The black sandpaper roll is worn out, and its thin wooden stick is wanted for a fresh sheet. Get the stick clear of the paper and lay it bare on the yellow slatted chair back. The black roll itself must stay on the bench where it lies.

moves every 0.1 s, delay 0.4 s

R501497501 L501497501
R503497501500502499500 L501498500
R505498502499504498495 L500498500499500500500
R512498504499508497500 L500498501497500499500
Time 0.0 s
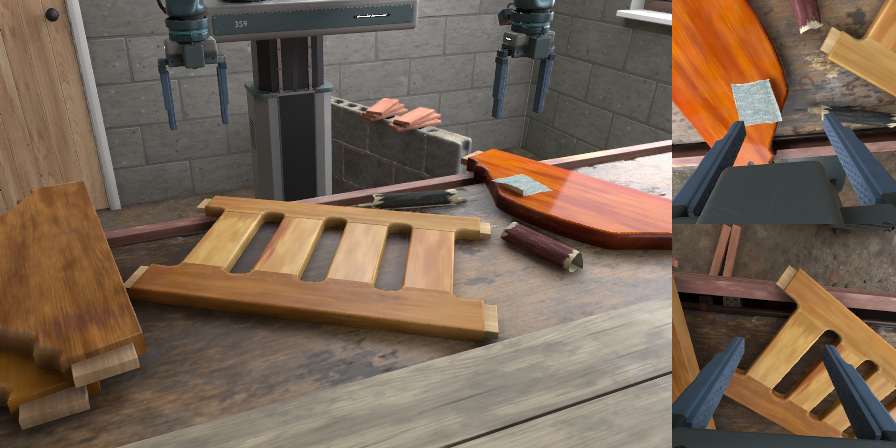C528 R439577492499600500594500534080e438513518 L582577505500600500406500466080e575513530

R519497506498513495491 L501497501495500498500
R523497506498516493500 L501497500493500498500
R525496507498517492495 L501496500492500497500
R526496506499518492500 L501495499490500497500
R526495506500518492496 L501494498489500496500
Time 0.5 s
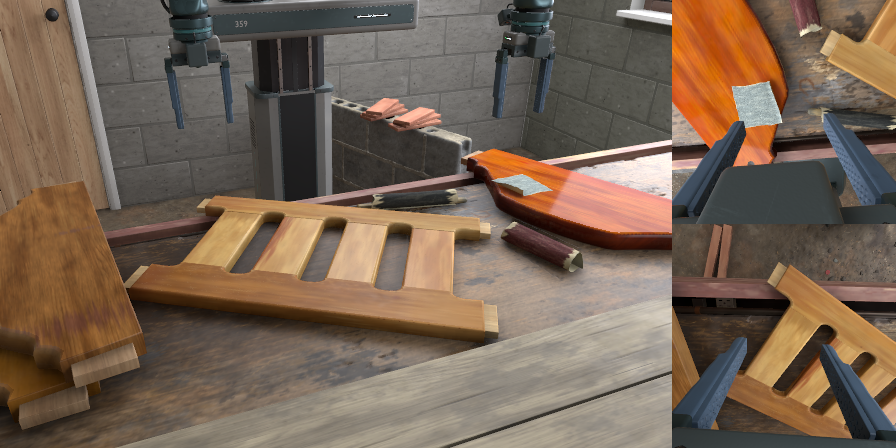C528 R441576493502600499596498528075e439513519 L582576505500600498406499466080e574513530

R526495506500518491500 L502493498489500496500
R526494507500518491496 L501492498489500496500
R526494507501518491500 L501491499489500496500
R526493507501518491496 L501490499489500496500
R525493507501517491500 L502489499489500496500
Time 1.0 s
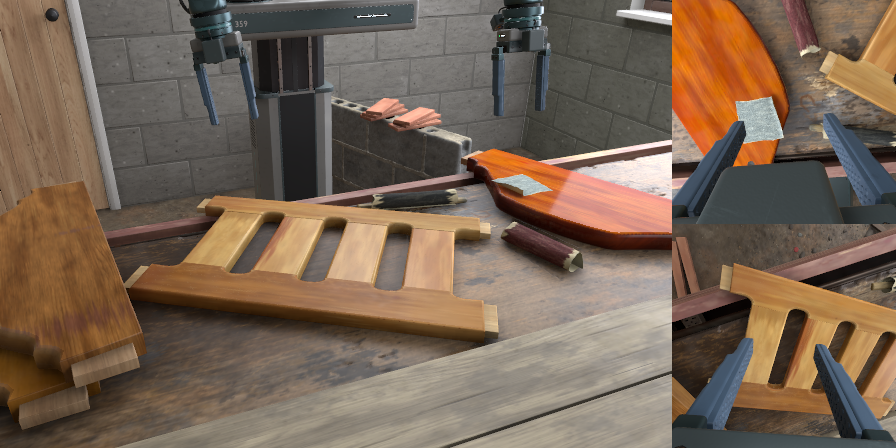C528 R455576496516599494599484494062e443513524 L583575504507598481406500466080e571513539

R526492507502517490496 L502488499489500496500
R526492506503517490500 L502487499489500496500
R526491506503517490496 L501486498489500497500
R525491507503517490500 L501485499489500497500
R525490508504516490496 L502484499489500496500
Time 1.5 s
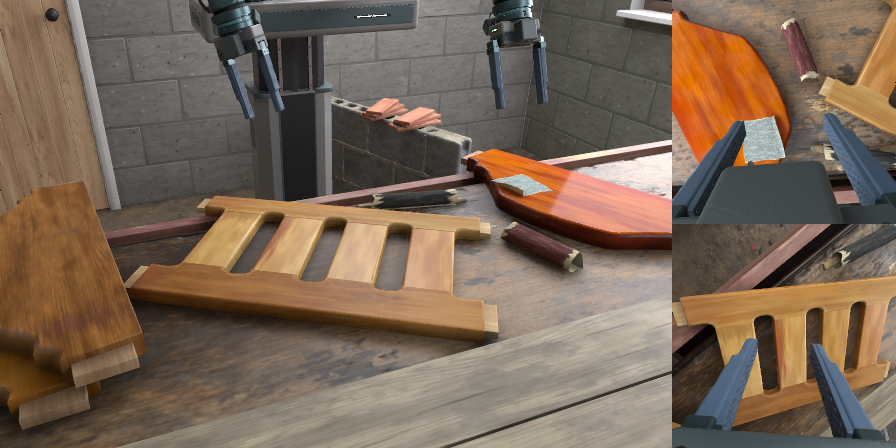C528 R469573499529595489587469463050e447513531 L583571502514592462406500466080e567513549

R526490507505516489500 L501483499489500496500
R526490506505516489495 L501482499489500496500
R526489506505516489500 L501482499489500496500
R526489507506515489496 L502481499489501496500
R526488507506515489500 L501481499489501496500
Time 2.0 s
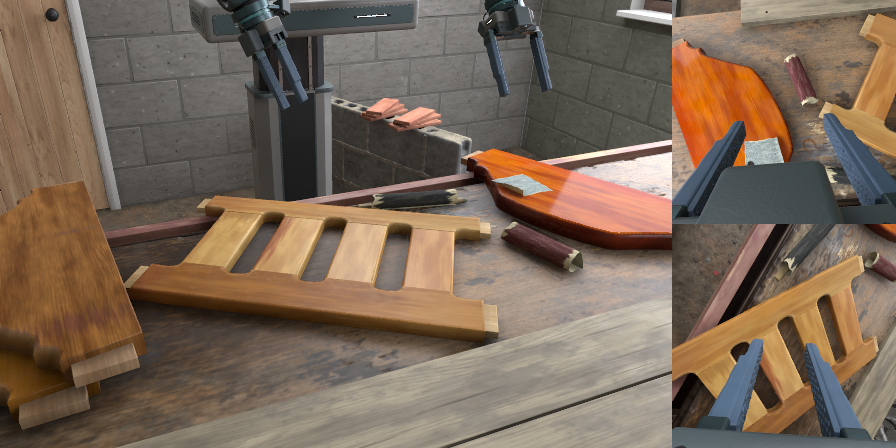C528 R482570502542589484565458436042e452513537 L584565501520581445406500465080e564513559

R525488507506515489496 L501481500490500497500
R525487507507514489500 L501483500491500497500
R524488507507513489500 L501485500493500498500
R519489505506511491500 L501488501494500498500
R514491504504507494500 L501492501
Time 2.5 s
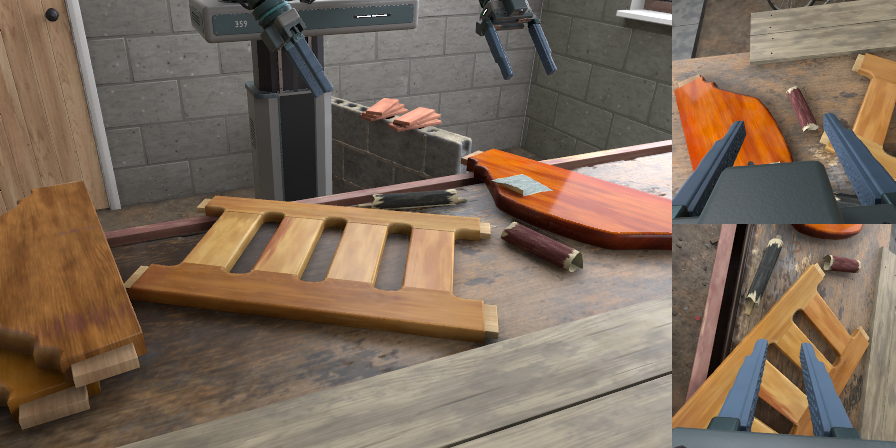C528 R496565505554582480535457417029e456513542 L584556500525567430406500466080e561513567

R508494503502504496500 L501495501
L501497501499500500500
hold
hold
hold
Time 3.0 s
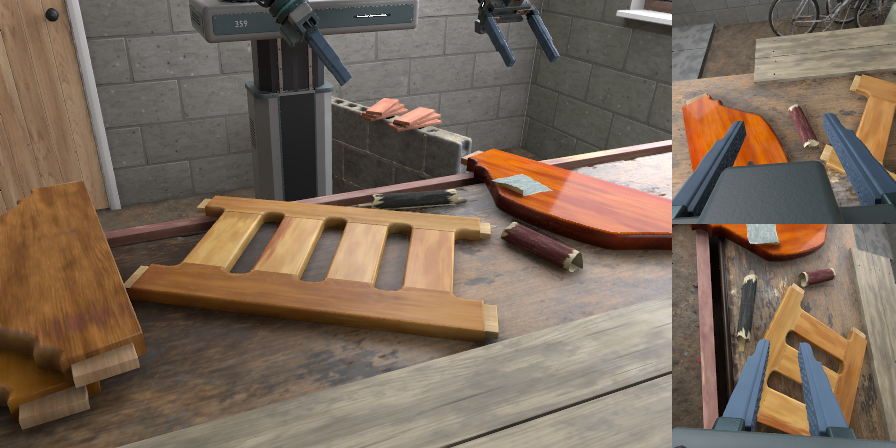C528 R505561508561576477512463408029e460513547 L584551500527559424406500466080e559513571

hold
hold
L501498502
hold
hold
L500498502
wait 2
R501501501e500503499 L501501501e500503499
R501506501e500508499 L501505501e500508499
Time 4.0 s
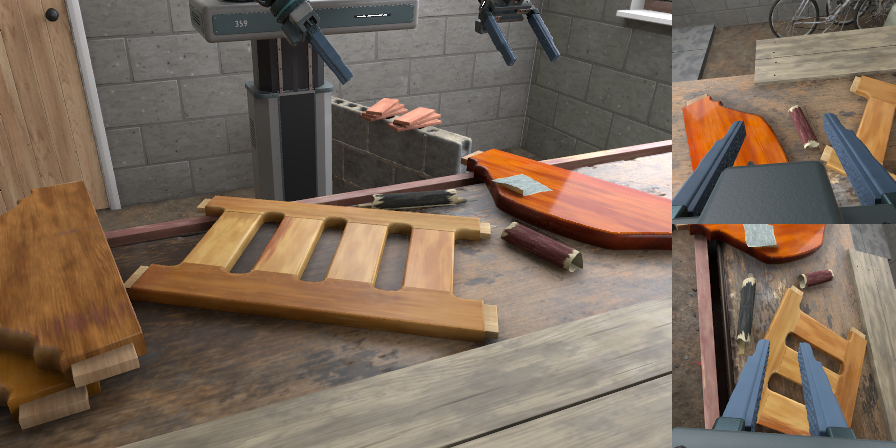C528 R505561508562575477511463408029e461513547 L585551500527559424406499466080e560513571

R501511501e500513499 L501511501e500513499
R500516502e500518499 L500516502e500518499
R500521502e501521499 L500521502e500521498
R500525501e503523498 L500525501e501523497
R501527501e504523497 L501527501e501523496
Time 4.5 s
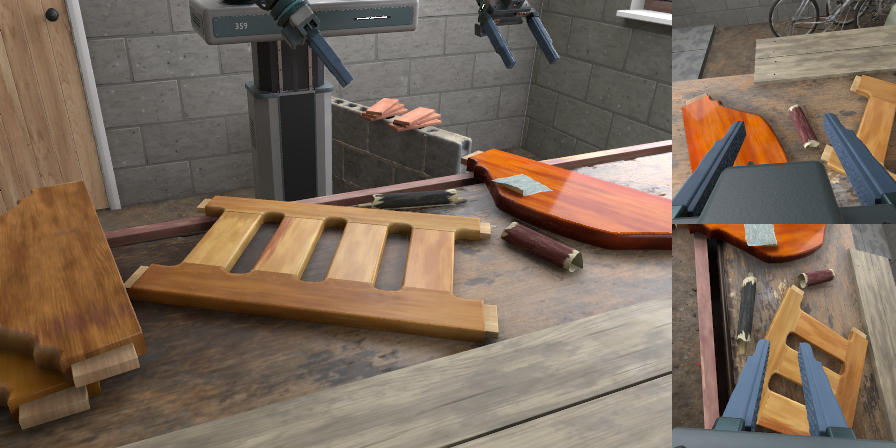C528 R506562508562575477511463408029e461515547 L584552500527559424406499466080e559515571

R501526501e503523498 L501526501e501523497
R501526502e502523498 L501525502e501523498
R500525502e501523499 L500524502e500523498
R500524501e501523499 L500523502e500523499
R500523501e500522498 L501522501e500522499
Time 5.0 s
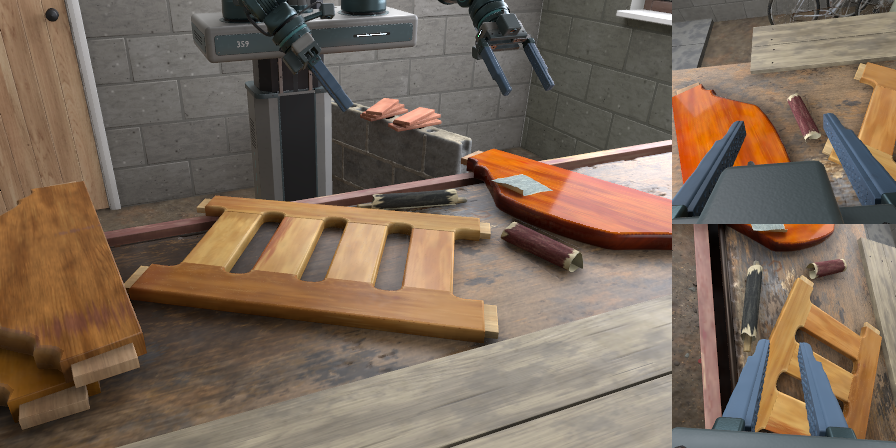C528 R506575508561576477511464408029e461526547 L584565500527560425406499466080e560526571

R501525501e501523498 L501524501e501523498
R501525501e502522498 L501524501e500522498
R501524501e501523499 L500524501e500523498
R500523501e500523499 L500523501e500523499
R500524501e501523499 L500523502e500523499
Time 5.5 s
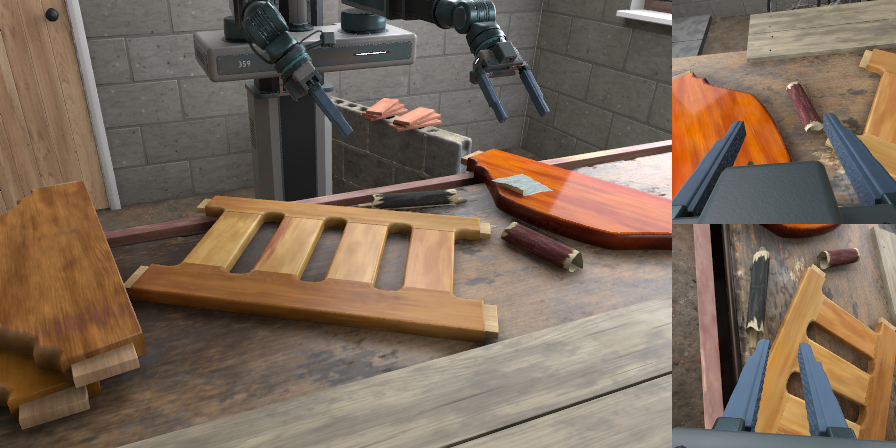C528 R505588508561576477511464408029e461538547 L585577500527560425406499466080e560538571

R500525501e501523499 L501524502e500523499
R500524502e501523499 L501523501e500523498
R500524502e501523499 L501523501e500523498
R500524501e501523499 L500523501e500523498
R501524501e501522498 L500523501e500522499
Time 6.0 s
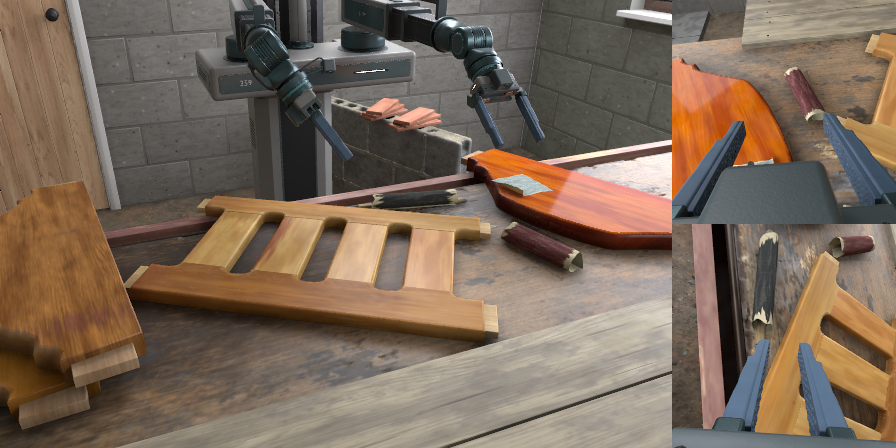C528 R506600508561576477511464408029e461551547 L584590500527560425406499466080e560551571

R501521501e500523499 L500521501e500523500
R501516501e498521500 L501516502e499521501
R500510501e499514500 L501510502e500514501
R500504501e500506499 L501503501e500506499
hold
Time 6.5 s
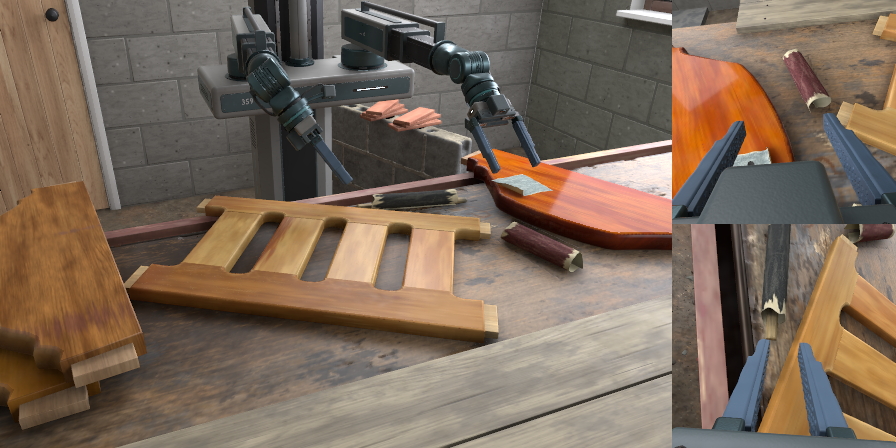C528 R506613508561576477511463408029e461563547 L584602500527560425406499466080e560563571

hold
hold
R501500501502500500500 L500498501
R503502501505500501500
R509505501510499502500
R515508501513498504500
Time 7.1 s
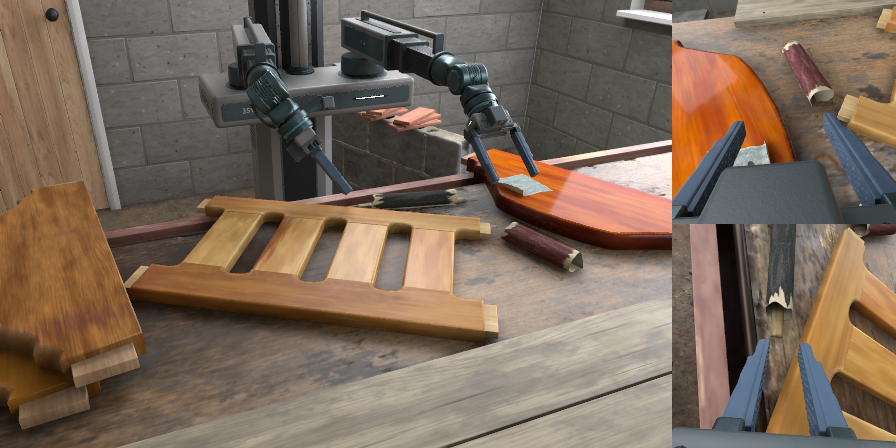C528 R505617508562575477511463408029e461570547 L585607500527559424406499466080e560570572

R517509501515498505500
R515509502515499507500
R509510501514500509500
R504509501512500510500
R501506501507500508500
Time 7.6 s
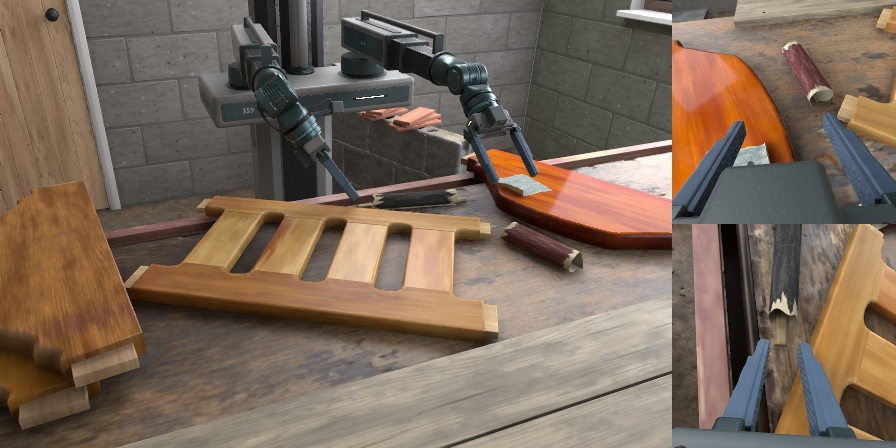C528 R510620508559580490513478403029e465569540 L585607500527559424406499466080e559569571

R500503501503500505500
R500500502
R500499501500500501500
hold
R501498501500500500471
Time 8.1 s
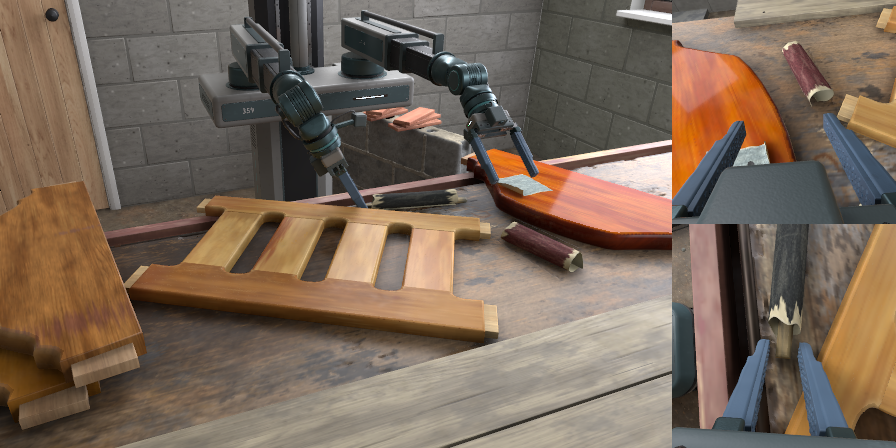C528 R513625508546588506515499401029e475570528 L585607500527559424406499466080e559570571

hold
hold
hold
hold
hold
hold
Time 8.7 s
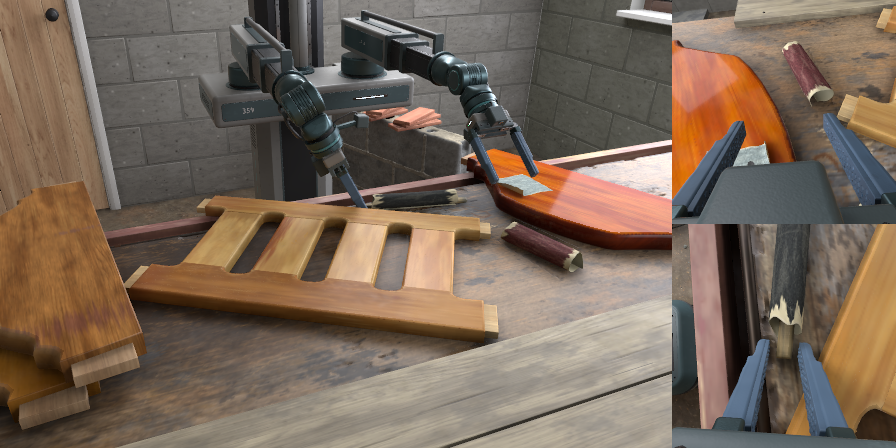C528 R513626508545589507515500401029e476570528 L585607500527559424406499466080e559570572

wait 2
R500497501
R500493501e500496500 L500493501e500496499
R500487501e500490500 L500487501e500490499
R501484501e501486500 L500484502e500486499
R501488501e501490500 L501488502e500490499
L501494501
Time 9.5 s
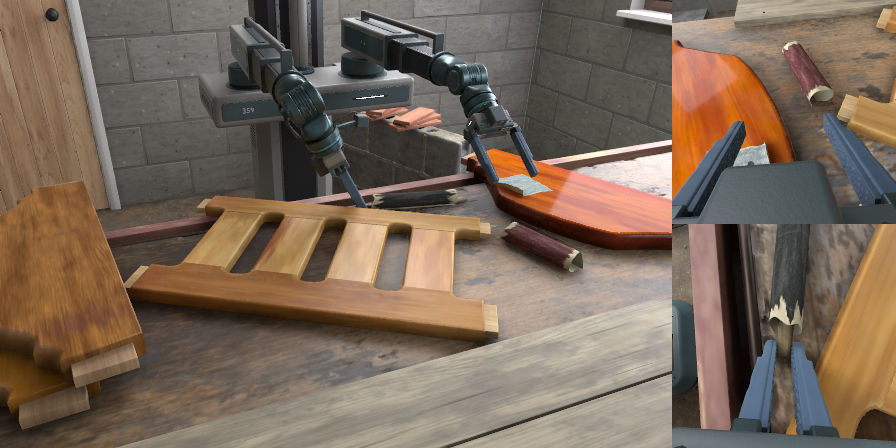C528 R513626508545589507515500401014e476570528 L585607500527559424406499466080e559570571

R500498501
hold
hold
hold
R500498501497500499500
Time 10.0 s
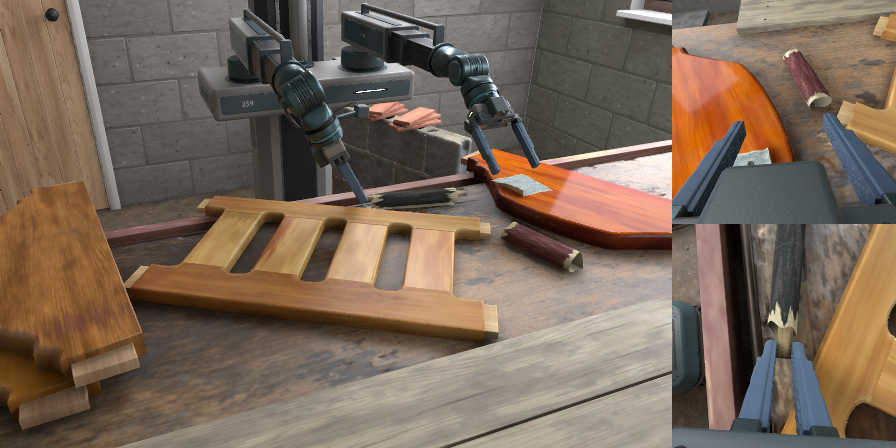C528 R513621508545589507515500401014e476565528 L585602500527559424406499466080e559565572

R498498501494500499500
R492497501490500499500
R487497499486500500500
R483496499483500501500
R480494499482500502500
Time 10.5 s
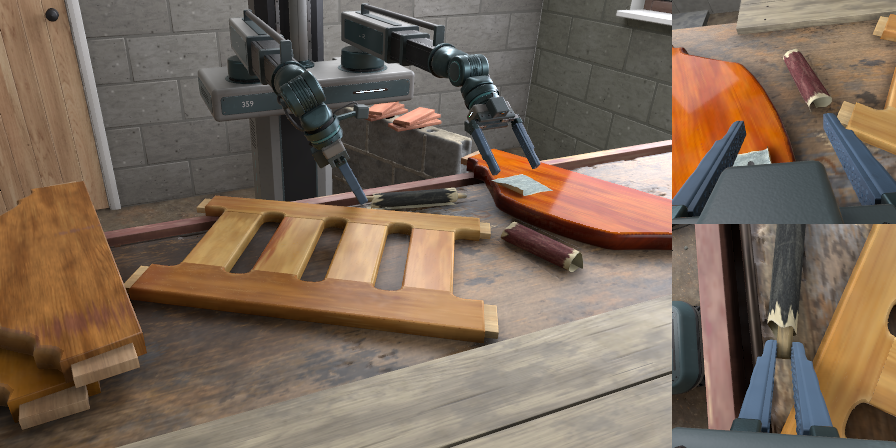C528 R513621508545589506515499401014e476565528 L585602500527559424406499466080e559565572

R473493498482500502500
R466492496482499503500
R461491496483499503500
R457490495484499503500
R455490495486499503500
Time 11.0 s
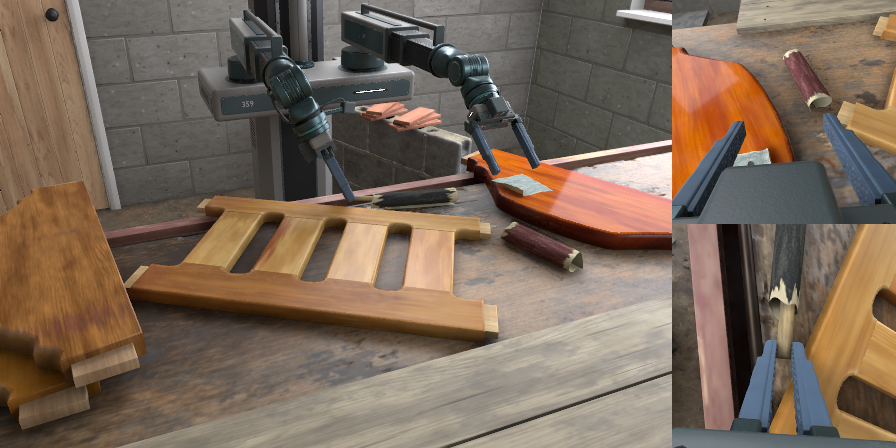C528 R506620507545588484515474405014e470565541 L585602500527559424406499466080e559565572

R455491495489499503500
R455492495492499502500
R455493495494499500500
R457494495497500499500
R461496495500501498500
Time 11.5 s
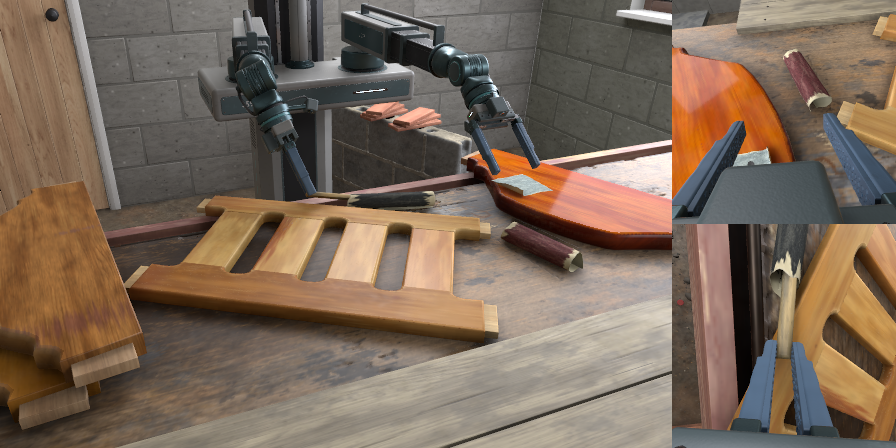C528 R485616504542581460519449416014e454565554 L585602500527559424406499466080e559565572

R469497494503503495500
R477498491506507493500
R488499486506512494500
R498499481506515495500
R505500479505516496500
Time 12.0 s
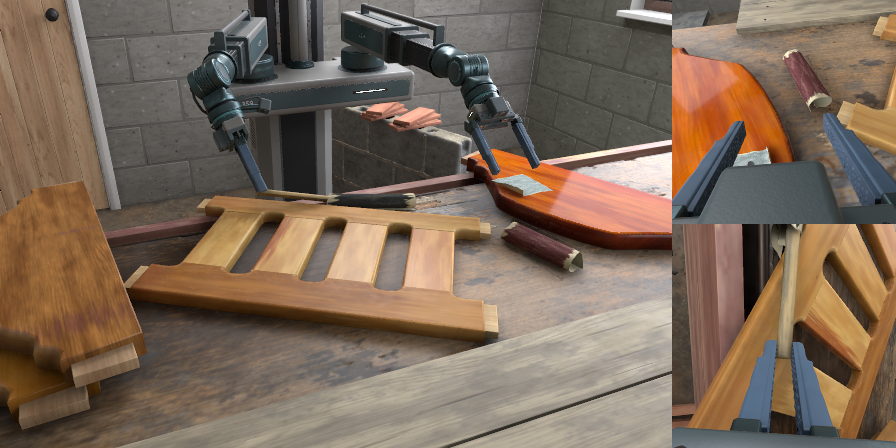C528 R462614500543577453519442421014e435565555 L585602500527559424406499466080e560565572

R508501477505517497500
R510501477505517497500
R511501477505517496500
R511503478506516496500
R512505480508514496500
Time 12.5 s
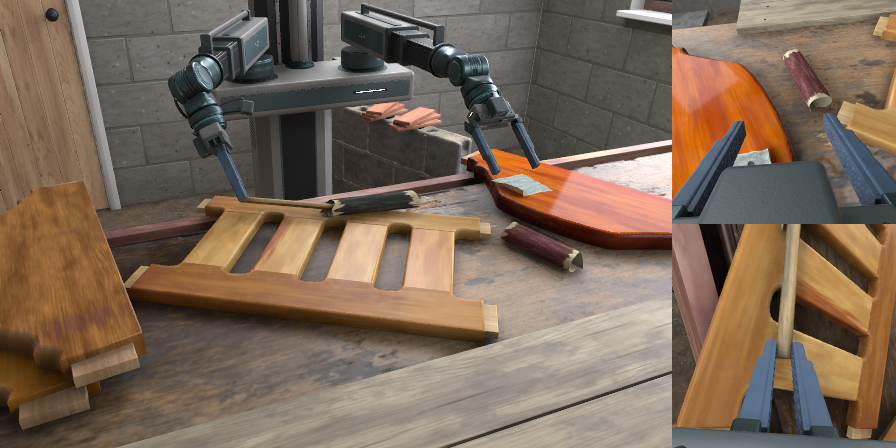C528 R456614492541578453496450414014e431565547 L585602500527559424406499466080e560565572

R509507486511510495500
R505507493512506495500
R502505497510503496500
R501502500507501498514
hold
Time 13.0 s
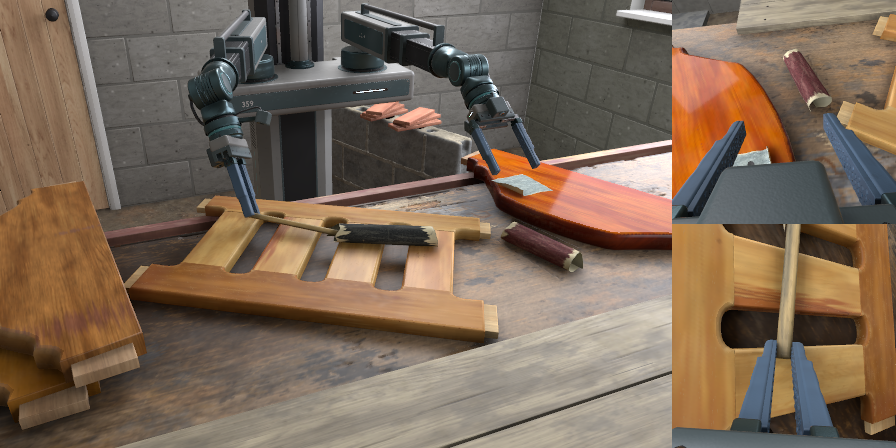C528 R462617479531582451468461414014e441565535 L585602500527559424406499466080e559565572

hold
hold
R500498501
hold
hold
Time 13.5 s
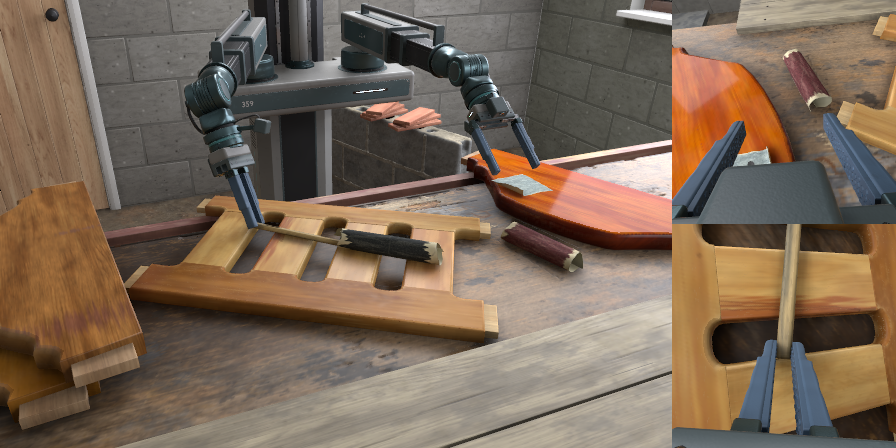C528 R463620477533586462461476411014e441565526 L584602500527559424406499466080e559565572

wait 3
R501493501e500496499 L500493501e500496499
R501486501e500488499 L500486501e500488499
R501477502e500481500 L501477501e500481500
R501471502e498478501 L501471502e500478501
R500468501e498477502 L501469502e499477501
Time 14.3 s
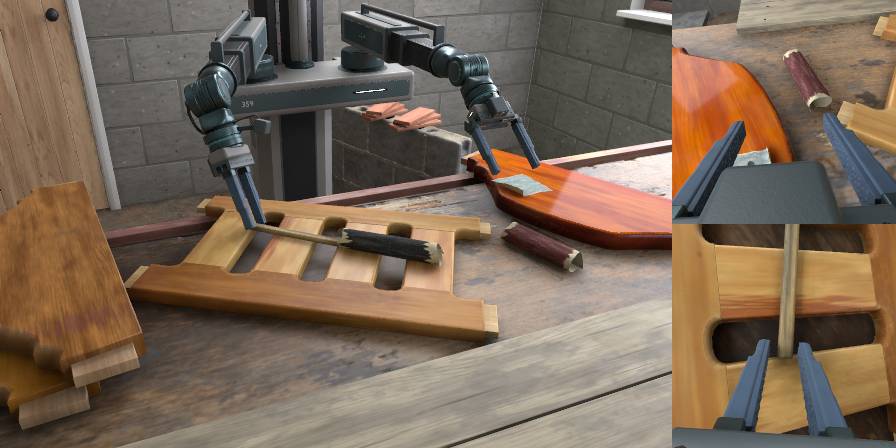C528 R463620477533587463461476411028e441565526 L585602500527559424406499466080e559565572

R500469501e498477501 L500470501e499477500
R501470501e499478500 L500472501e500478499
R501471501e500477499 L501473501e500477499
R501476501e502478496 L501477502e501478497
R501484501e502484495 L501485501e501484496
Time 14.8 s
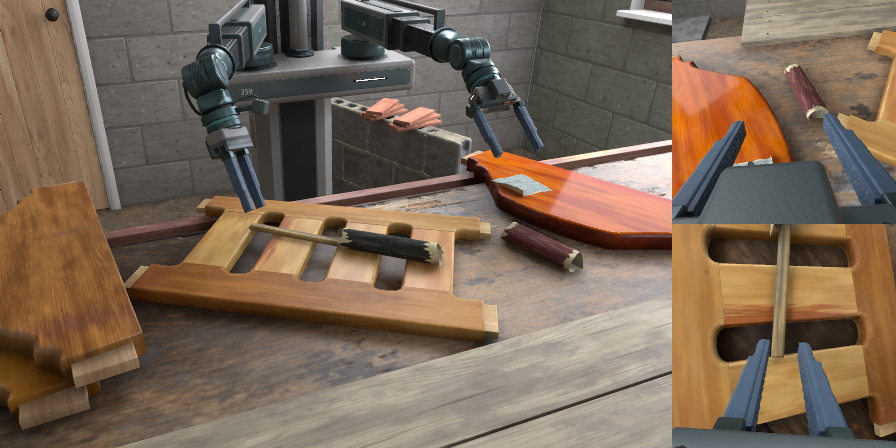C528 R463610477534586462461476411028e440555527 L584592500527558423406499466080e559555572

hold
hold
hold
hold
hold
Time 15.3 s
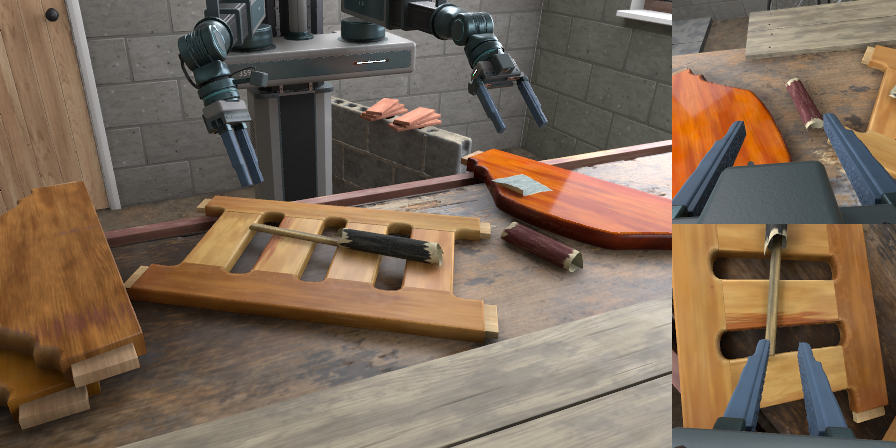C528 R463599477533586462461476411028e441544526 L584581500527558424406500466080e559544572

L496500498500499502500
L491504494501498506497
L483509488503497510500
L476513483505497514500
L471514479505496517500
L470514478506495518500
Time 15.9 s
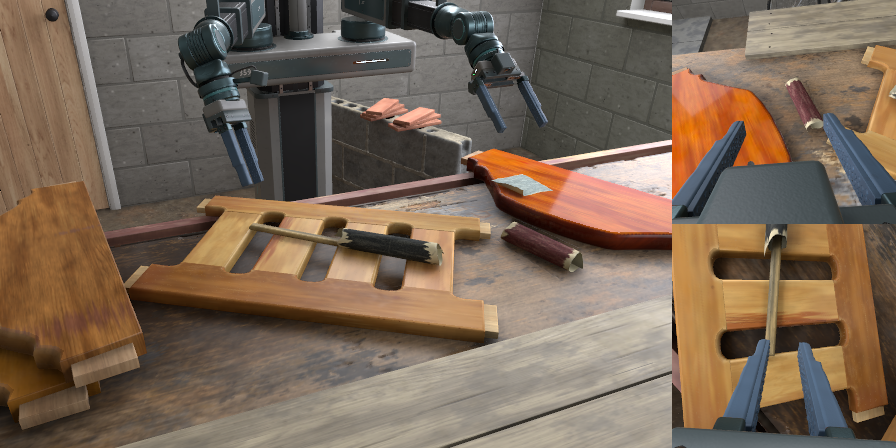C528 R463598477533587463461476411028e441544526 L584581499527559424406499466080e559544571

L470514478507495518500
L469513478507495518497
L469511478507494517500
L469510479507494517500
L470509479508494517500
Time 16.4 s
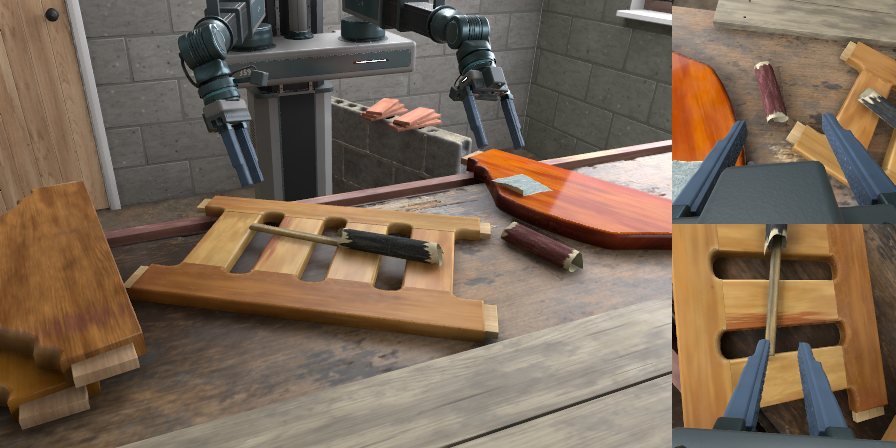C528 R463598477533587463461476411028e441544526 L571588490515570431412478458077e555544558

L470507478508494517497
L470506478509493516496
L469505479509493516500
L469503479509493516500
L470502478510493515497
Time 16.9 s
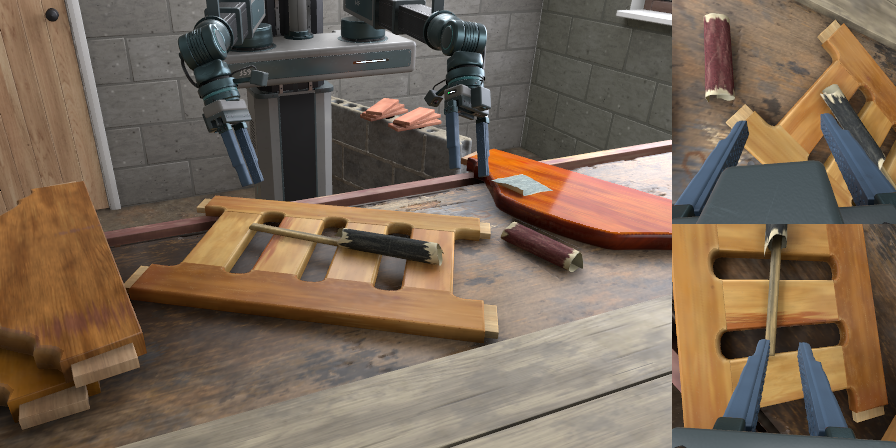C528 R463598477533587463461476411028e441544526 L555595477498581442427459445074e551544539

L470501478510493515500
L470499479510493515500
L475498483509494512500
L480497486507496510500
L482496488506496508500
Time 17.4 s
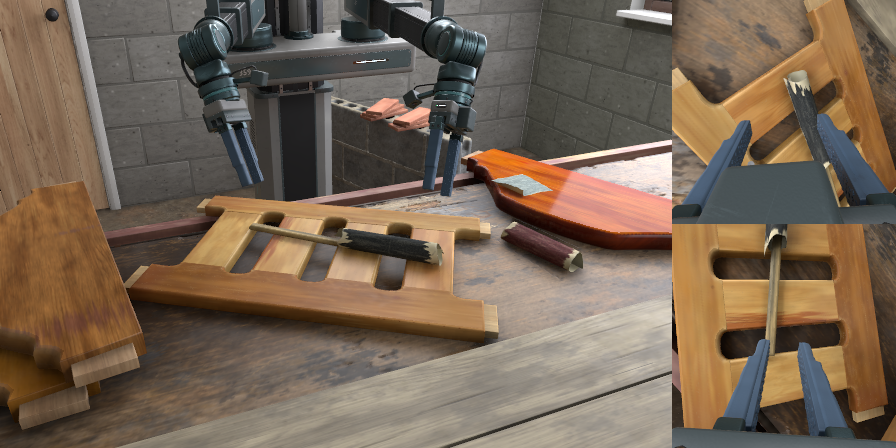C528 R463598477533587463461476411028e441544526 L538599465480587455449451429067e547544519

L485496491505497507500
L488496493505497506500
L494497496
L498497499
hold
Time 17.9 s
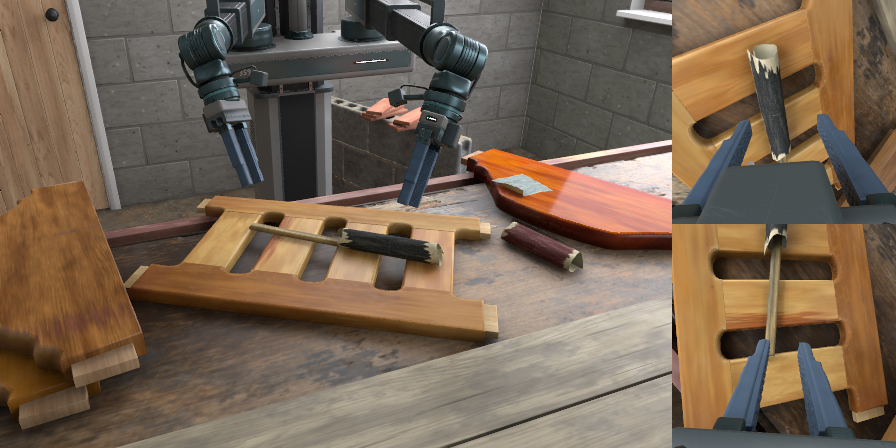C528 R463599477533587463461476411028e441544526 L526599456467587465465454418067e544544502

hold
hold
hold
R500499501503499499500 L500497501500501500497
R501500501506499497500 L499497501500501500496
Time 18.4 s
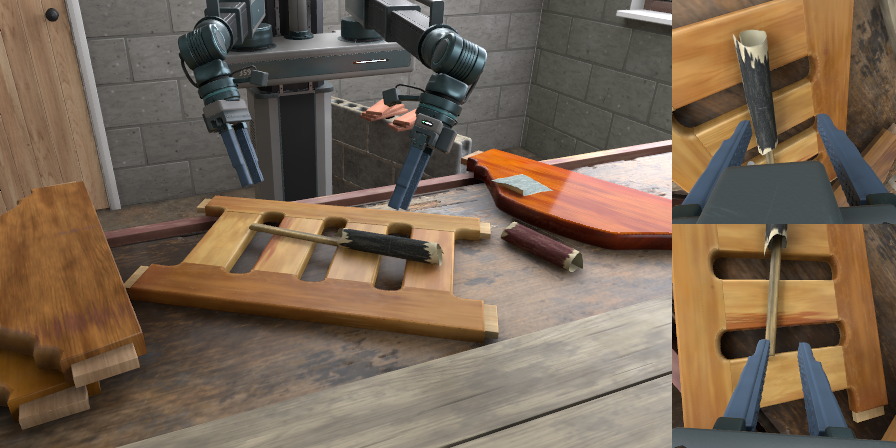C528 R463599477533587463461476411028e441544526 L522599453462587468471456415067e543544498

R501501500510499495500 L497497502500502500500
R502501500513498494500 L495497503500502500500
R501500500512498495500 L496497502500502500497
R501499501509499497500 L498497502
L500496502500501501500
R501497501501500499500
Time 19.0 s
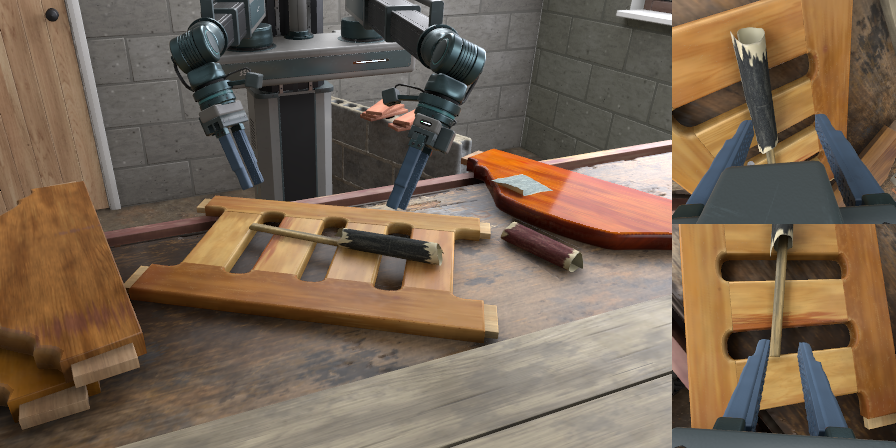C528 R463599477537588470461486409028e439544521 L521599453462587469470456415063e543544498

L501497501
hold
hold
hold
R501500501 L500499501
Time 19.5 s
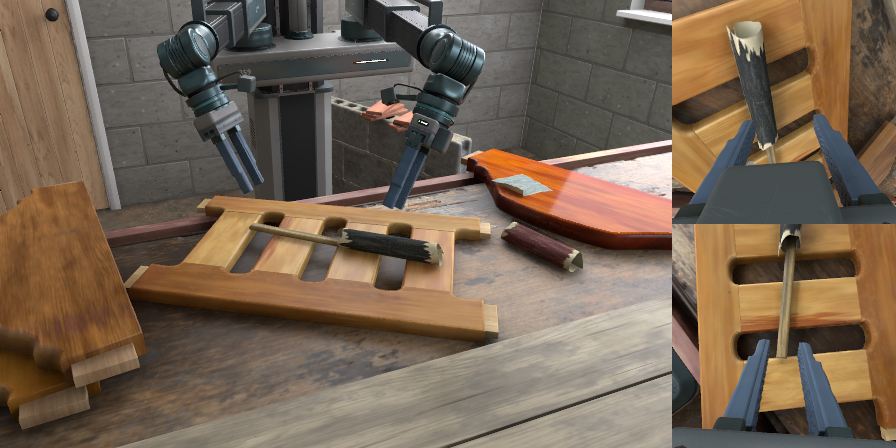C528 R464600477542589483462500407028e437544513 L520599454460587470468456416060e542544498

R501506501e501508498 L500505501e499508498
R501514501e501516498 L501514501e499516498
R500522501e502521497 L501522501e499521497
R500526501e503523496 L501526501e497523496
R501527502e503523496 L500527501e497523496
R501526502e503523497 L501525501e498523497
R500524501e501523497 L501523501e500523499
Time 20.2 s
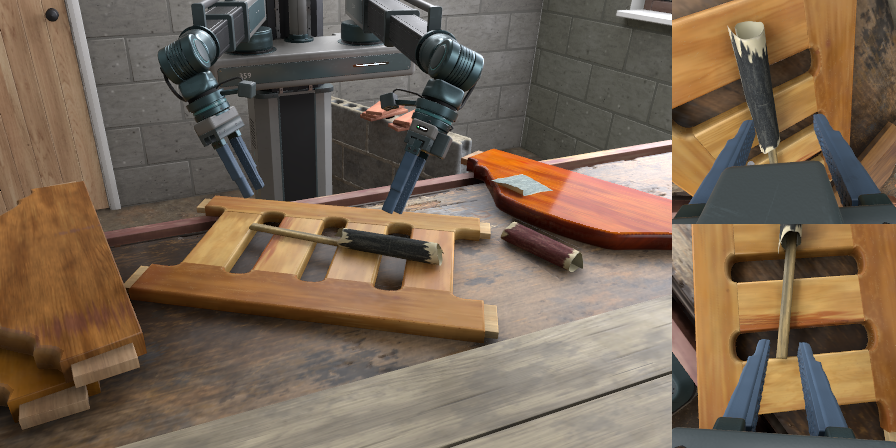C528 R464604477542589483462500407028e437547513 L520602454460587470468456416060e542547498

R500519501e497522499 L501518501e502522501
R500510501e497515499 L500510501e502515501
hold
hold
hold
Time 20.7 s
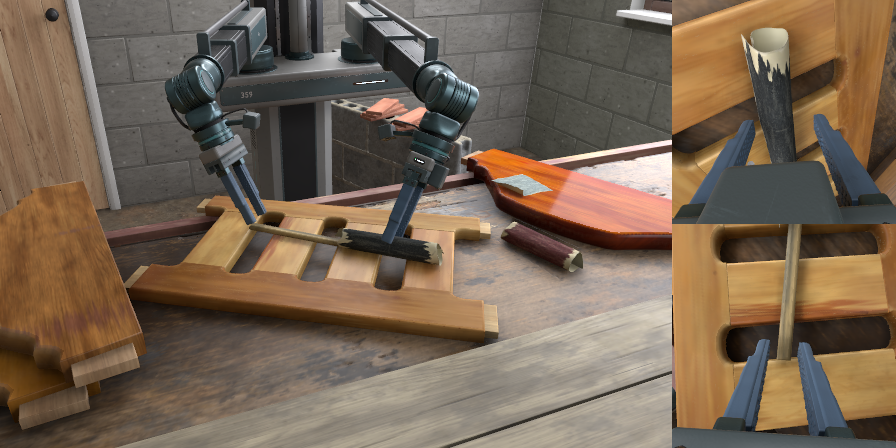C528 R464617477541590483463500407028e437560513 L520615453462588471468458416060e542560497

hold
R501498501500500500472 L501497502500500500497
L501497502500500500496
hold
hold
L501497501500500500497
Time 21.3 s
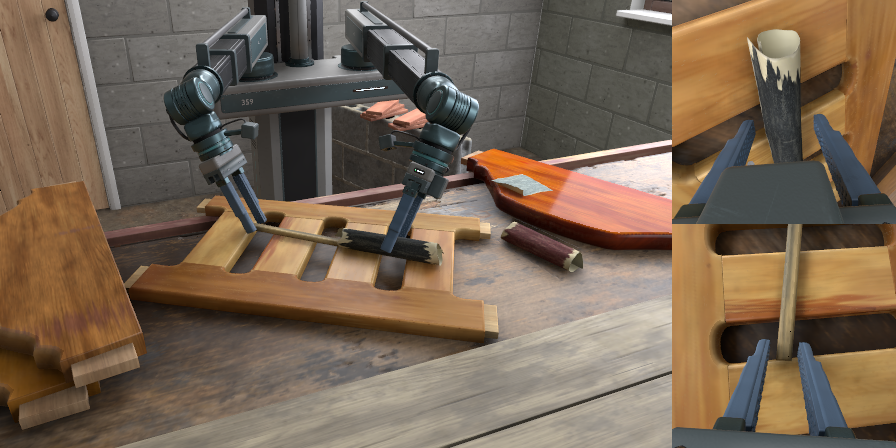C528 R464620477542589483462500407028e436564513 L520618453460587470468456416060e542564498

hold
L500497501500500500497
L500497501
L500497501500500500497
L501497501
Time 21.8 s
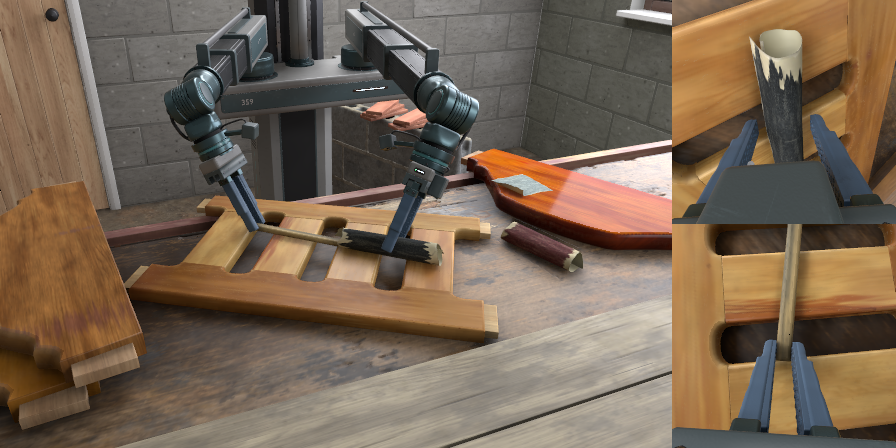C528 R464620477542589483462500407015e437564513 L520618454460587470468456416053e542564498

L501497501499500500497
hold
L500497501500500500497
hold
L501498501500500500497
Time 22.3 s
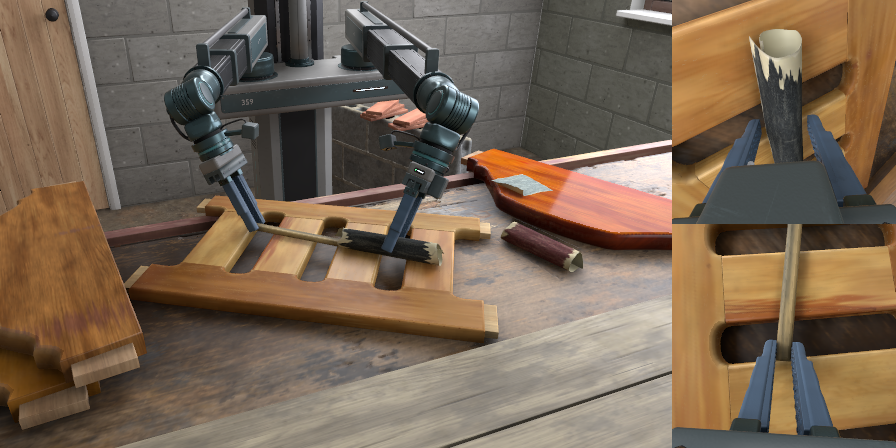C528 R464620477542589483462500407015e437564513 L520618454460587470468456416044e542564498

hold
L501497501500500500497
hold
L500497501500500500497
hold
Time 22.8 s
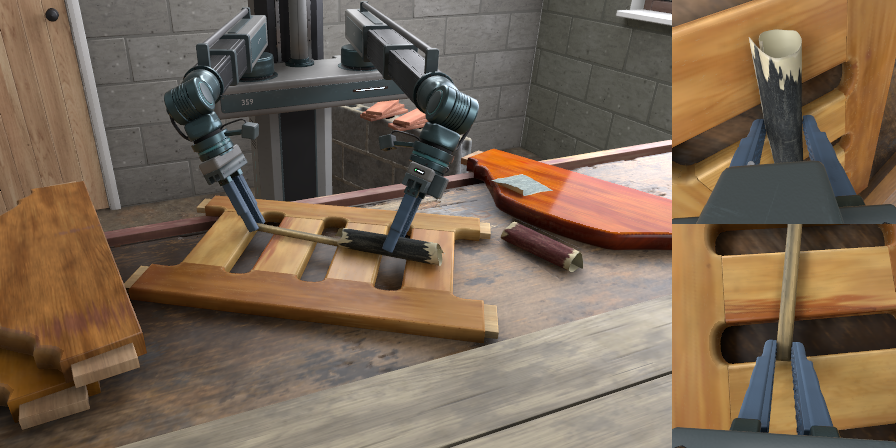C528 R464620477542589483462500407015e437564513 L520618453460587470468456416038e542564498

L500497501500500500497
hold
L501497502500500500497
hold
L501497501500500500497
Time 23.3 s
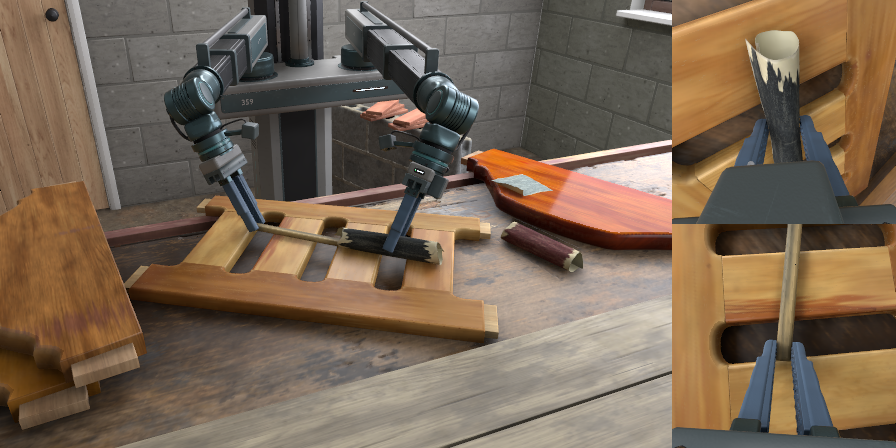C528 R464620477542589483463500407015e437564513 L520618453460587470468456416029e542564498

hold
hold
R500497501 L501496501498500500500
R500496501500500499500 L502494500496500501500
R500495501499500498500 L507492499495500502500
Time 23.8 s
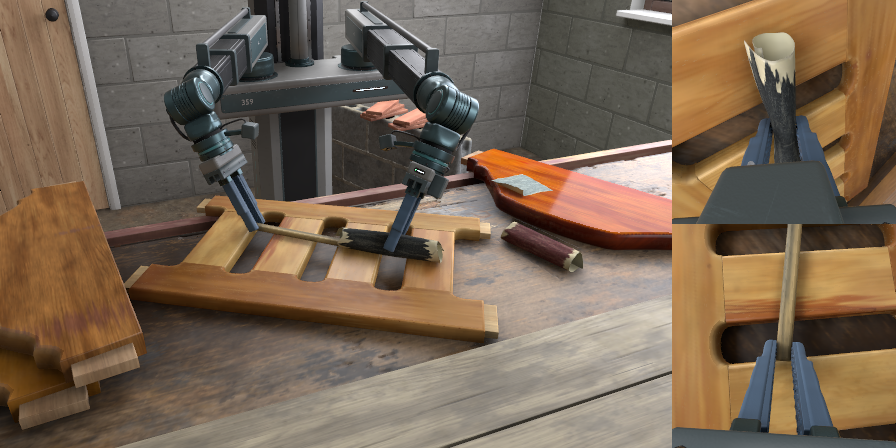C528 R464620477542589483463500407015e436564513 L520618453460587470468456416023e542564498

R501494501499500498500 L513492496495500502500
R501495502499500498500 L520493493
R501496501 L525496490
L529497489
L529497489
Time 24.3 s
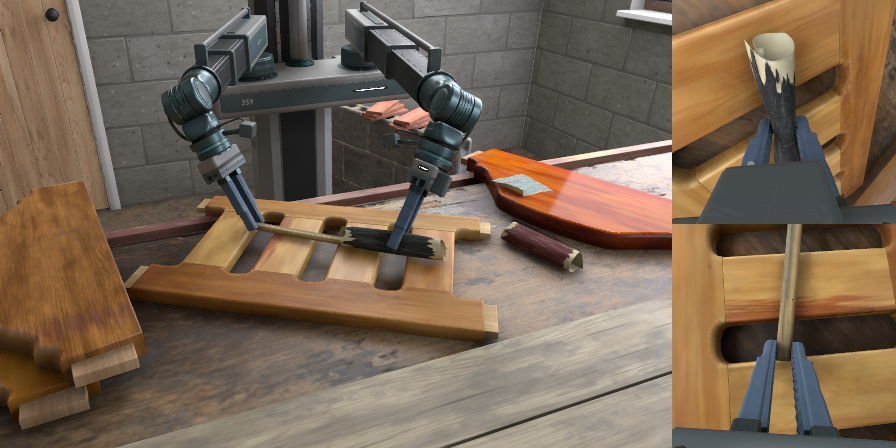C528 R463619477544588483463500407015e436564513 L521617453459585466469452418023e544564499

L524497492499500500500
L517497495
L509497498
hold
L501497501
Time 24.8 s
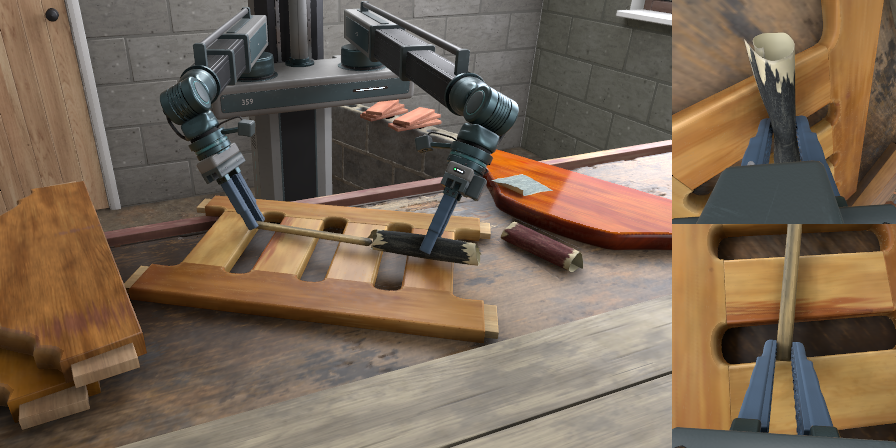C528 R464619477545587482463500407015e435563513 L535616447458583464469450419023e556563495

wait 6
L502496505499500501500
R500498502499500501500 L503494512499500502500
R500499502500500502500 L505493526498498502500
R501499502 L505493538497495502500
R501499501501500501500 L504494546497491501500
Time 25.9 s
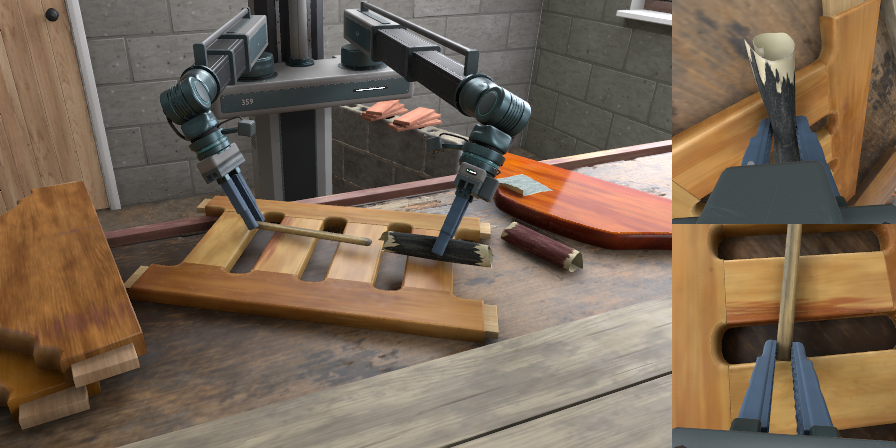C528 R464619477545588482463500407015e435563513 L538616446459583463469449420023e560563494

R500499501500500501515 L502496549499487500500
R500498501500500501500 L501498550500484500500
L501498550500482500500
L500498550500482500500
L499498550500483500500
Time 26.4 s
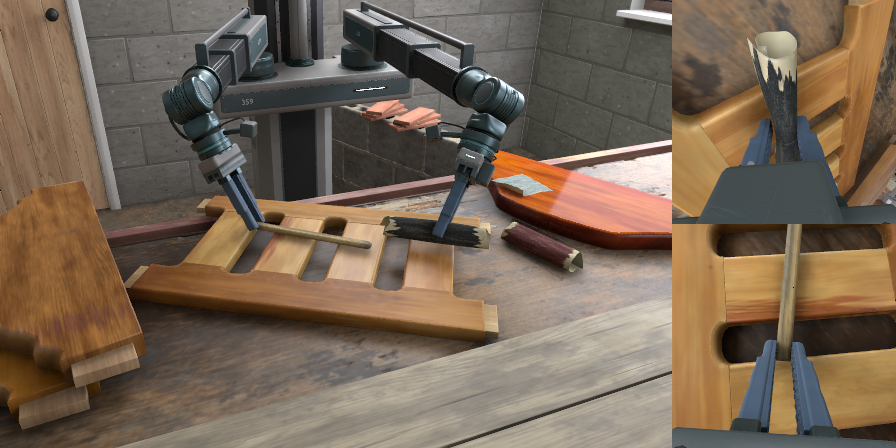C528 R464619477543589483463500407015e436563513 L540615460459581457476446420023e561563512

L499499550501485500500
L500501549503487500500
L501506544507491500500
L501510537511495501500
R501498501 L500513525516498502500
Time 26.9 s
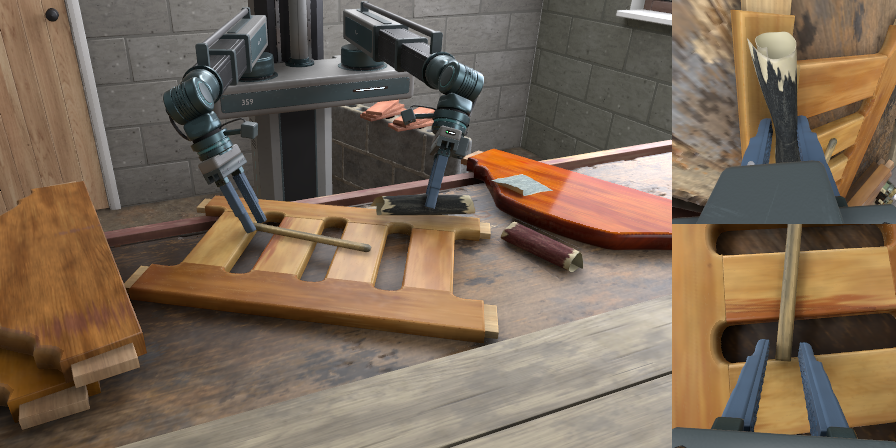C528 R463620477542589483463500407030e436564513 L540615486474581447502446416023e551564544

L501513515518499503500
L501511507519500503500
L501509504519500503500
L500506502519500503500
L500503502517500503500
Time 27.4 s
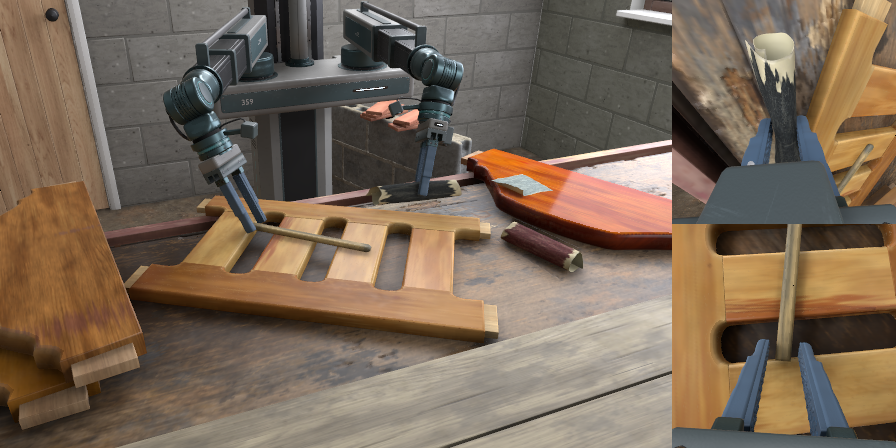C528 R464620477542589483463500407030e436564513 L539619507480588457515459410023e547564559

L500500502513500502500
L500498503508500501527
L500498502504500501500
hold
hold
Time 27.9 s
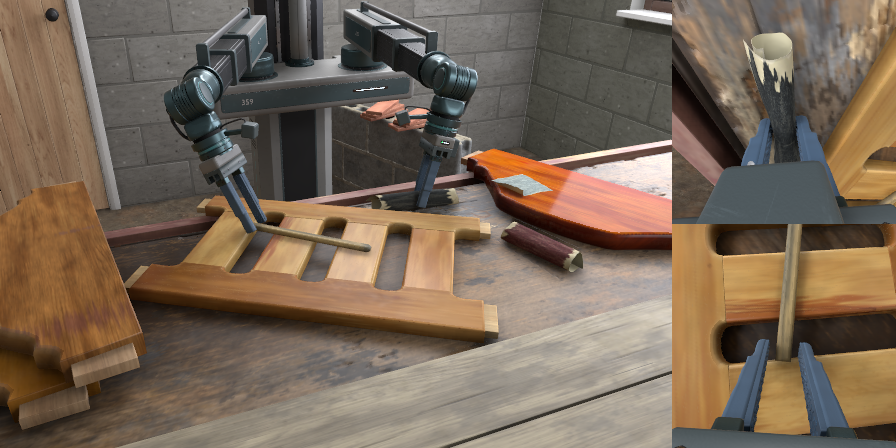C528 R464620477542589483463500407030e436564513 L539624508475596488517492402023e550564541

hold
hold
hold
hold
hold
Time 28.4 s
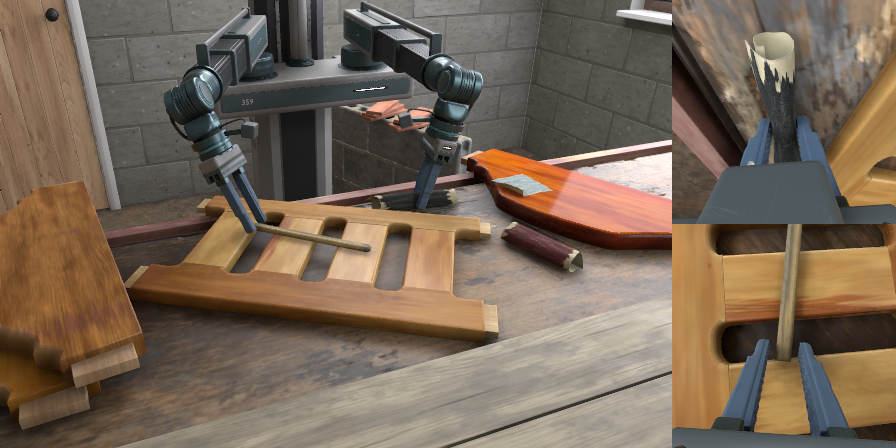C528 R464620477542589483463500407030e436564513 L539624509474596495517500401032e551564537

hold
hold
hold
hold
L501498501500500500530
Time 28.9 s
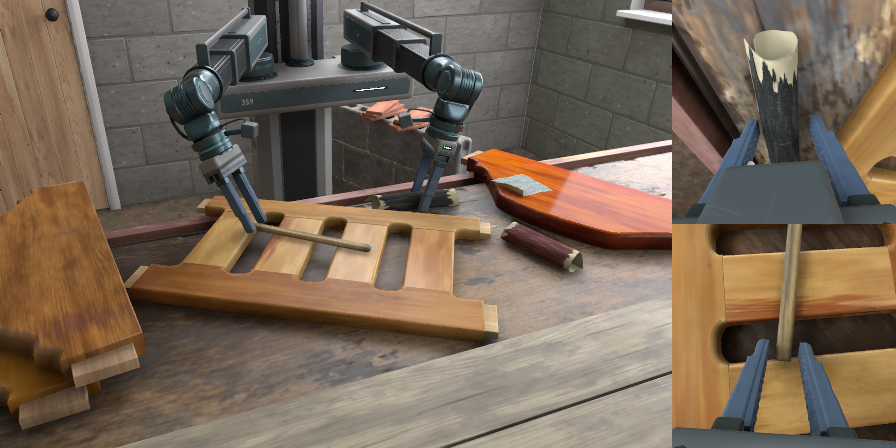C528 R464620477542589483463500407030e436564513 L539624509474596495517500401050e551564537

hold
hold
hold
hold
hold
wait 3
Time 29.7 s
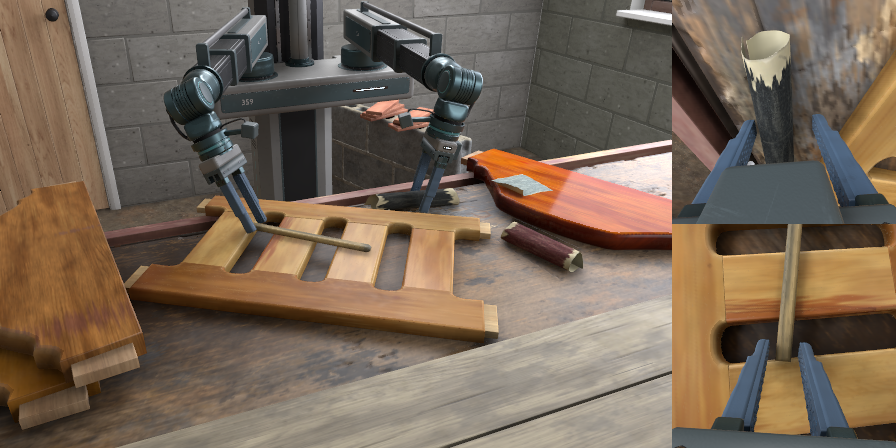C528 R464620477542589483463500407030e436564513 L539624509474596496517500401064e551564537

hold
R500495501 L500496501
R500489501e500492499 L501490501e500492499
R501481501e500484499 L501481501e501484499
R501473501e499479499 L501474502e502479499
R501469501e498477500 L500469502e503477499
R500469501e497477501 L500469501e503477499
R501469501e498477500 L501469501e502477498
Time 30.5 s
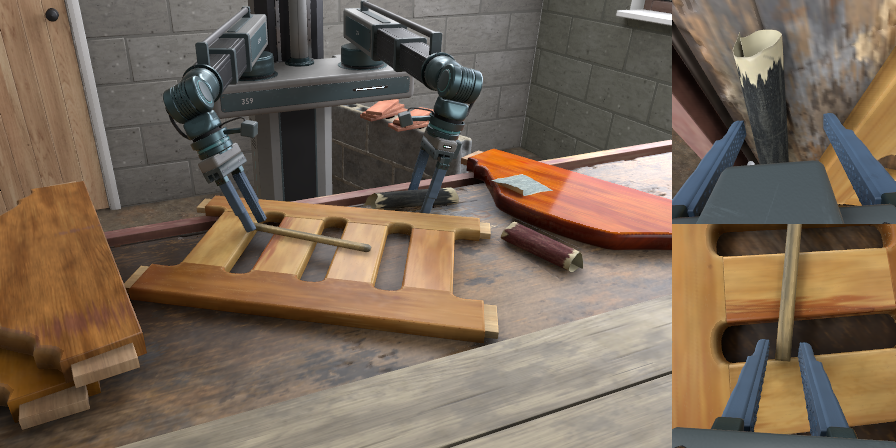C528 R463619477542589483463500407030e436562513 L539624509474596496517500401080e551562536

R501470501e499477500 L501470501e501477498
R501473502e501477499 L500472501e500477498
R500479502e503479498 L500478501e497479498
R501488501
hold
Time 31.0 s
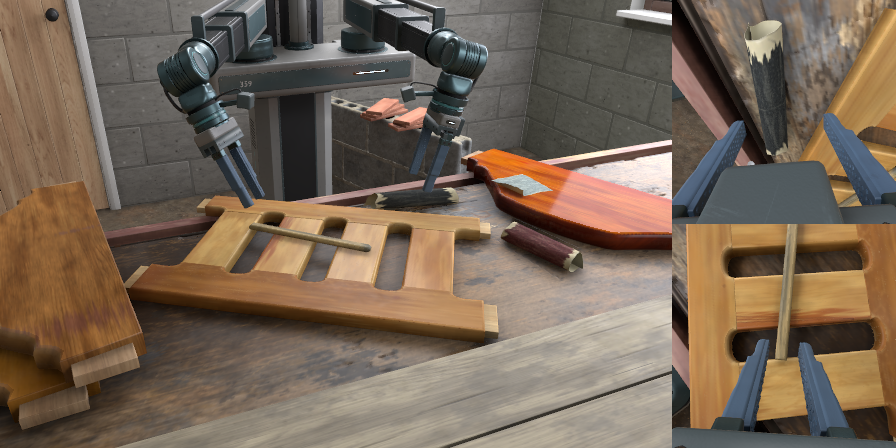C528 R464606477544588482463500407030e436550513 L539611509472596495517500401080e552550537

L501499501
hold
hold
hold
hold
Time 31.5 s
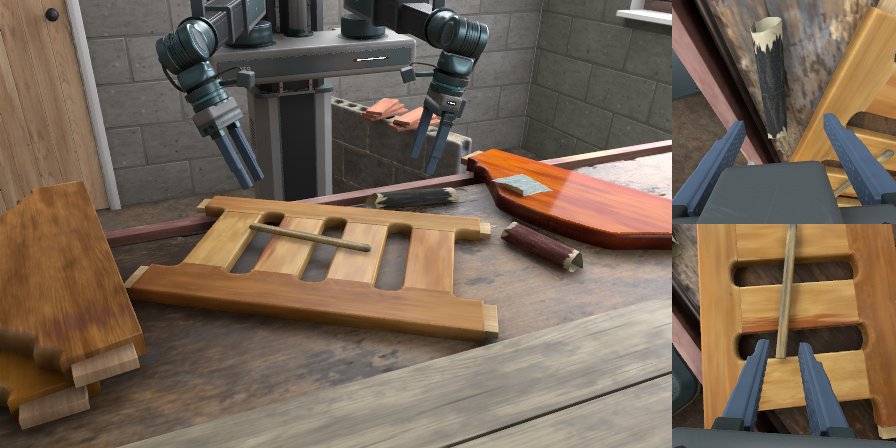C528 R464598477542589483463500407030e436542513 L539603509474596496517500401080e551542537

hold
hold
hold
hold
hold
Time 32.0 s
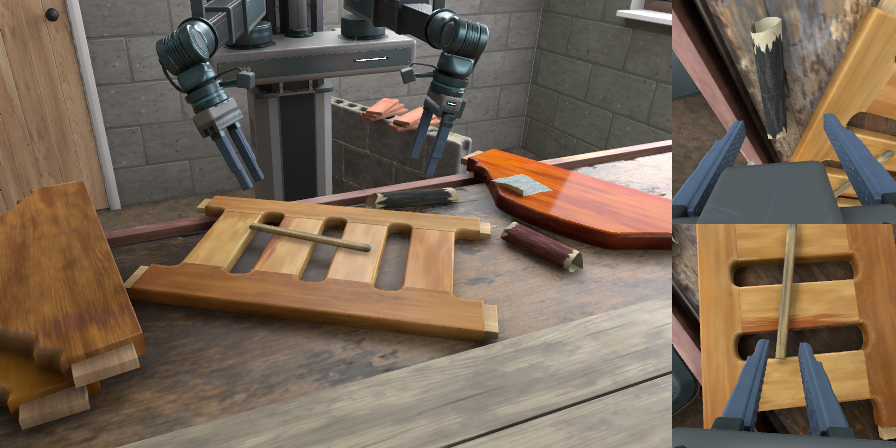C528 R464599477542589483463500407030e436542513 L539603509474596495517500401080e551542537

hold
hold
hold
hold
hold
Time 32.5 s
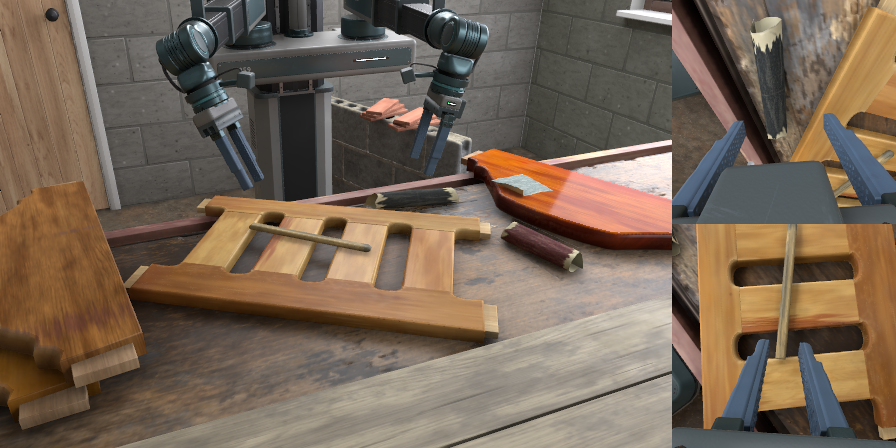C528 R464599477542589483463500407030e436542513 L539603509474596495517500401080e551542537

done
